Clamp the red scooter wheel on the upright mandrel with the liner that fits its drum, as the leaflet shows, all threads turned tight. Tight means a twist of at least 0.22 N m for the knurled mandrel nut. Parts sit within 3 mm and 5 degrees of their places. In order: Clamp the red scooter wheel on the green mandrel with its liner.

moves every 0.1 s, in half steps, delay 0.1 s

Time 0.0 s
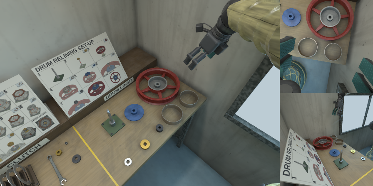C551 R552617383476594523580506560112e543530256

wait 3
Re499494502
hold
Re500486504
Re500482504
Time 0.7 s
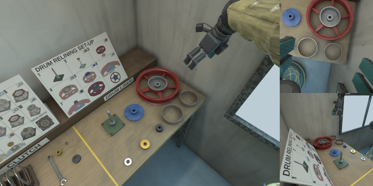C551 R553617383476594523580506560112e543529256

Re501480507
R499502497e501480507
Re501476507
R500500500e500474509
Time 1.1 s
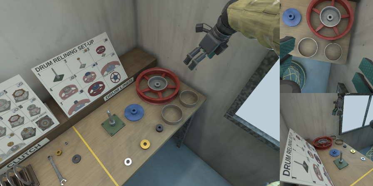C551 R552617383476594523580506560112e544525257

Re499472511
Re499470511
Re500468513
Re502466514
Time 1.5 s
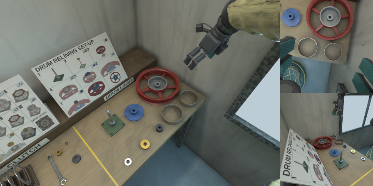C551 R553617383476594523580506560112e544519260

Re502464514
Re503462517
R500500500e503460520
Re503460520
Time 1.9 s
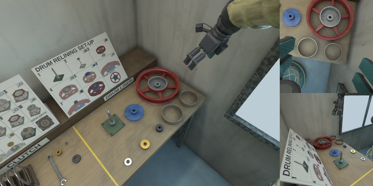C551 R552617383476594523580506560112e544511263

Re503460520
Re504460522
Re504460522
Re506460523
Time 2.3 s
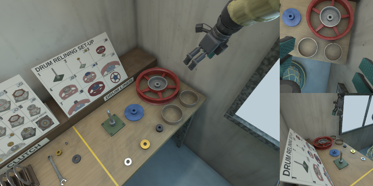C551 R552617383476595522580506560112e545502268

Re508460524
Re507460526
Re509460527
Re509460527
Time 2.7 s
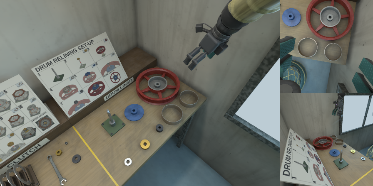C551 R552617383476595522580506560112e546494273

R500500500e510462530
Re511462531
Re512462529
Re514462530
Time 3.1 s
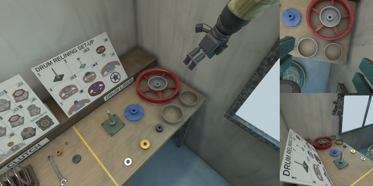C551 R552617383476595522580506560112e549485279

Re513462531
Re515462532
Re517464533
Re517466533
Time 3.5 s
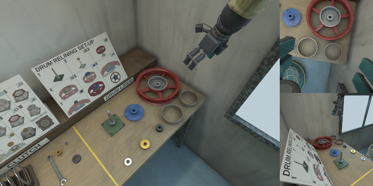C551 R553617383477595522580505560112e552477286

R498498499e520466535
R498498499e522466536
Re524466537
Re524468537
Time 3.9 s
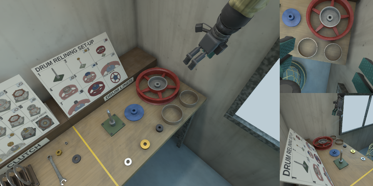C551 R552617383477595523580505560112e556469294

Re526468538
Re524474532
R500496500e520480526
Re518484523
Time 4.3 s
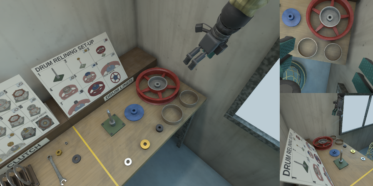C551 R553617383477595522580505560112e561463302

Re515484519
Re514488516
Re513490514
hold
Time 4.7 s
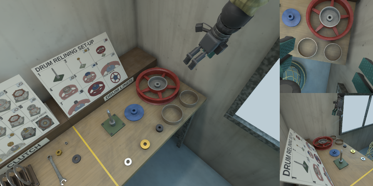C551 R553617383477595522580505560112e565460307

Re507494508
hold
R498498499
hold
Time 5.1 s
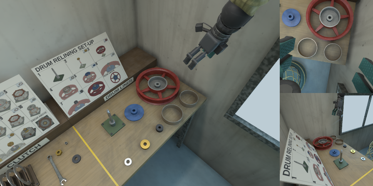C551 R553617383477595523580505560112e567459309

hold
hold
R497502496499498502500
R491508491499496502500e495502509
R484514487497492501500e483506511
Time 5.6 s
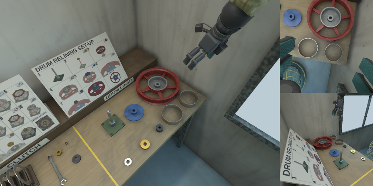C551 R552618383476594522579506561112e567459309

R476522481495488502500e483510516
R468528475494484504500e480516521
R465534468494480504500e474518525
R460540464493476505500e471522530
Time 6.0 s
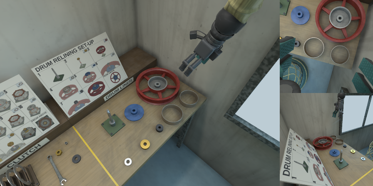C551 R547622379473595517574509567112e563461312

R454544458491474509500e471528535
R448546453492472512500e467532537
R447550450494470512500e464534540
R444552447493470514500e462540543
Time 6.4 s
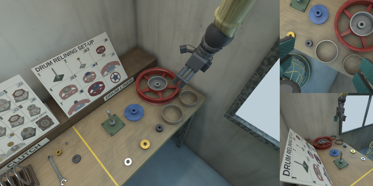C551 R536633369464593504556518581112e556467320

R442552443494470517500e462544543
R441552440497468519500e461548545
R442552441498468521500e461552545
R444550442500472522500e463556546
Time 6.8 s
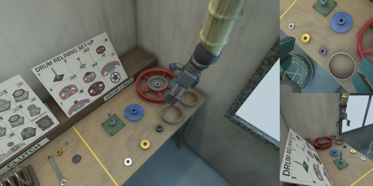C551 R523645357454588491533526591112e547476329

R444548442503474524500e464558544
R448546444505474525500e464560544
R451546446505478525500e466562543
R455542448508480524500e468562540
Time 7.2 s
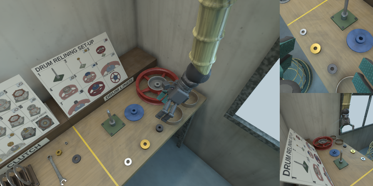C551 R511656345442579483509527596112e538489338

R459540452510482523500e470560536
R464536457513486522500e474560534
R468534461512488520500e477558531
R473532466513490518500e479556528
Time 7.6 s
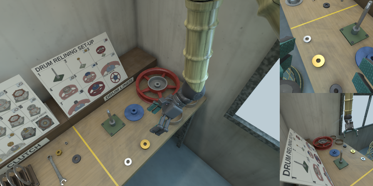C551 R502664335432571481493519598112e531502346

R477528470513492518500
R482524473512494515500
R485522477512496511500
R488520480512496508500e488536514
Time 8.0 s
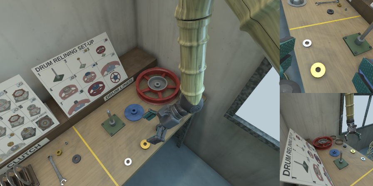C551 R497670329425564484485508599112e526513351

R490516484510498507500e496530516
R492510489506498505500e497522510
R496506494504498505500
R498504495
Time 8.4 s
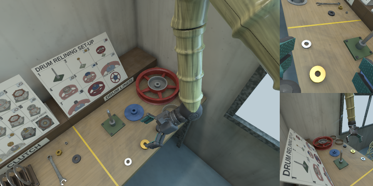C551 R495674326423562486483501599112e524519354

hold
hold
hold
R498510499500500500460
R496524500500500500460
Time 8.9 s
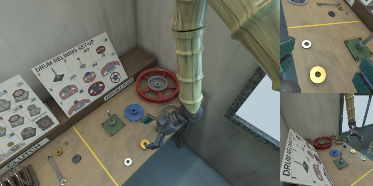C551 R495674326422561486483500598112e524521354

R494544499500500500460
R494560499500500500474
R494568499e477574515
R495566497
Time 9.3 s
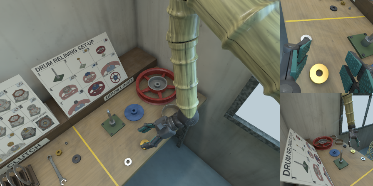C551 R494685326422561486483500598068e522531357

R495556497
R496544498
R500528500
R502516501
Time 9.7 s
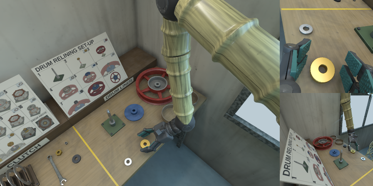C551 R493697325422561486482500598068e518544360

R500506500
hold
hold
hold
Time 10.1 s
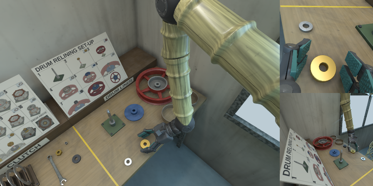C551 R493698326422561486482500598068e518547360

R501500498500502500460
R501500498500502500460
R500500500500500500460
R500500500500498500460
R498500499500500500490
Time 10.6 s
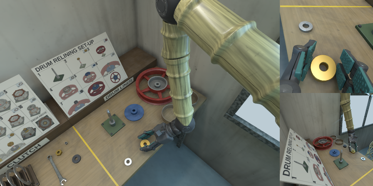C551 R493698325422561487483500599049e518547361

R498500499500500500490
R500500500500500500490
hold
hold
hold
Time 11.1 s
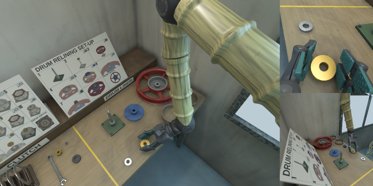C551 R493698326422561486483500599049e518547361

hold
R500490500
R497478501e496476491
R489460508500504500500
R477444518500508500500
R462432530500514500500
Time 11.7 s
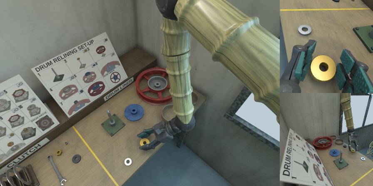C551 R492694327422561487484500599050e518542359

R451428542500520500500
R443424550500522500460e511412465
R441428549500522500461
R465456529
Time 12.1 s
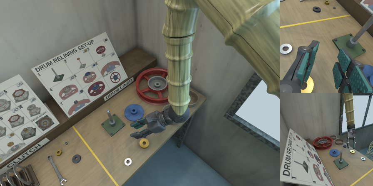C551 R482678335421561498498500600036e521523354

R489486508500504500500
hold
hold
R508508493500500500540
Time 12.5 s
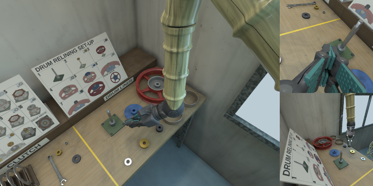C551 R478673339421562502504500600000e522517351

R520516483500500500540
R537532472500500500540
R552546464500500500540
R559554460500502500525
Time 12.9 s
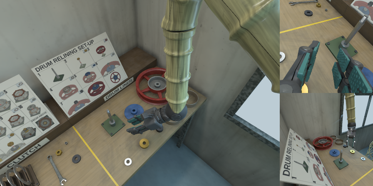C551 R482676336421562502504501600043e522522353

R557552459
R541540467
R526524480502500501500e489540508
R512510490e489520499
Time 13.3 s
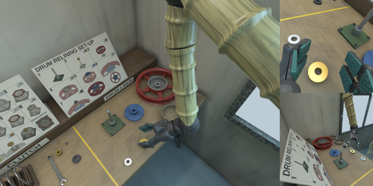C551 R493687328421562503505500600068e520537359

R503502495e497502501
R499500497
hold
R498502499
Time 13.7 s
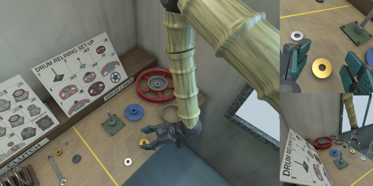C551 R495688326421561504505500600068e519539359

R493510501
R488522501
R486536502
R486542502
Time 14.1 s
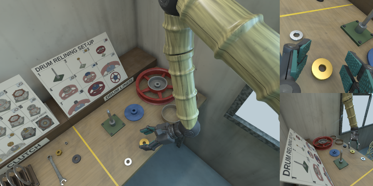C551 R493691326421561504504500600068e518542359

R493534501
R497520501
R500508500
R500502500
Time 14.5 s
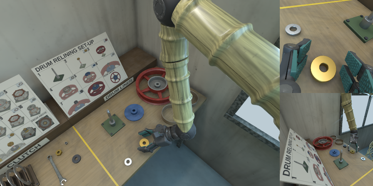C551 R492698327421561503504500600068e517549360

hold
hold
R500500500500500500460
R500500500500500500460
R500498500500500500460
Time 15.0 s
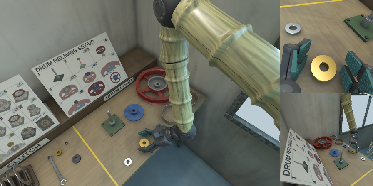C551 R492699327421561504504500600065e517549360

R498498499500500500460
R499498497500500500490
R501498498500500500490
R500500500500500500490
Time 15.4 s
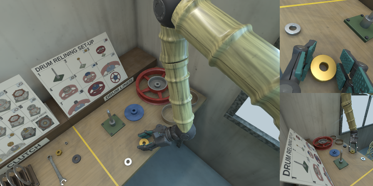C551 R491698327421561503504500600049e517549360

R500500500
hold
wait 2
R500490500
R497478501
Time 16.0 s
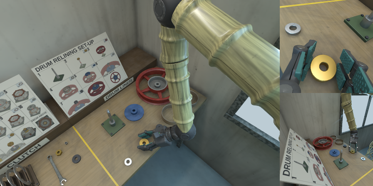C551 R492698327421562503504500600049e517549360

R489460508500502500500e500454487
R481444515500504500500
R466432527500506500500
R452426541500508500500
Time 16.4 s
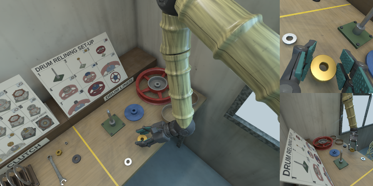C551 R489689330421562505507500600049e518540358

R446422549500510500500
R443422550500510500500
R441422549500510500500
R441422549502512501500
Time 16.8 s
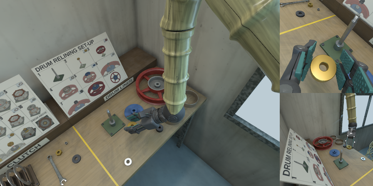C551 R477673341422562511514500599049e522520352

R445426546502512501500
R453436539500510500500
R467454530500506500500
R479470519
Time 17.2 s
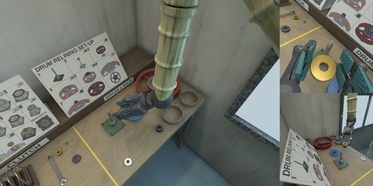C551 R466658351423562517522500598049e526504344

R491486509
hold
hold
R499498497500502500500
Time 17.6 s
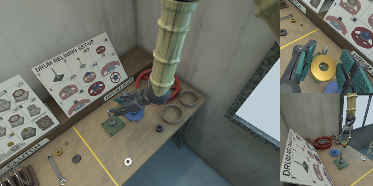C551 R464656352423562517522500598049e527501342

hold
hold
R486500502
R468500506
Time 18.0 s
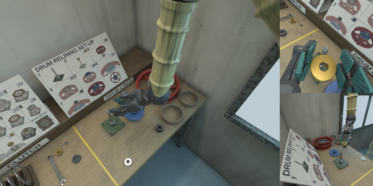C551 R463656352423562518523500597049e526501342

R447502511
R435502512
R446504508
R468506506
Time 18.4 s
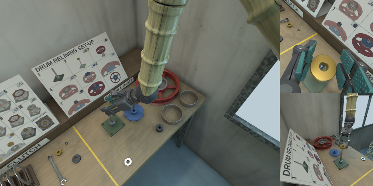C551 R453656355423562518523500597049e522502340

R487510503
R497514501
R500522500
R501532498
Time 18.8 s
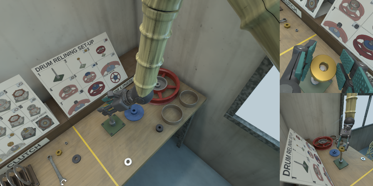C551 R449659356423562518523500597049e519505340

R501544498
R500556500
R501572498
R503582499
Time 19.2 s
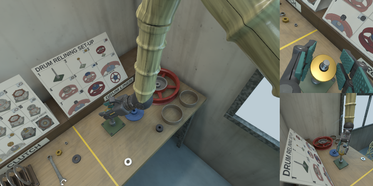C551 R449670356423562518523500597049e514514343

R503580499
R501570498
R501546498
R503522499
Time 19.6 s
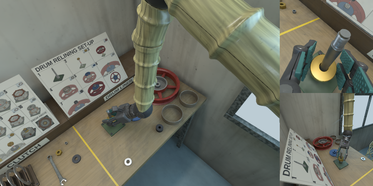C551 R449687356423562518523500597049e508530347

R503506499
hold
hold
R501500498500500500517
hold
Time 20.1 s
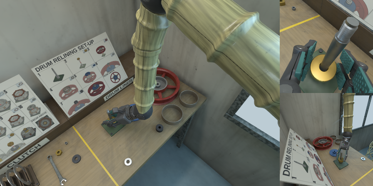C551 R449689356423562518523500597049e507533348

hold
hold
hold
hold
R508492497500500500496
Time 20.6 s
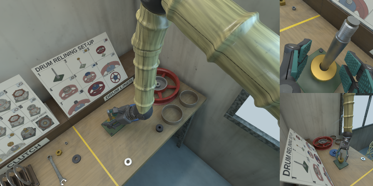C551 R449689356423562518523500597066e507533348

R520484497
R537472494
R551464492
R560466502499504502500
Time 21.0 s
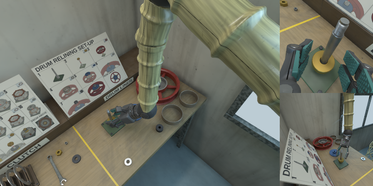C551 R455684355423562518523500597062e510530348

R565476518501508503500
R568496542502512505500
R567512562501516507500
R565522570502520505500
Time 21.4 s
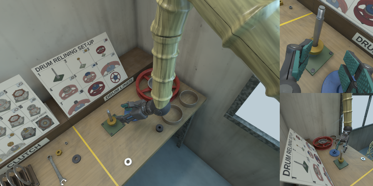C551 R467680359423560523528500596062e518526353

R557520563502518505500
R542516544502514505500
R524510528503508504500
R511504514502504501500
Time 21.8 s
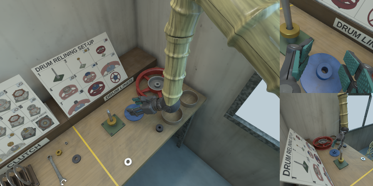C551 R481685372424556534541500591062e528532361

hold
hold
hold
hold
R493510501500500500494
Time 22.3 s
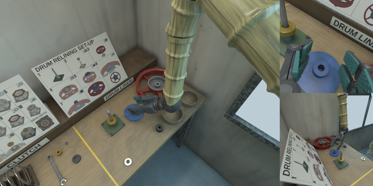C551 R481685373424556535542500591062e529533362

R487522503
R487536503
R489540503
R495534502e485532503
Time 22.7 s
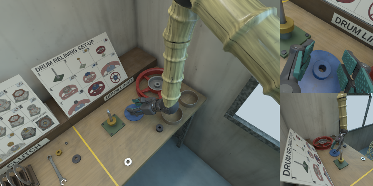C551 R479691374425556535542500591056e527537363

R497520501
hold
hold
R501500498
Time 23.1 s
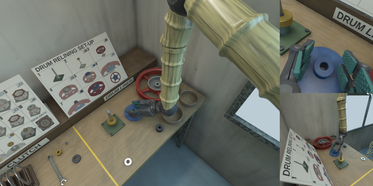C551 R479695374424556534542500591056e525542363

hold
hold
hold
R500498500500500500460
R500498500500500500460
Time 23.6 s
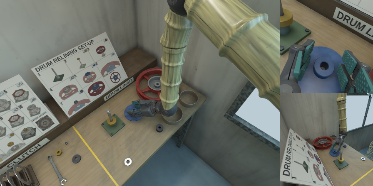C551 R479695374424556534542500591056e525543363

R500500500500500500460
R498500499500500500460
R499500497500500500490
R499500497500500500490
R498500499500500500490
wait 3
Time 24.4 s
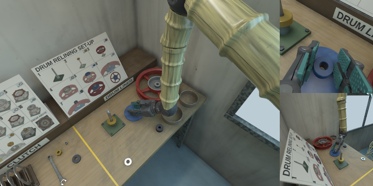C551 R479695374425556535542500591040e525542363

R500500500
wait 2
R501494498
R504488497
R515484497500496500500
R530484495500494500500
R545490492500490500500
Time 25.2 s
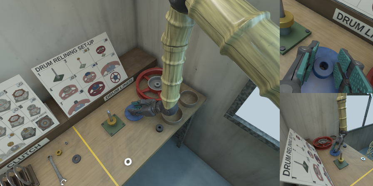C551 R480693374424556534541500591040e526541364

R555498490500488500500
R556502491502488501500
R552504491502490501500
R536506491500492500500e513510509
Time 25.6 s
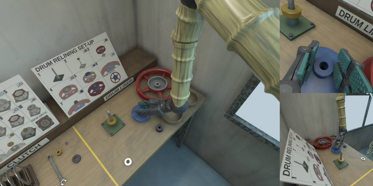C551 R490692372422556528534500594040e533540367

R522510493500494500500
R508510497
R503506499
hold
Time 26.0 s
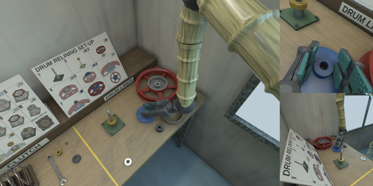C551 R497695370420556524529500596040e535543369

hold
R498502499500500500516
hold
hold
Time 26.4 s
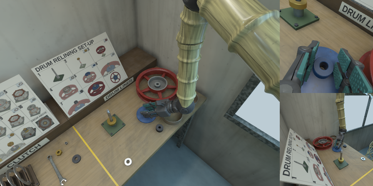C551 R497695371420555524529500596040e535543369

hold
hold
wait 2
R503490499501500498506
R507476499
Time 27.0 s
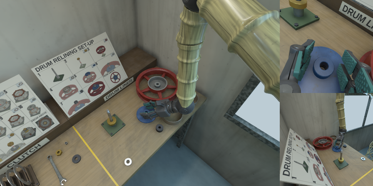C551 R497695371420556524529500596056e535543369

R510458503499502497500
R513448509496504494500
R513450527496508487500e503424472
R511458544492510480500e492422462
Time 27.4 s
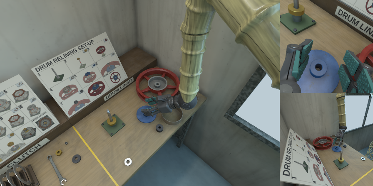C551 R499686372423559525531500595062e538534367

R507474560490514475500e488432462
R506488568490516470500e485448468
R506498571489518469500
R504500572486518470500
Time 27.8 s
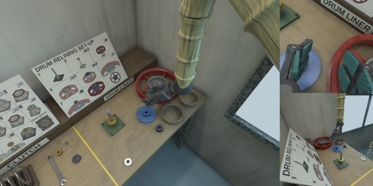C551 R501681385439574527541500591062e536519360

R505502570484518469500
R506500571484518469500
R506500571484518469500
R506498571485516472500
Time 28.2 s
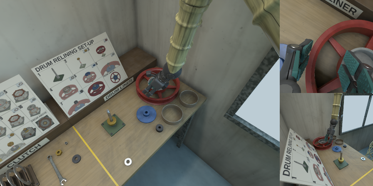C551 R503682399457587525552501586062e540514359

R506498571484516474500
R509498570481518475500e616548555
R509498570481518475500e583558545
R505498565481516477500e550560535
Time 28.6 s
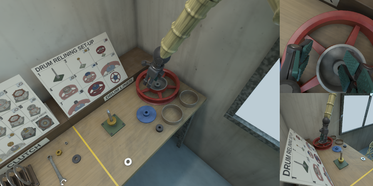C551 R505682416481597515564501577062e563521369

R505498561481516477500
R505498552483514480500
R505498539487510486500
R503500524493506492500
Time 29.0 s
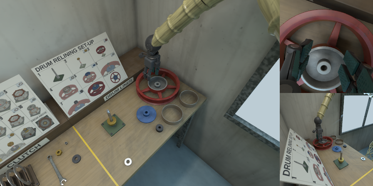C551 R506682429497600503572500569062e569533375

R501500512497502496500
hold
hold
hold
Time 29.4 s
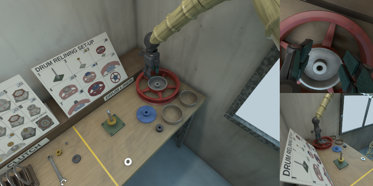C551 R507682432500600500573500568062e569537376

R501506498500500500460
R498512499500502500460
R498522499500502500460
R496526500500500500460
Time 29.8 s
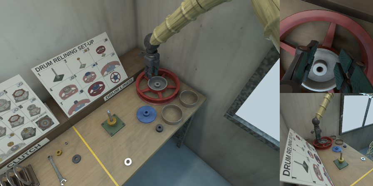C551 R507684432500600500574500568030e568538376

R498522499500500500479
R498516499
hold
hold
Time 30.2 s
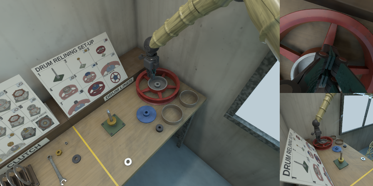C551 R506688432500600499574501568000e567542377

R499498497
hold
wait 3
R499496497
hold
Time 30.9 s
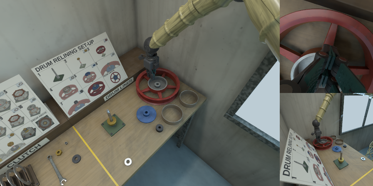C551 R506689432500600499574501568000e567542377

hold
hold
R498502499
R498506499
R501508498
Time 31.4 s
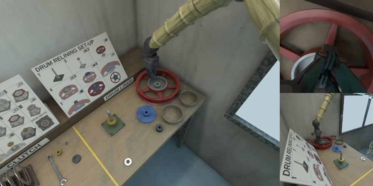C551 R506688432500600499574501568000e567542377

R501510498
R501510498
R498510499
R498510499
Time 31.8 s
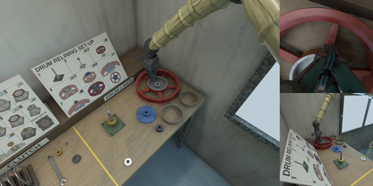C551 R506691431500600499574501568000e566543378

R498510499
R500508500
R500508500
R500506500
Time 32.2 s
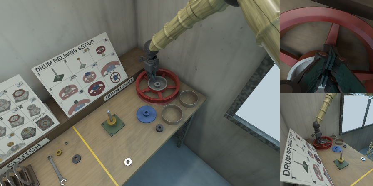C551 R506693431500600499574501568000e566545378

hold
R499500497
hold
hold
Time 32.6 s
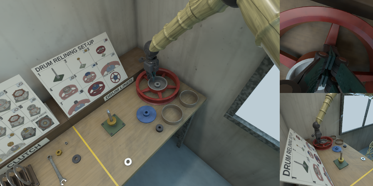C551 R506694432500600499574501568000e565546378

R500498500497500496500
R500498500496500494500
R498500499493500492500
R498500499491500491500
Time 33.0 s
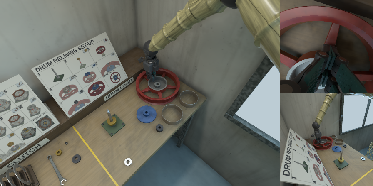C551 R506694432502600498574500568000e564547378

R500498500491500491500
R498498499492500494500
R498500499492500494500
R500500500491500491500e479512496
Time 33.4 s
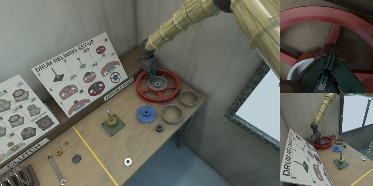C551 R506694432508599491574500568000e562550378

R500500500491500491500
R499500497491500491500
R499500497491500491500
R499500497493500492500
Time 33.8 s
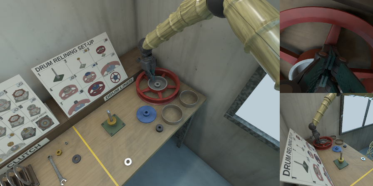C551 R506694432514598484574500568000e558554378

R499500497493500492500
R499498497500500500500
hold
R501498498
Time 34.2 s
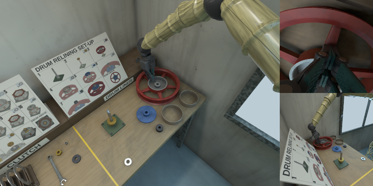C551 R506694432516597483573500568000e557555378

hold
hold
hold
R499494497
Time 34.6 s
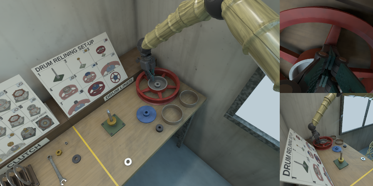C551 R506694432516597483573500568000e557555378

R499488497
R499480497
R502466496
R501452494
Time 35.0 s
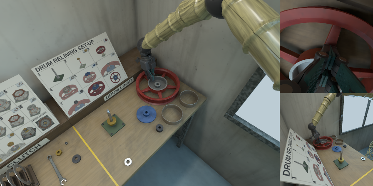C551 R506693432515597483573500568000e558554378

R496440487
R488426480
R478424473e489452487
R469430464
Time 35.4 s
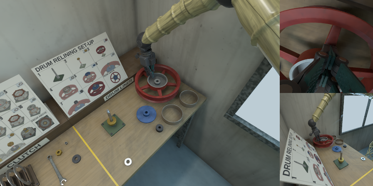C551 R504682430514598485573500568000e561545377

R460436455
R452438449
R445440445
R444442442e464466479
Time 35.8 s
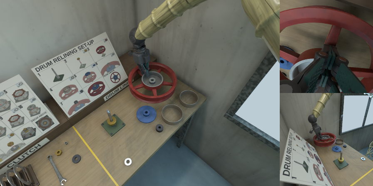C551 R495671420514598485574500568000e558534373

R445444440e463464476
R445442440e464466477
R444442442e478480486
R444444442e488488492
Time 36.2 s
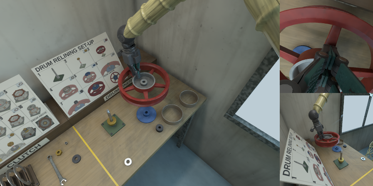C551 R483661408515598485574500568000e552526369

R446450443
R445454440
R443458437
R441464436
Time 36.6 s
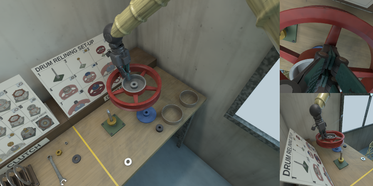C551 R470652396514598484574500568000e548521365

R439474435e448496478
R439484435e445500476
R439488435e455512486
R439488435e466524496
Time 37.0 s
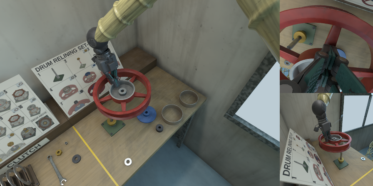C551 R458650385515598485574500568000e539518360

R443490439e462522494
R448492444e456512484
R457492453e459510483
R466492462e468512488
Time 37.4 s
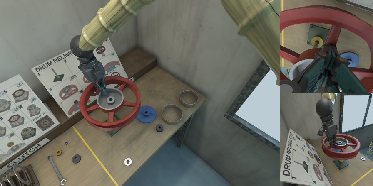C551 R444650371515598485574500568000e530521358

R479490476e477510493
R489490486e484510496
R496490494e491508500
R499490497493500496500e495508502
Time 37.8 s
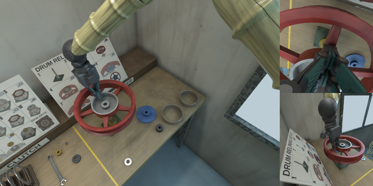C551 R439650366515598485573500568000e526521355

R501488498494500495500
R503488499495500493500
hold
hold
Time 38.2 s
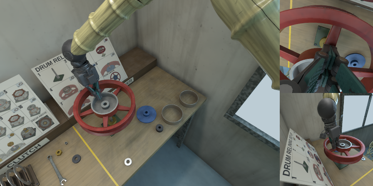C551 R439650366516597483573500568000e525522355

hold
R501490498494500495500
hold
R501494498
R502498496
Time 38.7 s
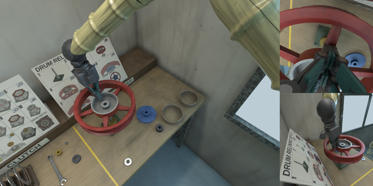C551 R439650367516597482573500568000e525523355

R504500497
R504500497
R503498499
R503498499
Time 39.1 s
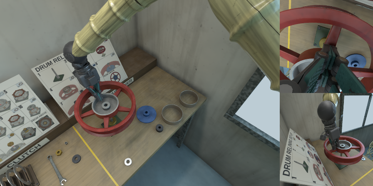C551 R440653366516597483573500568000e525523356

R501498498
R502500496
R502498496
R501498498
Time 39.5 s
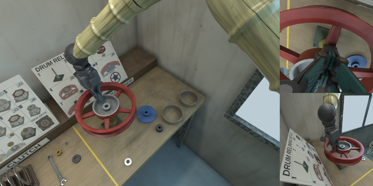C551 R440655366516597483573500568000e524525356

R501498498
R501498498
R501498498
R501496498
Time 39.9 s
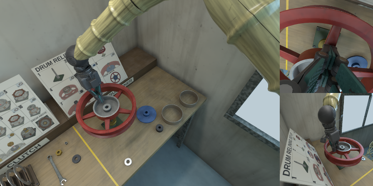C551 R440657366516597483573500568000e524526356

hold
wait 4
R502488496
hold
hold
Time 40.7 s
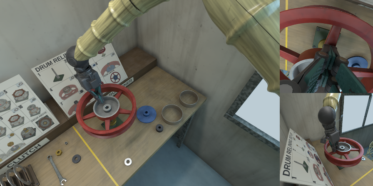C551 R440658366516597483573500568000e523526356

R502492496
R502496496
R502502496
R502510496
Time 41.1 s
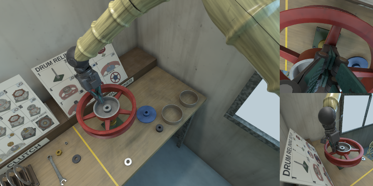C551 R440658366516597483573500568000e523527357

R502520496
R505538496
R505550494
R505542496
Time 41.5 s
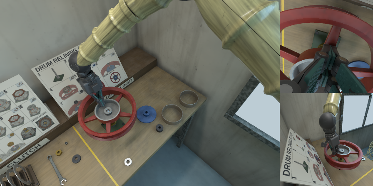C551 R439666367515598484574500568000e522531357

R505540494
R505538494e484532501
R504532493
R504524493
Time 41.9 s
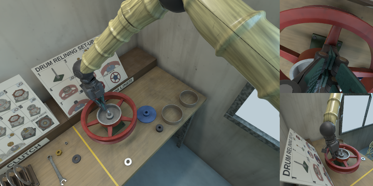C551 R439676367515597483574500568000e519538358

R505514494
R505506494
R505500494
hold
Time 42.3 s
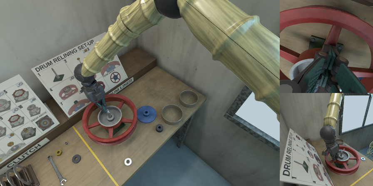C551 R439680367516597482573500568000e517542358

hold
R505500494502500501500
R506498492507500508500
R506498492515500514500
R506492492519500519500
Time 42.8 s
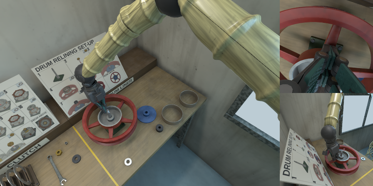C551 R440680367513598485574500568000e517540358

R506478492515500514500
R505474494512500511500
R505464496
hold
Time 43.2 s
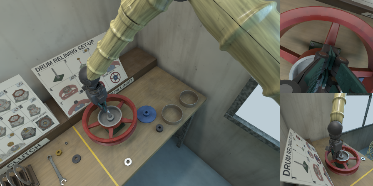C551 R440677366501600499574500568000e518529354

R502486496
hold
hold
R501502498
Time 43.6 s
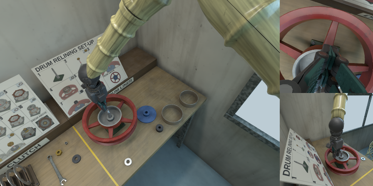C551 R440673366501600499574500568000e519526354

hold
hold
hold
R499502502
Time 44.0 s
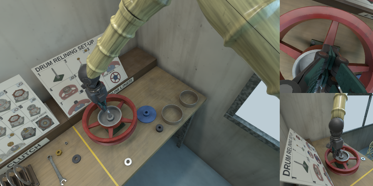C551 R441673366501600499574500568000e519526354

hold
hold
hold
R500488500502500501532
R503476499e506478492
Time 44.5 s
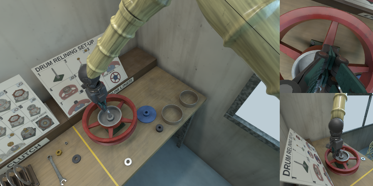C551 R440674366501600499574500568000e519526354

R511456501500502500500e519464494
R522440505500504500500e535454498
R543440513500508500500e548448502
R565452518498512499500e556450504
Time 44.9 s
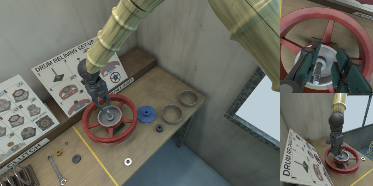C551 R443665366500600500575500567032e524519353

R580474523498516499500
R590498526500520500500
R595516526500520500500
R596526527498520499500
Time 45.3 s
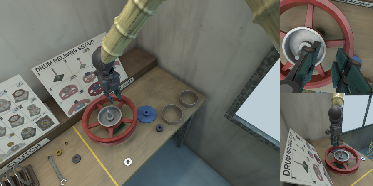C551 R460659371500600499582501557032e536510354

R598528528499522497500e541490512
R598528528501522498500e536490509
R596528527500520500500e539494511
R596528527500520500500e540496514
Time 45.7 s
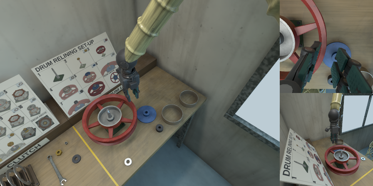C551 R481665376500600499590500543032e546507357

R598528528501520498500e540500514
R598528528501520498500e540502514
R599530526500520500500e540504514
R596526527500520500500
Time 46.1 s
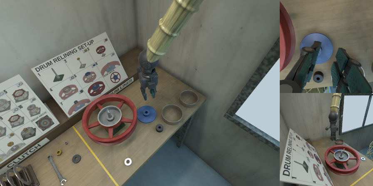C551 R503671382500600499596500529032e556507360

R596526527501522498500
R596528527501522498500
R596530527498520499500
R596528527500520500500
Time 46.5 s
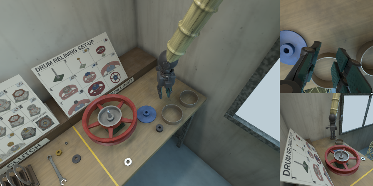C551 R525678387500600499599501513032e566509363

R590524526501518498500
R577522521501516498500e533512510
R554516514501512498500e521510506
R534508508501506498500e513506505
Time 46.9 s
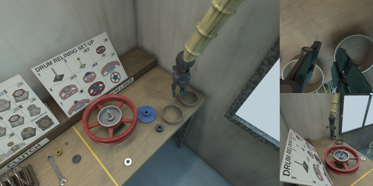C551 R544683393499600499600501499032e578513367

R514502503e504502502
R504500500500502500500e496500500
Re496500500
hold
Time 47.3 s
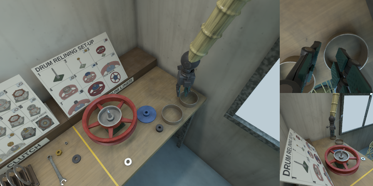C551 R549685394500600499600500496032e580513367

R499502497
R499510497
R498522499
R496536498
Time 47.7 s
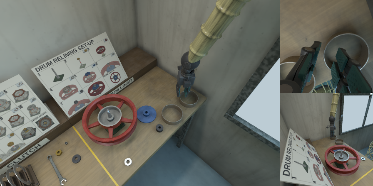C551 R549686394500600499600500495032e579514368

R498542499
R498534499
R499520497
hold
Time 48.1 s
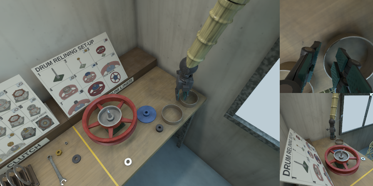C551 R549694394500600499600500495032e575521371

hold
hold
hold
hold
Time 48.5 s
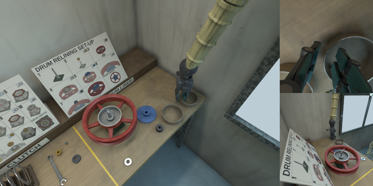C551 R549695393500600499600500495032e575521371

hold
R498498499
hold
hold
R498500499
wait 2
R500498500500500500468
hold
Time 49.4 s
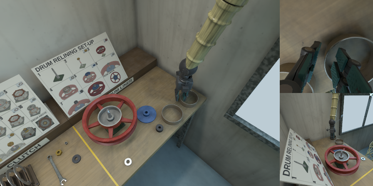C551 R548695393500600499600500495032e574521371

hold
hold
hold
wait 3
R499492497
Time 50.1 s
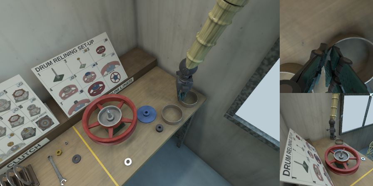C551 R548695394500600499600500495009e575521371

R497480496
R490462493501496498500
R479446489501492498500
R461438480500488500500
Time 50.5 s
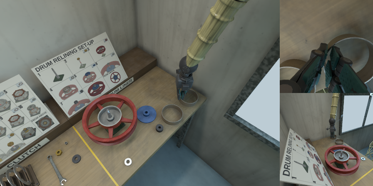C551 R547689393500600499600500497009e576518370

R445440472500486500500
R432452465500482500500
R423460463500478500500e461470475
R418464458500476500500e456476477
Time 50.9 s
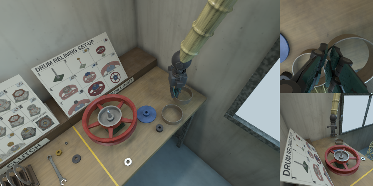C551 R534678387499600499600501510009e573508364

R418466458500476500500e459482479
R418468458500476500500e463484481
R418468458497476501500e466486483
R418468458497476501500e468488484
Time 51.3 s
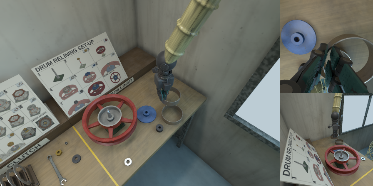C551 R516671378499600499596501528009e563504359

R418468458500478500500e470490484
R418468458502478501500e470492484
R418468458499476502500e469494486
R418468458499476502500
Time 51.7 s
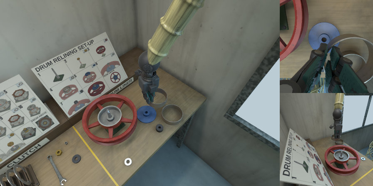C551 R498664370499600499590502544009e555501356

R417468460499476502500
R420468459500476500500
R420468459500476500500
R418468458499478502500
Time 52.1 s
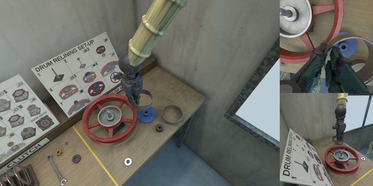C551 R480658362498600498580503560009e549500353

R418468458499478502500e468504488
R417470460499476502500e463506485
R418474458500476500500
R420482459500476500500
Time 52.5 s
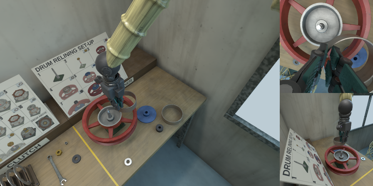C551 R461652353498600496568504573009e541501351

R422494460499478502500
R436516467499482502500
R453536478500486500500
R473552486e456536498
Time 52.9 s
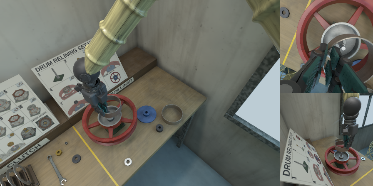C551 R447652346499600496557504582009e531507350

R489556495501498503500e462532499
R498544499e475524501
R503528499e485516499
R503512499e490508497
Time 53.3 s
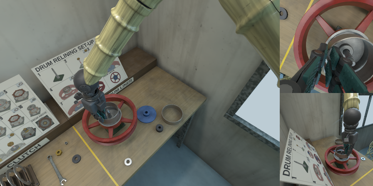C551 R443664345498600495554505584009e524514350

Re495502497
R500498500501500498500
hold
hold
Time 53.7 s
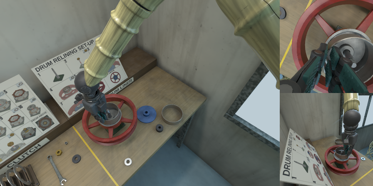C551 R443665345498600495554505584009e523516350

hold
R500500500
R500504500
R499508502
R498510504
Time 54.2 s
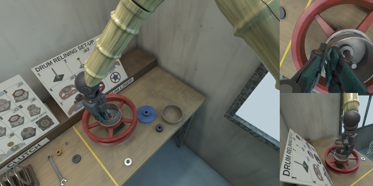C551 R443666345498600495554505584009e522516350

R500508504
R501506503
R500506500503500499500
R501508498505500498500
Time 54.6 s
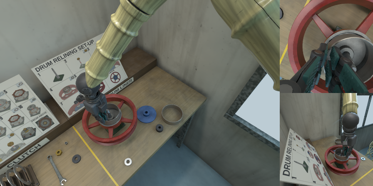C551 R443668346498600495554505584009e522518351

R499508497506500496500
R499508497506500496500
R499508497504500497500
R499508497
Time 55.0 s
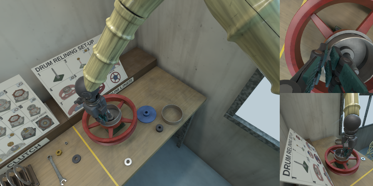C551 R443671345500600499554501584009e518518348

R501508498
R501510498
R501510498
R500508500
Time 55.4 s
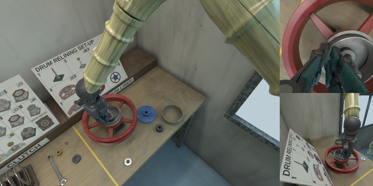C551 R443673345501600499554500584009e516519348

R500508500
R501508498
R501508498
R499506497
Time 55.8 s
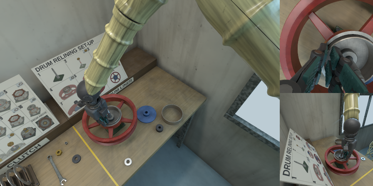C551 R443675345501600499554500584009e515521348

R500504500
R500502500
hold
hold
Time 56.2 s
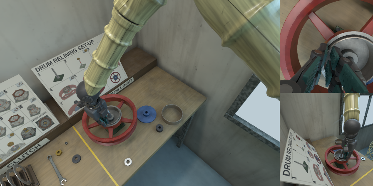C551 R443676345501600499554500584009e515522348

R500498500500500500500
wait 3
R500500500500500500517
hold
hold
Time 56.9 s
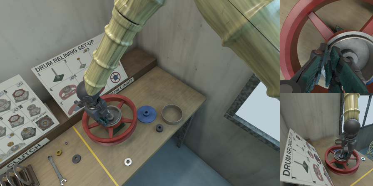C551 R443676345501600499554500584012e515522348

hold
hold
hold
R501490498500500500508
R501478498
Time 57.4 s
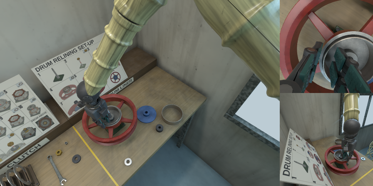C551 R443676345501600499554500584029e515522348

R500456500
R503438499501500503500
R508432502503496504500
R514438507504492506500
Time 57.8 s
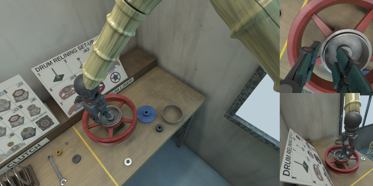C551 R443665346500600500553500585034e519516348

R528456515505488512500e543450495
R541476521509484518500e541450490
R550492526511480522500e539454491
R554502526510478523500e528458485
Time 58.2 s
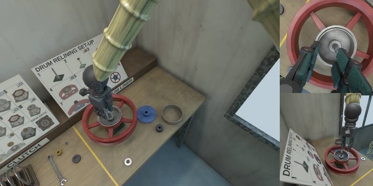C551 R449657348491600504546501589034e528505346

R551508524509478522500
R546512524509478522500
R539514516506482519500
R529508508503488513500
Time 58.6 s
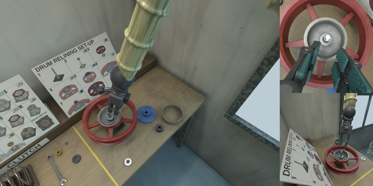C551 R462659355470595508528501596034e529495339

R520504508502490510500
R521506511503490511500
R524508515503492511500e460508464
R527508514503490513500e484512496
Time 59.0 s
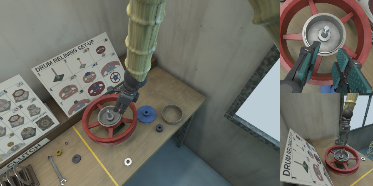C551 R467660357462592507521501598034e512492322

R540512518503482520500e494522520
R552516526505478525500
R557518529503476529500
R558520527502476528500
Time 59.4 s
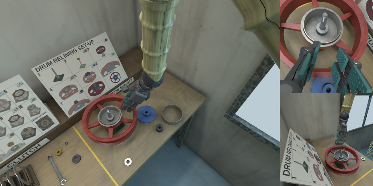C551 R476663361447585503507500600034e511497326

R556524527500476527500
R554534526497476528500
R554550526495478527500
R553562525496480525500e555594594
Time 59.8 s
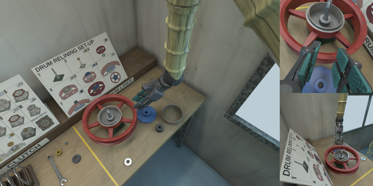C551 R489670366431572492489501599034e524507346

R547568522495480522500e545598579
R535560516495484518500e536588561
R524542510498490513500
R514522503499494506500
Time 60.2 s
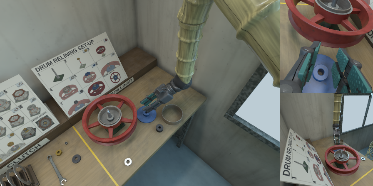C551 R498683370423560480475501597034e535527363

R505508498
R500500500
hold
hold
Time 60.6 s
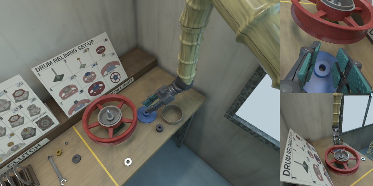C551 R499685371422559478474501596034e537532366

R492510498500500500522
R486524497
R484536496
R488542496e487538507
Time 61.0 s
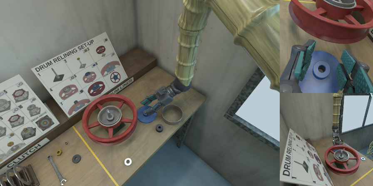C551 R497688371422559478474501596056e536534366

R494534499e488534505
R498522499e495520504
Re501508503
R501502498
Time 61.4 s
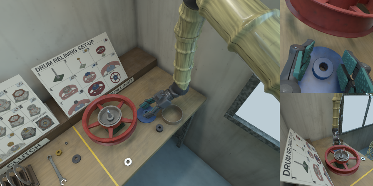C551 R496695370422559478474501596056e535541368

hold
hold
R498500499500500500460
R498500499500500500460
R501498498500500500460
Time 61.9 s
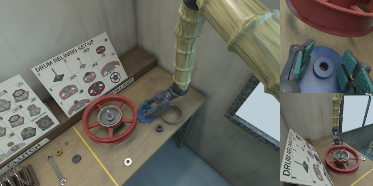C551 R496695370422559478474501596055e535542368

R501498498500500500461
hold
hold
R502496501
R504492500
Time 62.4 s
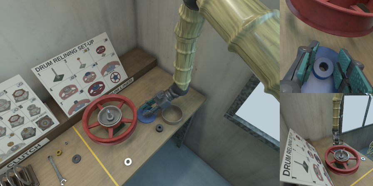C551 R496695370422559478474501596039e535542368

R508480502
R510466503
R511442501e507448486
R509424500e506430479
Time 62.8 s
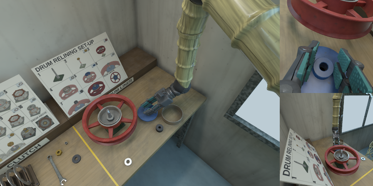C551 R498691371422559478474501597039e536538367

R504408500e510416471
R499400497e512410463
R495404493500504500500e512412459
R485412486500508500500e510418458
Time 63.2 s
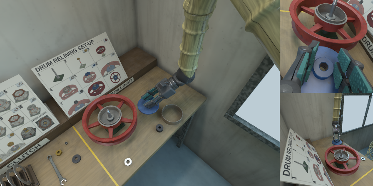C551 R499670371422559479475501597039e538520361

R468428475500516500500e504428457
R452444462499524502500e496442460
R442456450499530502500e486450457
R438462446500532500500e473458452
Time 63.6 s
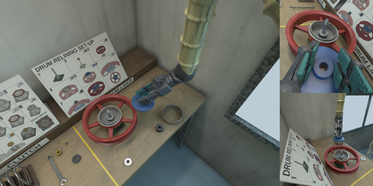C551 R490656365419559491489500599039e538504352

R436468445500534500500e458466447
R438474446499534502500e446474443
R449486454499528502500
R464500466500520500500
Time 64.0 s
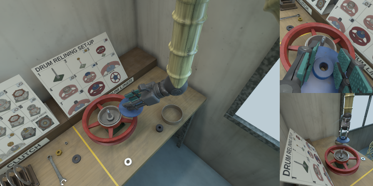C551 R477650354420558512514500599039e529496340

R479510480500512500500
R489512490
R497506496500502500500
hold
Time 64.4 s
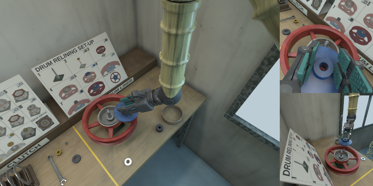C551 R473652350421559518522500597039e521498335

hold
hold
R483500503
R462500508
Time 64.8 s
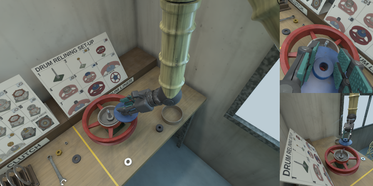C551 R472652350421559518523500597039e520498335

R435502512
R419502517
R420500515
R432500515
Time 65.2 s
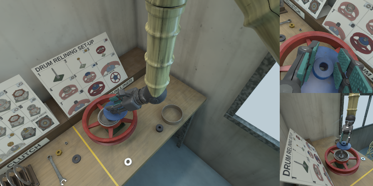C551 R457654354421559518522500597039e516500333

R452500509
R475504505
R491510500499500502500
R496516498
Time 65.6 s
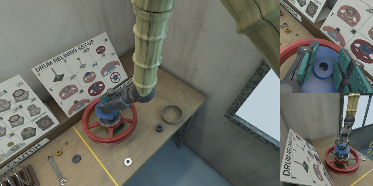C551 R449655356421559518522500597039e512502331

R500524500
R500532500
R501544498
R501548498
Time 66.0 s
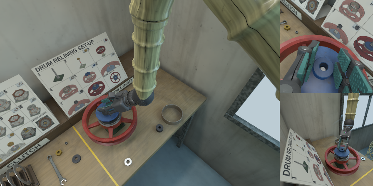C551 R448661356421558518522501597039e509507334

R499540497
R498524499
R498508499
hold
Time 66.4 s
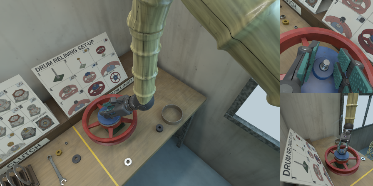C551 R449668356421558518522500597039e506515336

hold
R500498500500500500500
hold
hold
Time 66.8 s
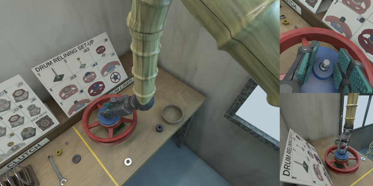C551 R449668356421558518522500597039e506515336

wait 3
R501498498
hold
R500500500500500500517
hold
hold
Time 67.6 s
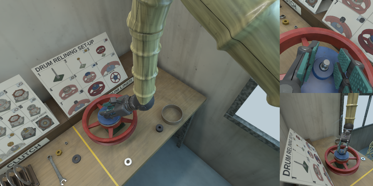C551 R449668356421558518522500597040e506515336

hold
hold
hold
R506496496
R517490493500500500497
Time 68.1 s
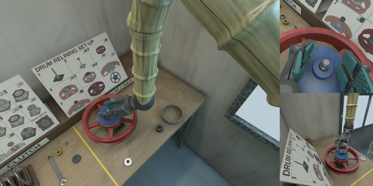C551 R449668356421558518522500597056e506515336

R534476491500500500497
R549466487
R555468472500496500500
R551476457500490500500
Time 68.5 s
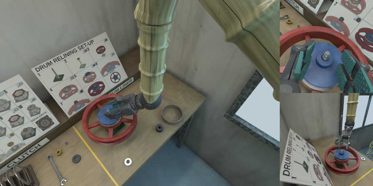C551 R457663353421558518522500597053e510510336

R544494435499484497500
R536508417499480497500
R531518404499476497500
R530522398499472497500e469522486
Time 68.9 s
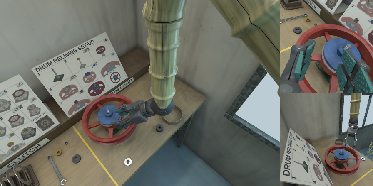C551 R466662338420560508510500600053e512506335

R528528402499474497500
R525536407501476498500
R521552419501478498500
R518568435499482497500
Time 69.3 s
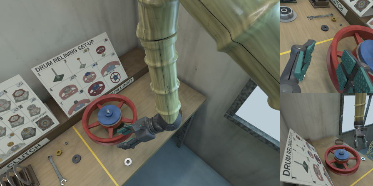C551 R472669317421561493491500600053e504513333

R514576451498486499500
R510574463498490499500e463588510
R507556474500494500500
R504534484500496500500
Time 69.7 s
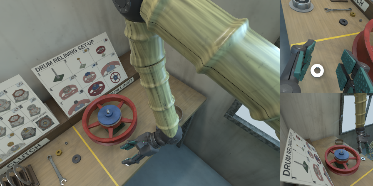C551 R474685307423562485482501598053e495531335

R504516493
hold
hold
hold
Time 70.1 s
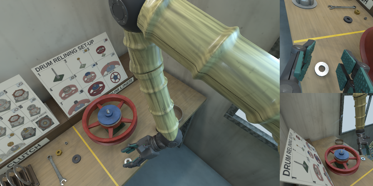C551 R475688305423561484481501598053e493537336

R495510497
R490524497
R487536500
R487542500
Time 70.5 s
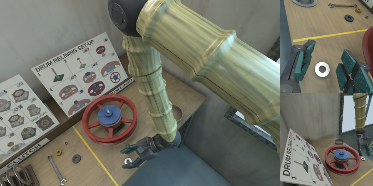C551 R473691305423561484481501598053e492539336

R492534498
R496522498e490522497
hold
hold
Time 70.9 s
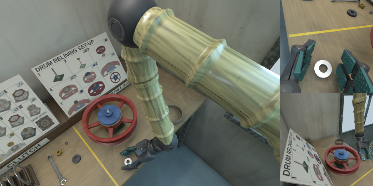C551 R472698305423561484480501598053e490546337

hold
R500500500501500498460
R500500500500500500460
R501500498500500500460
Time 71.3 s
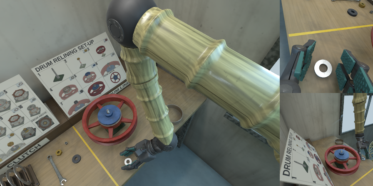C551 R472698305423562484480501598045e490546336

R501500498500500500465
R500500500
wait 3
R500492500
R500482500
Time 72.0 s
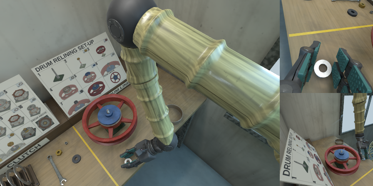C551 R472698305423562484481501598035e490546336

R498462504
R497440510500502500500
R495422518500504500500e522414484
R492412525500506500500
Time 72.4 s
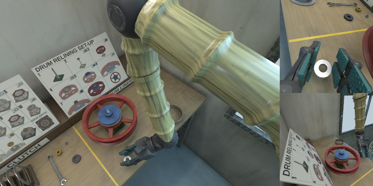C551 R472690306423562485481500598035e492538336

R489410535500510500500
R487414543500512500500
R482428558500514500500
R479442572500518500500e542436492
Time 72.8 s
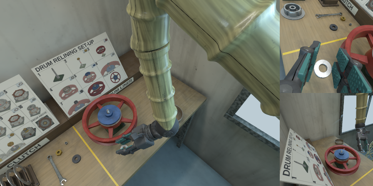C551 R470673312422562490487500599035e501516332

R474456586499522502500e537452499
R470464593500524500500
R470466595502524501500
R473466592502524501500
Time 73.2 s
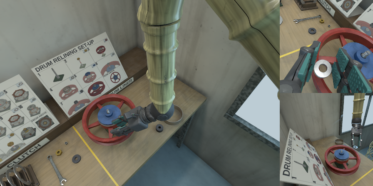C551 R464660332421562502504501600035e509504331

R477474580500522500500
R480484566500518500500
R486494545500512500500
R492500525500508500500
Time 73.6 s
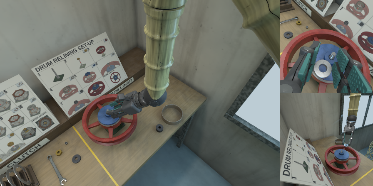C551 R460655350423562515519501598035e515500332

R497502510
hold
hold
R486502502
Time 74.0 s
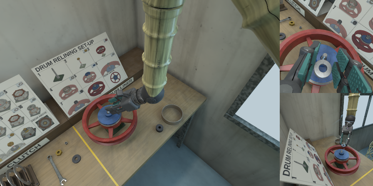C551 R459655353423562517523501597035e515500332

R468504506
R455506508
R455506508
R470510505
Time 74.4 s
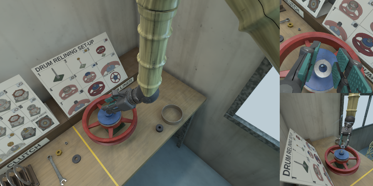C551 R453656355423562517522501597035e512502332

R487514503
R497518501
R500518500
R500520500
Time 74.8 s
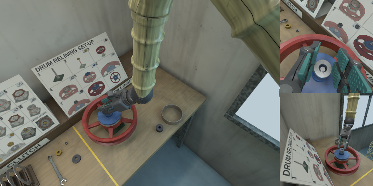C551 R449659356423562517523501597035e510505332

R500522500
R500518500
R501512498
hold
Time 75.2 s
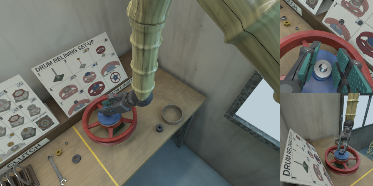C551 R449664356423562517522501597035e508509334

hold
R500500500500500500500
hold
hold
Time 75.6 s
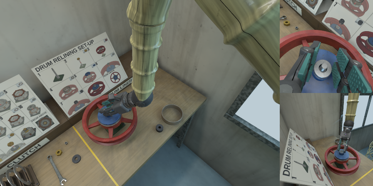C551 R449664356423561517522501597035e508509334

hold
R498500499500500500519
hold
hold
hold
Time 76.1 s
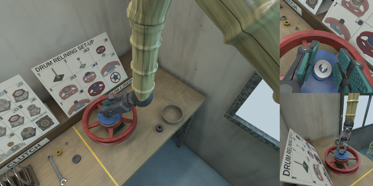C551 R448664356423561517522501597039e508509334

hold
hold
R508496497
R519490494
R536476491
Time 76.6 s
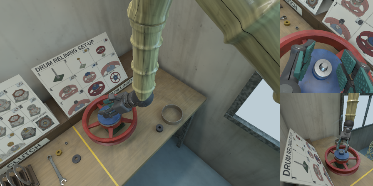C551 R450663356423561517522501597054e508509334

R548466491501500498500
R557466489499502493500
R562476489497504489500
R564494490496506482500
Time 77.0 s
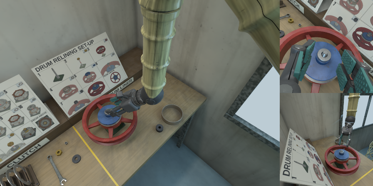C551 R461657353425564518524500597054e513501332

R564512493495508475500
R564524494492510471500
R564530494490512468500
R566532494489514465500
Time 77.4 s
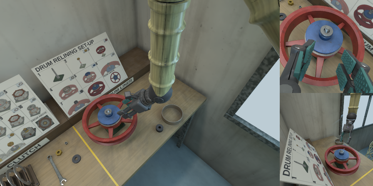C551 R475660351439577519530501595054e515496328

R566532494489514465500
R566532494488512467500
R566534494488512467500e492504498
R565540495488512467500e485514499
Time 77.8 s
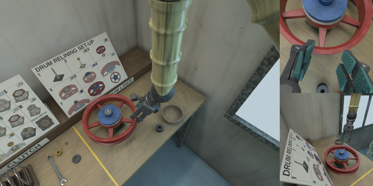C551 R489667350461591516539501592054e515494326

R564546494486512466500e494522517
R566556494485514468500
R565562495484514469500
R558562496485510472500
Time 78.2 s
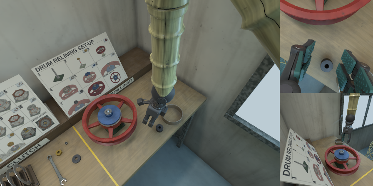C551 R504677348485599508548501588054e513499330

R547556495488508476500
R531542496492506485500
R518526496496504491500
R508512497
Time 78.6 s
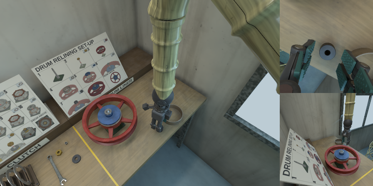C551 R513688347499600500553501585054e515509340

hold
hold
hold
R500508500
R502518501
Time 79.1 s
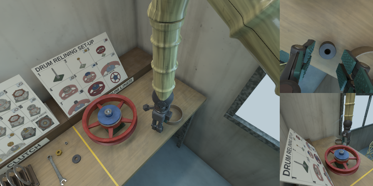C551 R514689347500600499553500585054e515511341

R502528501
R502536501
R499536502
R500532500
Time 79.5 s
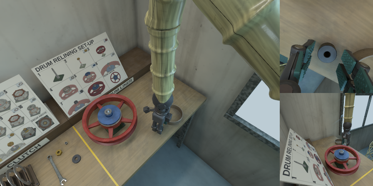C551 R514695347501600499553500585054e511517342

R500522500
R501514498
hold
hold
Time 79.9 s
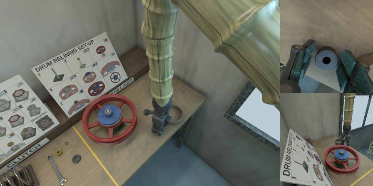C551 R514700347501600499553500585054e508522343

hold
R500500500500500500460
R500500500500500500460
R500500500500500500460
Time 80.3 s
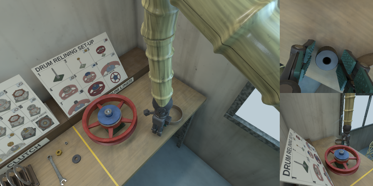C551 R514700347500600499553500585054e508522343

R498500499500500500490
R498500499500500500490
R498500499500500500490
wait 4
R500492500
R500480500
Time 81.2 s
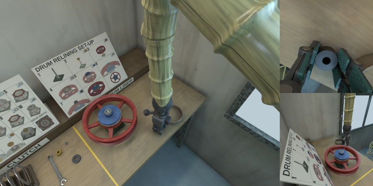C551 R514700347501600499553500584037e508522343

R498460499
R494444499500498500500
R484430501500492500500
R469422504500488500500
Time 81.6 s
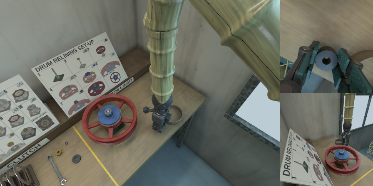C551 R513693347500600500553500585037e512514342

R452420507498482499500
R437424508498476499500
R427432512500472500500
R422440512500470500500
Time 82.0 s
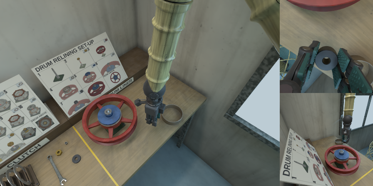C551 R503676349501600499541500591037e525500341

R419450510500468500500
R415456513502466501500
R412462513500466500500e516508517
R410466512499466502500
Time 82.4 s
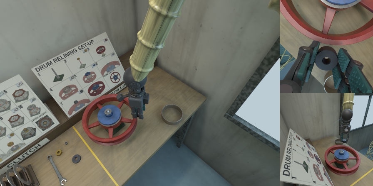C551 R488666352502600500521500598037e534497344

R410468512499466502500
R413472512502468501500
R425480511502472501500
R436488506499476502500e486524511
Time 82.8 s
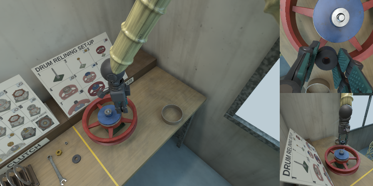C551 R466658356502600500492500600037e535502349

R458498503499484502500e487520507
R478504504502490501500
R493504501
hold
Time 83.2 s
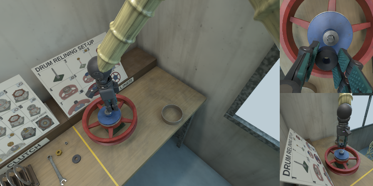C551 R457657357501600500479501598037e532507350

hold
R490500497
R480504494
R472506493
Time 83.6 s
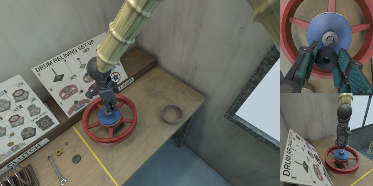C551 R455658357501600500478500598037e531507350

R469508491
R479506494
R491506495499500502500
hold
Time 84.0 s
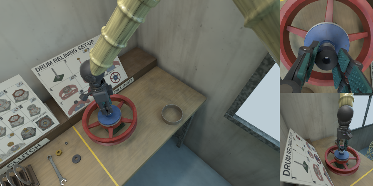C551 R450660356502600500478500598037e527510350

hold
hold
hold
hold
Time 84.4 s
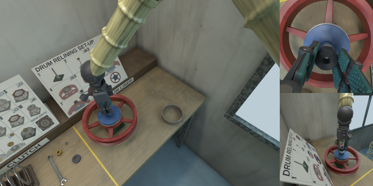C551 R450660356501600500478500598037e527511350

R498500499
R498504499
R500508500
R500508500
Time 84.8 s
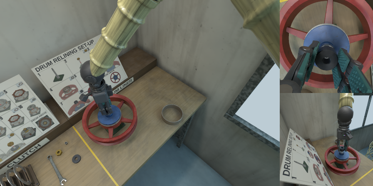C551 R449661355501600500478500598037e527511350

R501506498
R501506498
R499510497
R498508499
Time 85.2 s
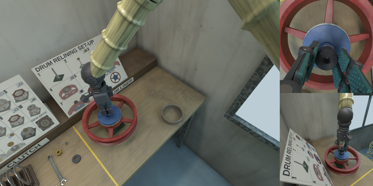C551 R450663356501600500478500598037e526512350

R500498500
R499498497
hold
hold
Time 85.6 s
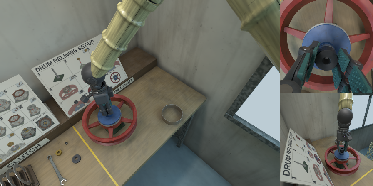C551 R450663356501600500478500598037e526512350

hold
hold
R497498496500520500500
R497498496500542500500
R497498496500568500500e472482468
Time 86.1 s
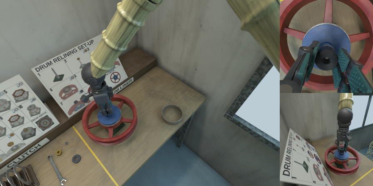C551 R450663356501600500484500599037e525512350

R497500496498592499500e462476456
R497500496497602501500
R497500496499604502500
R497500496500604500500e456480446
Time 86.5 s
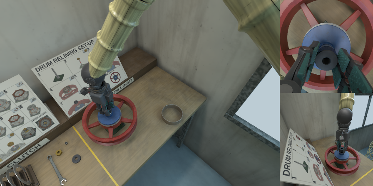C551 R450663356501600499545500589037e518507342

R497500496498604499500e455482443
R498500495497604501500
R498500495499604502500e470490462
R497500496499604502500
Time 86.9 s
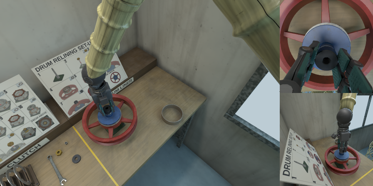C551 R450663356500600499595500531037e509504331

R497500496499604502500
R497500496499602502500
R497500496497600501500
R497500496499598502500
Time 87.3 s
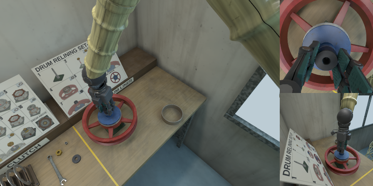C551 R450663356500600500589500455037e506503327

R497500496499598502500
R497500496499600502500
R497500496499598502500
R497500496499570502500
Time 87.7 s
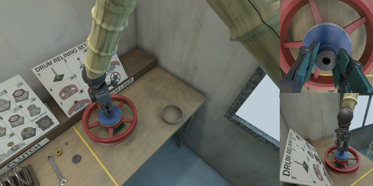C551 R450663356500600500535500406037e506502326

R497500496499530502500
hold
hold
R498498499500500500500
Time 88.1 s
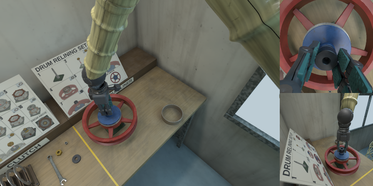C551 R450663356500600501504501400037e506502326

hold
hold
hold
R500498500
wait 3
R499500497499494502510
R497500496499482502509e520504526
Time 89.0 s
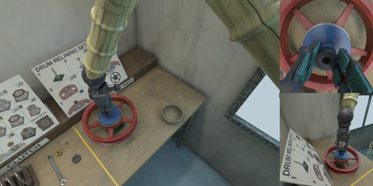C551 R450663356500600501505501400037e506502326

R497500496499454502500
R501500498500426500500
R502500501500410500500
R500500500500402500500
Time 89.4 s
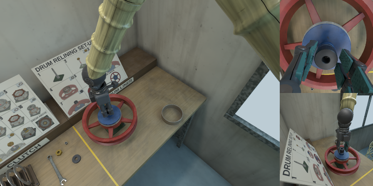C551 R449663355499600500545500411046e511504333

R500500500502398501500
R502500501502398501500
R500500500500398500500
R500500500500398500500
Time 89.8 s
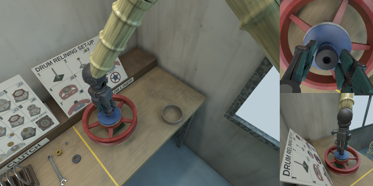C551 R449663355499600499595500468046e522509345

R500498500500400500500
R500500500502400501500e535534541
R500500500502398501500
R501500498500398500500
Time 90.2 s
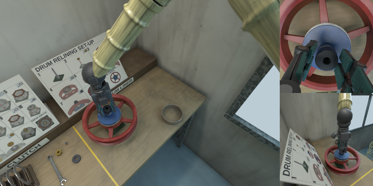C551 R449663356500600499590500544046e531517356

R500500500500398500500e529534531
R500500500500398500500
R498498499502398501500
R500500500502398501500
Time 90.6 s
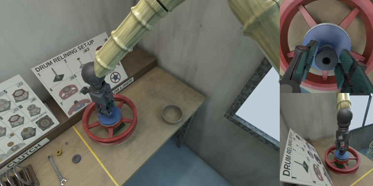C551 R449663356501600499533501594046e538525363

R501500498503398499500
R500500500501398498500
R498500499500398500500e516528517
R500500500500398500500
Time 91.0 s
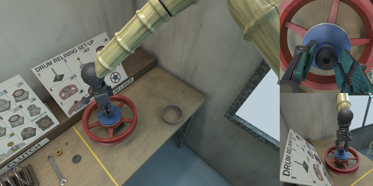C551 R449663356501600500457500590046e543532368

R501500498502398501500
R500500500502398501500
R500500500501398498500
R499500497501398498500
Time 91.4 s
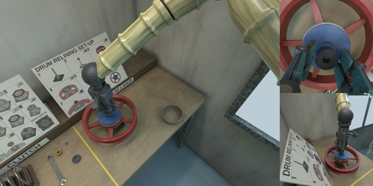C551 R449663356500600501406500534046e547537371

R501500498500398500500
R500500500500398500500
R500500500502398501500
R500500500502398501500
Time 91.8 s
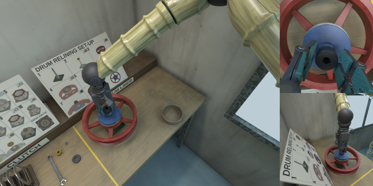C551 R449663356500600501409500458046e550542374

R499500497500428500500
R499500497500470500500
hold
R500498500
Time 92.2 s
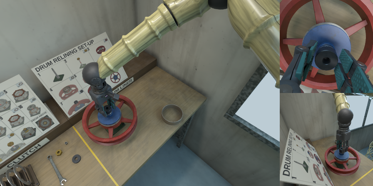C551 R449663355499600500435500424046e552545375

hold
hold
R500500500500500500460
R500500500500500500460
R501500498500500500460
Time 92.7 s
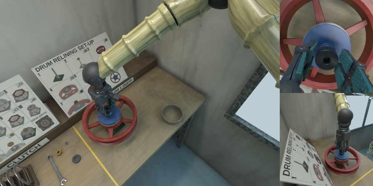C551 R449663356499600501435500424046e552545375

R500500500501500498490
R500500500501506498490
R500500500500524500490
R500500500500546500500
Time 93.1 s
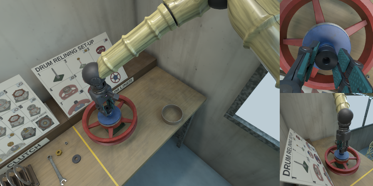C551 R449663355500600500433500425037e552545375

R500500500500574500500
R500500500500592500500e488474489
R500500500500600500500
R500500500500600500500
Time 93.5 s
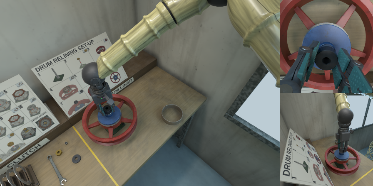C551 R449663355500600501405500468037e550542373

R500500500499602502500
R500500500499606502500
R500500500499606502500
R500500500500606500500
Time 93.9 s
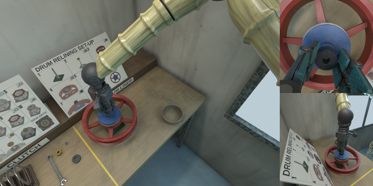C551 R449663356501600501410500544037e547537371

R500500500500606500500
R500500500497606501500e482470482
R499500497497606501500
R499500497498606499500
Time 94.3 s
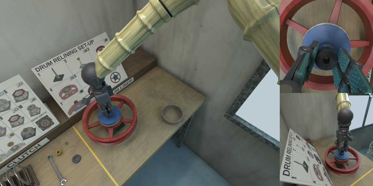C551 R449663356501600500470500595037e543531368

R499500497498604499500
R499500497498604499500
R499500497498606499500
R499500497497606501500
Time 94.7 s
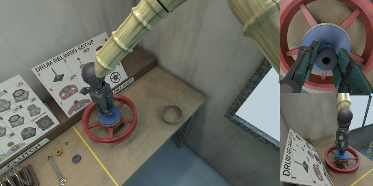C551 R449663356501600499547500588037e538525363

R499500497499606502500e466462465
R499500497500606500500
R499500497498606499500
R499500497497604501500e460464455
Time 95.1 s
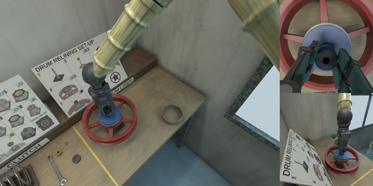C551 R450663356500600499596500526037e531517356

R499500497499604502500
R497500496500606500500
R497502496500606500500
R497502496500606500500
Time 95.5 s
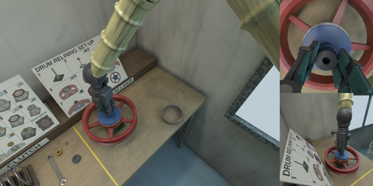C551 R450663356499600499586500449037e522509346

R497502496498606499500
R497502496498598499500
R497502496500560500500
hold
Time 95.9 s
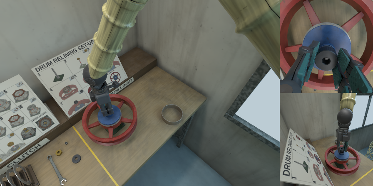C551 R450663356499600500532500405037e512504334

hold
hold
R500500500500500500500
hold
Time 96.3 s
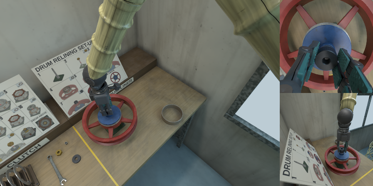C551 R450663356499600501515501401037e511504333

hold
hold
R497500496500492500510
R497502496500480500509
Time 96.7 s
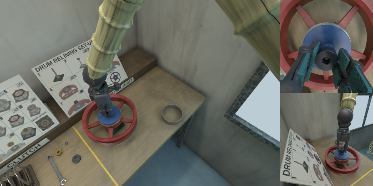C551 R450663356499600500515501401037e511504333

R499502497500448500500
R501500498500414500500
R502498501500398500500
R499498502500396500500
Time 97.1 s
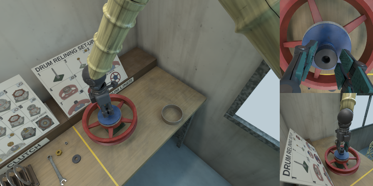C551 R449664355499600500551500414046e516506339

R500500500502398501500e542528551
R500500500502398501500
R498498499501398498500
R500500500501398498500
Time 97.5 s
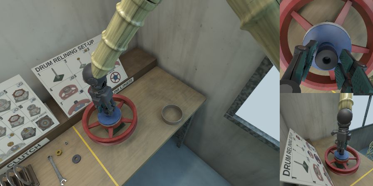C551 R449663355499600499597501476046e526512351

R502500501500396500500e536536539
R500500500500396500500
R499500497502398501500
R501500498502398501500
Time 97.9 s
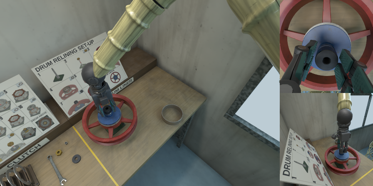C551 R449663355501600499585500552046e534521360

R502500501500396500500
R500500500500396500500e523532525
R500500500500398500500
R498500499500398500500
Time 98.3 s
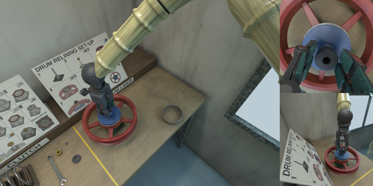C551 R449664355501600500523500597046e541528366

R500500500502396501500
R500500500502396501500
R501500498501396498500
R498500499501396498500
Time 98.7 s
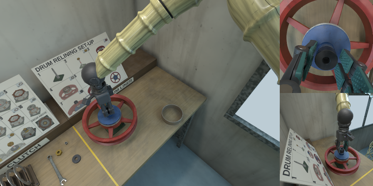C551 R449664356501600500447500585046e545535370

R500500500500398500500e515516510
R500500500502398501500
R501500498502396501500
R501500498500396500500
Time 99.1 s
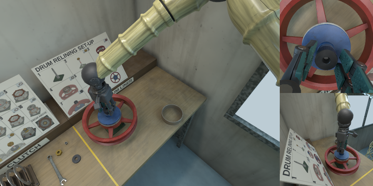C551 R449664356500600501403500523046e548539372

R500500500501396498500
R498500499503396499500
R500500500502398501500
R501500498500404500500
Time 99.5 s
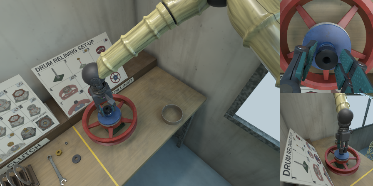C551 R449664356500600501416501446046e551544374

R500500500500440500500
R498500499500480500500
hold
hold
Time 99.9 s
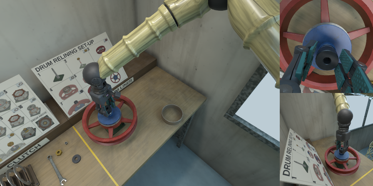C551 R449664356499600500448500414046e552546375

R501498498500500500460
R500498500500500500460
R500500500500500500460
hold
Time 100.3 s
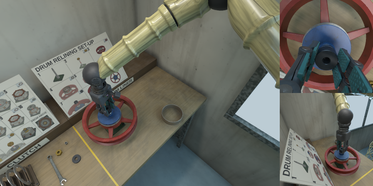C551 R449664355499600500448500414037e552546375

R500500500500504500500
R500500500500520500500
R500500500500540500500e490484493
R498500499500568500500e482468486
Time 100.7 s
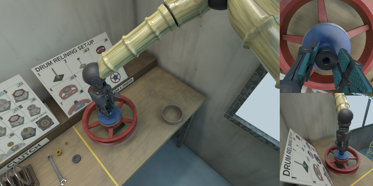C551 R449664355499600500440500420037e552546375

R498500499500592500500
R498500499500602500500
R500500500498604499500
R500500500497604501500
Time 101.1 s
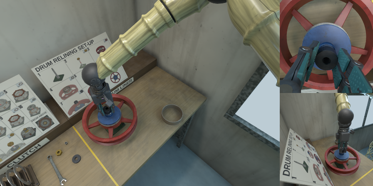C551 R449664355500600501406500467037e549540373

R500500500499604502500
R498500499500604500500
R498500499500604500500e480472483
R498500499499604502500
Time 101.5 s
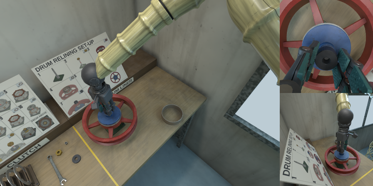C551 R449664355501600501415500553037e545536370

R498500499499604502500
R499500497500606500500
R499500497498608499500e476466476
R499500497497608501500
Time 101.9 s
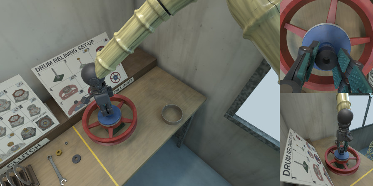C551 R449664356501600500479500598037e541530367

R499500497498608499500
R499500497498610499500
R499500497498610499500e466462465
R499500497499608502500
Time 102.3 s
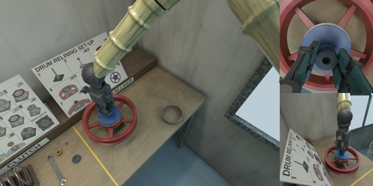C551 R449664356501600499558500581037e536522361

R497500496500608500500
R497500496498610499500
R497500496497610501500e456464450
R497500496500608500500
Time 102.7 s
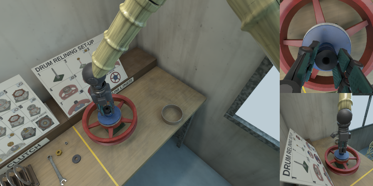C551 R450664356500600499599500511037e528514353

R497502496500608500500
R497502496500610500500
R497502496498610499500
R497502496498608499500
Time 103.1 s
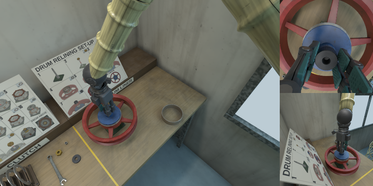C551 R450664356499600499575500434037e517507341

R498502495498608499500e450482436
R497502496498584499500
R497502496500540500500
hold
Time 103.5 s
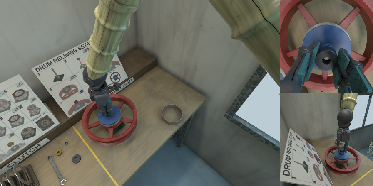C551 R450664356499600500516501401037e508503329

hold
R500500500500500500500
hold
hold
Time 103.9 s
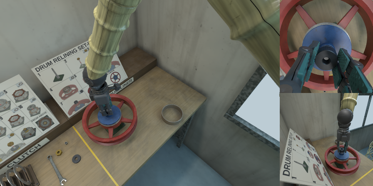C551 R450664356499600500514501401037e507503328

hold
R499500497500492500510
R497502496500480500509e517506524
R497502496500452500500
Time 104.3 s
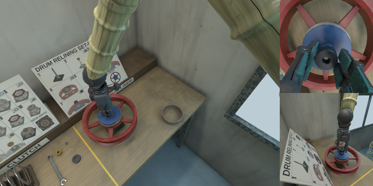C551 R449664356499600500519501402047e507503328

R500500500500426500500
R502500501500410500500
R501500498500402500500
R500498500500398500500
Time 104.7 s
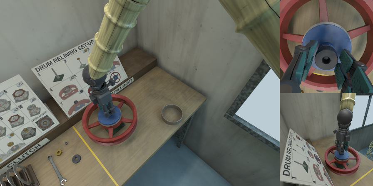C551 R449664355499600499569500428046e515506338

R500498500502398501500
R500500500502400501500
R500500500500400500500
R500500500500398500500e538536544
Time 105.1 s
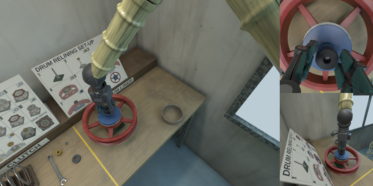C551 R449664355500600499600500497046e525512350

R500500500502398501500
R501500498502398501500
R501500498501398498500
R500500500501398498500
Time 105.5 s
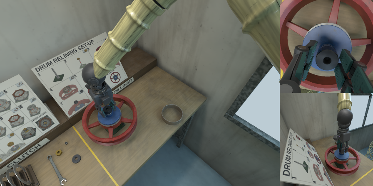C551 R449664355500600499573500569046e534520359

R499500502500398500500e527532527
R500500500500398500500
R499500497502400501500
R499500497502400501500
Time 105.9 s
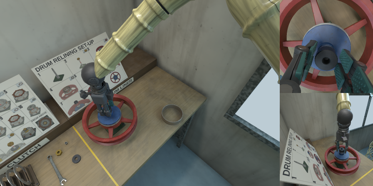C551 R449664355501600500503500600046e540528365

R500500500500398500500
R500500500500398500500
R500500500500398500500
R500498500503398499500e512518511
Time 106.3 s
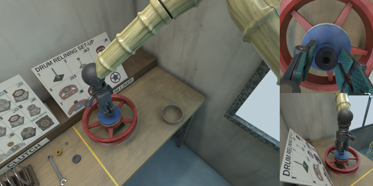C551 R449664355501600500432500574046e545534370

R500500500503398499500
R499500497500398500500
R501500498500398500500
R500500500502398501500
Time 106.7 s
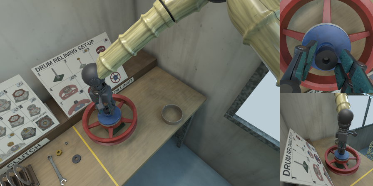C551 R449664355500600501401500515046e548539372

R500500500503398499500
R498500499501398498500
R501500498501398498500
R501500498500428500500
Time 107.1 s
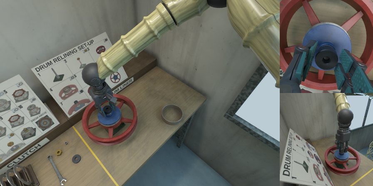C551 R449664355500600501426501433046e551544374

R500498500500470500500
hold
hold
R498500499500502500460
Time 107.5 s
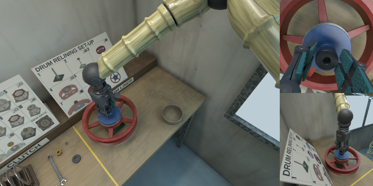C551 R449664356500600501443500418046e552545375

R500500500500500500460
R500500500500500500460
R501500498500500500490
R500500500500502500490
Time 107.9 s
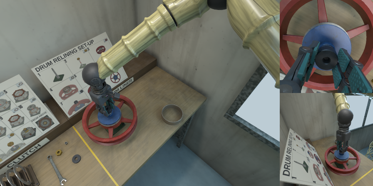C551 R449664355500600501443500418037e551545375

R500500500500514500490
R500500500500534500500
R501500498500560500500e484470487
R501500498499586502500
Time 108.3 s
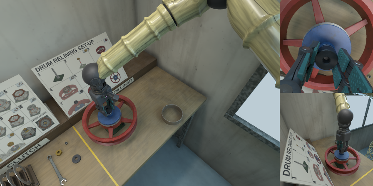C551 R449664355500600501429500430037e551545375

R501500498499600502500
R501500498499604502500e482476486
R501500498497604501500
R499500497497604501500
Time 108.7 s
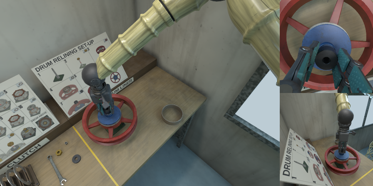C551 R449664356500600501400500497037e547538372

R499500497499604502500
R499500497500604500500e480472483
R499500497499606502500
R499500497499608502500
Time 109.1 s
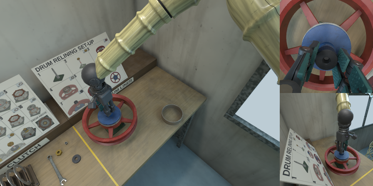C551 R449664356501600501428500570037e543533369

R499500497497608501500e476468476
R499500497498608499500
R499500497498610499500
R499500497498610499500
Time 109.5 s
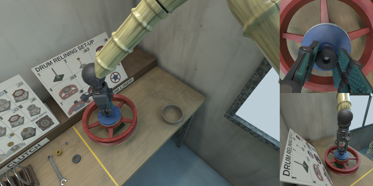C551 R450664356501600500492500600037e538526364

R499500497497608501500
R497500496497608501500e466464465
R497500496497610501500
R497500496497610501500
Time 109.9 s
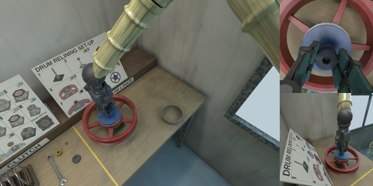C551 R450664356501600499576500565037e532518357

R497500496497610501500e459466452
R497500496499608502500
R497502496500608500500
R497502496500610500500
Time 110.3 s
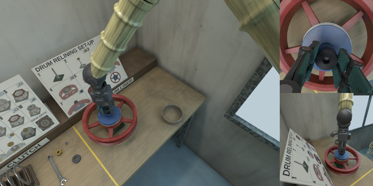C551 R450664356500600499599500488037e523511347

R497502496500610500500
R497502496498608499500e451478441
R497502496497606501500
R497502496500604500500
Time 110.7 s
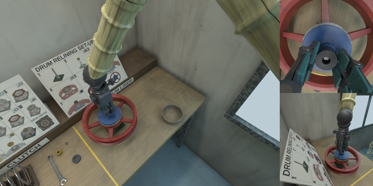C551 R450664356499600500566500425037e512505335

R497502496498592499500
R497502496498552499500
R497502496500516500500
hold
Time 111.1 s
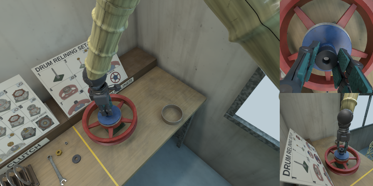C551 R450664356499600501509501400037e506503327

hold
R498500499500500500500
hold
hold
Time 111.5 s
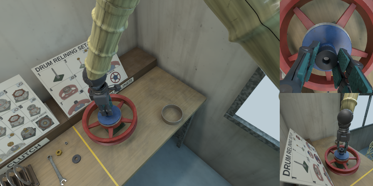C551 R450664356499600501507501400037e505503326

hold
R500500500500500500500
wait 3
R499500497500492500510
R497502496500480500509e517506524
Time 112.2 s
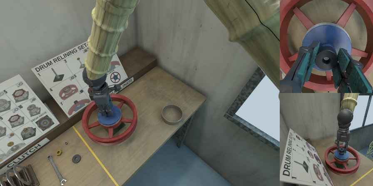C551 R450664356499600501508501400037e505503326

R499502497500452500500
R500500500500424500500
R500500500500408500500
R501500498500400500500
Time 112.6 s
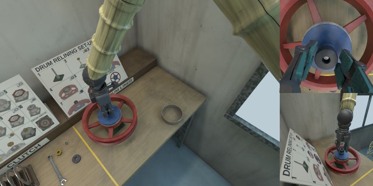C551 R449664356499600500549500413046e511505334

R500498500500398500500
R502498501502398501500
R502500501502398501500
R500500500500398500500e542532549
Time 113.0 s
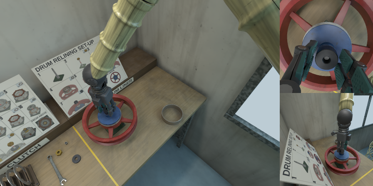C551 R450664355499600499596500473046e522510346

R498500499500398500500
R498500499500396500500
R500500500502396501500
R502500501502398501500
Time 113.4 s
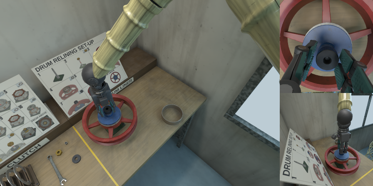C551 R449664355500600499587500549046e531518357

R500500500500398500500e527532530
R499500497501396498500
R499500497503396499500
R500500500500398500500
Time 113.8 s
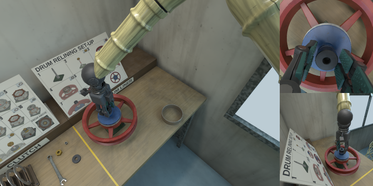C551 R449664355501600500526500597046e538525363

R502498501500398500500
R502500501500396500500
R498500499502396501500
R498500499502398501500
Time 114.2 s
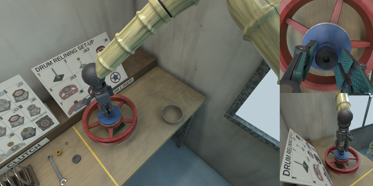C551 R450664356501600500450500587046e543533369

R501500498501398498500e512520511
R501500498501396498500
R500500500500396500500
R498500499500396500500
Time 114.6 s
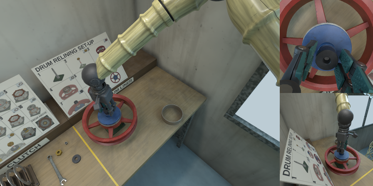C551 R449664355501600501403500525046e547538371

R500500500502396501500
R500500500502396501500
R498500499500398500500
R501500498501398498500
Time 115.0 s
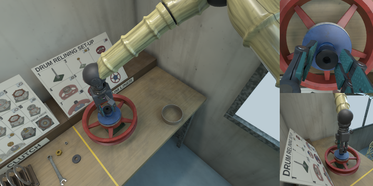C551 R449664356499600501414500449046e550543374

R501500498503428499500
R498498499502470501500
hold
R500500500
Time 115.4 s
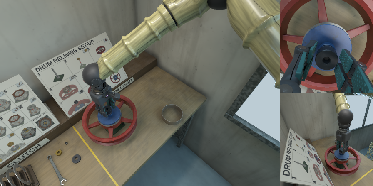C551 R449664356499600501443500418046e551545375

hold
hold
R501500498500500500460
R501500498500500500460
R500498500500500500460
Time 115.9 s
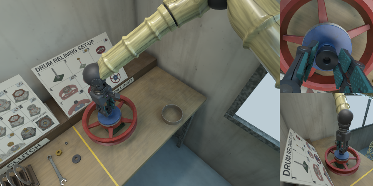C551 R449664355499600501443500418038e552545375

R500498500
R500498500500506500500
R500498500500524500500
R500500500500546500500
R500500500498572499500
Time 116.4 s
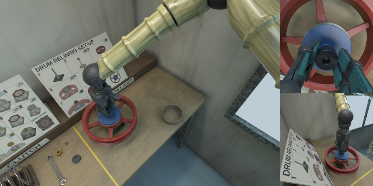C551 R449664355499600501436500423038e551545375

R500500500498592499500e487480491
R500500500499600502500
R500500500499600502500
R500500500499602502500
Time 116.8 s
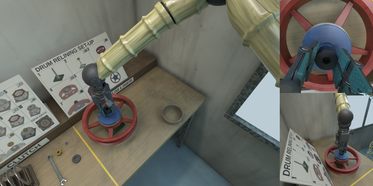C551 R449664355500600501406500467038e549541373

R500500500499604502500
R500500500500606500500
R500500500500606500500e483472485
R500500500499606502500
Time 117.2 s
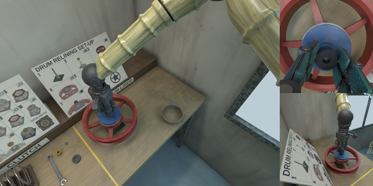C551 R449664356501600501415500552038e546537371

R500500500499606502500
R500500500498604499500
R498500499498604499500e477468479
R499500497498606499500
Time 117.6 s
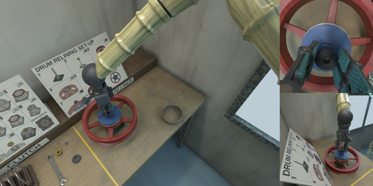C551 R449664356501600500478500598038e542531368

R499500497498606499500
R499500497498606499500
R499500497499604502500
R499500497499604502500e470462467
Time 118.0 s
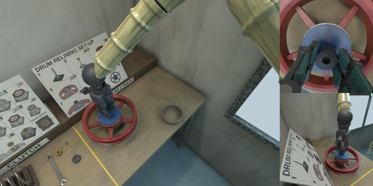C551 R450664356501600499556500583038e537524363

R499500497497606501500
R499500497498606499500
R499500497498604499500e460464455
R499500497500604500500
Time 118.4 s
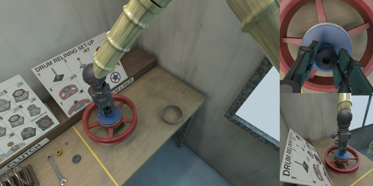C551 R450665356500600499598500518038e530517355

R499500497500602500500
R499500497500580500500
R499500497500556500500
R499500497500548500500
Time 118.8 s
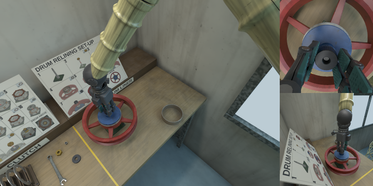C551 R450664356499600499586500448038e521510346

R499500497500546500500e486492484
R499500497500544500500e494498495
R499500497500544500500
R499500497499536502500
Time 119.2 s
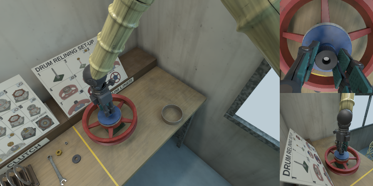C551 R450664356499600500563500422038e518508342

R499500497499528502500
R499500497498526499500
R499500497498524499500
R501500498500524500500
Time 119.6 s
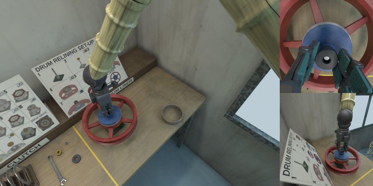C551 R449664356499600500543500410038e516507339

R502500496500524500500
hold
R502500496500506500500
hold
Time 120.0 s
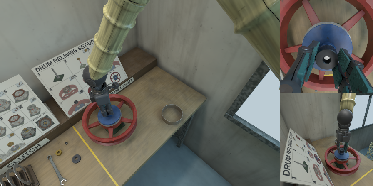C551 R449664356499600500530501405038e514506337

hold
R500498500500496500500
hold
hold
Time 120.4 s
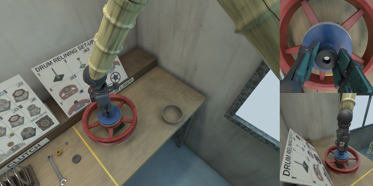C551 R449664356498600500528501404038e514506337

hold
R499500497501494498510
R499500497501482498508
R499500497500446500500
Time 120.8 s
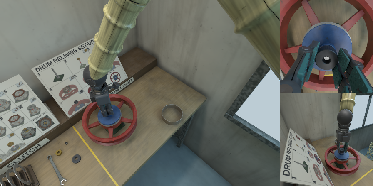C551 R449664356499600500530500405038e514506337

R501500498500412500500
R504500502500396500500
R502500501500394500500
R500500500502394501500e542532549
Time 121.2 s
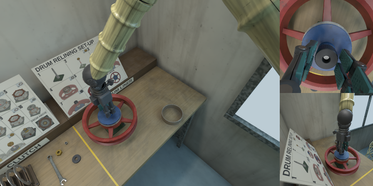C551 R449665355499600499577500437046e522510347

R498500499502394501500
R498498499502394501500
R502500501500394500500
R502500501500394500500e532536534
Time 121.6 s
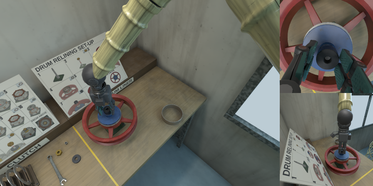C551 R449664355500600499599500513046e531518357

R500500500500396500500
R498498499502396501500
R499500497502394501500
R501500498503394499500
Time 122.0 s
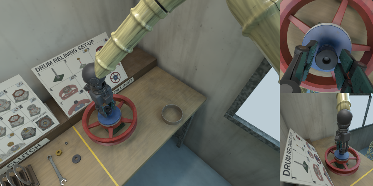C551 R449664356501600499560500580046e538526364

R500500500501394498500
R500500500500394500500
R500500500500394500500
R500500500502394501500e511524513
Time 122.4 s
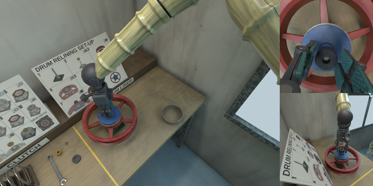C551 R449664356501600500493500600046e544533369

R498500499502402501500
R501500498500438500500
hold
hold
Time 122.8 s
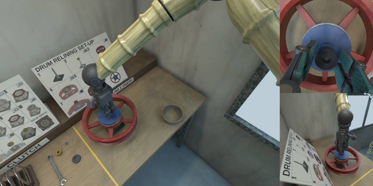C551 R449665355501600500425500567046e547538371

hold
R498500499501500498460
R500500500501500498460
R500500500500500500460
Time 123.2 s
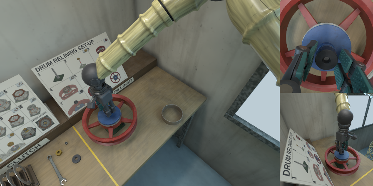C551 R449664355501600501425501566039e546538371

R500500500500500500490
R500500500500512500490
R500500500500530500490
R500500500500544500500
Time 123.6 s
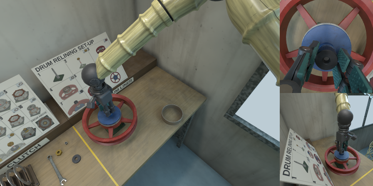C551 R449664355501600500429501570037e546538371

R500500500500550500500
R500500500500490500500
hold
hold
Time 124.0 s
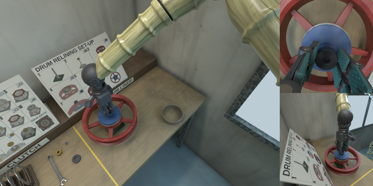C551 R449665355501600500436501577037e546537371

hold
hold
R500500500500510500500
R500500500500522500500
R500500500500528500500
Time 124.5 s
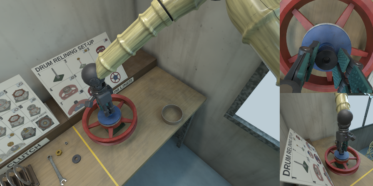C551 R449665356501600500437501578037e546537371

R500500500500530500500
R500500500500530500500
R500498500500528500500
R500498500500520500500
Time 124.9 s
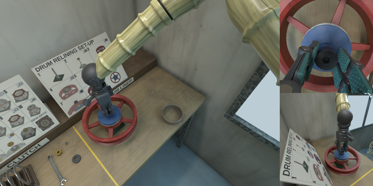C551 R449665356501600500455501589038e545536370

hold
hold
R500500500500504500522
hold
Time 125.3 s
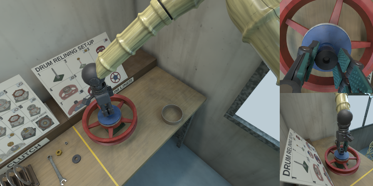C551 R449665356501600499459501591038e545536370

hold
R499498497
hold
hold
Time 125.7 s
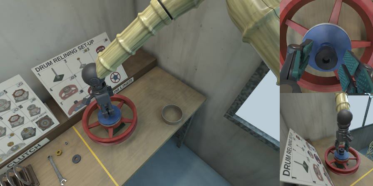C551 R449664356501600499461501592061e545535370

hold
R500490500
R501480498
R505464496504502502500
R508450493506502505500
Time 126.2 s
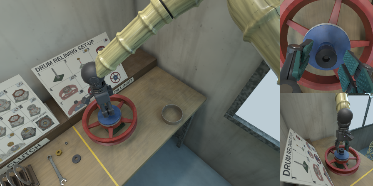C551 R449662355501600499461501592061e546534370

R518444487510500512500
R525448481513500518500
R532452476515500523500
R539456473519500525500
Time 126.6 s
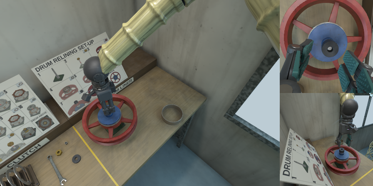C551 R452653354495600506462493592061e553524368

R541458469520498526500
R539460468520498526500
R536464474517500524500
R532470478514500521500
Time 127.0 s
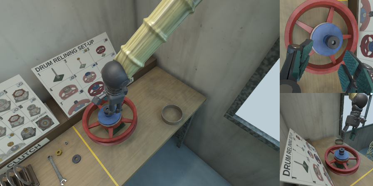C551 R460643347475595520465472589061e565511365

R522478484511500514500
R512486490506500510500
R503494495504500505500
hold
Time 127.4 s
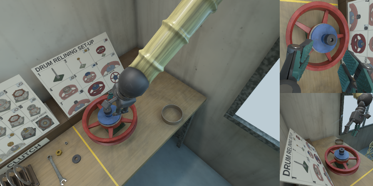C551 R466637343462588529470458586061e573510366

hold
R500500500
hold
hold
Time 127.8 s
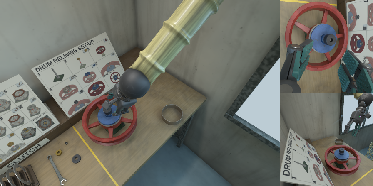C551 R466637343461587530470457585061e573510366

hold
hold
hold
hold
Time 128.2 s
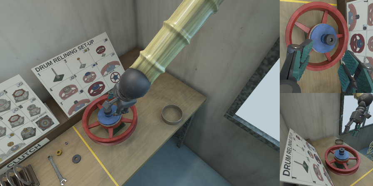C551 R466637343461587530470457585061e573510366

hold
hold
hold
hold
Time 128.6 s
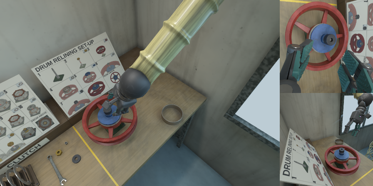C551 R466637343461587530470457585061e573510366

done
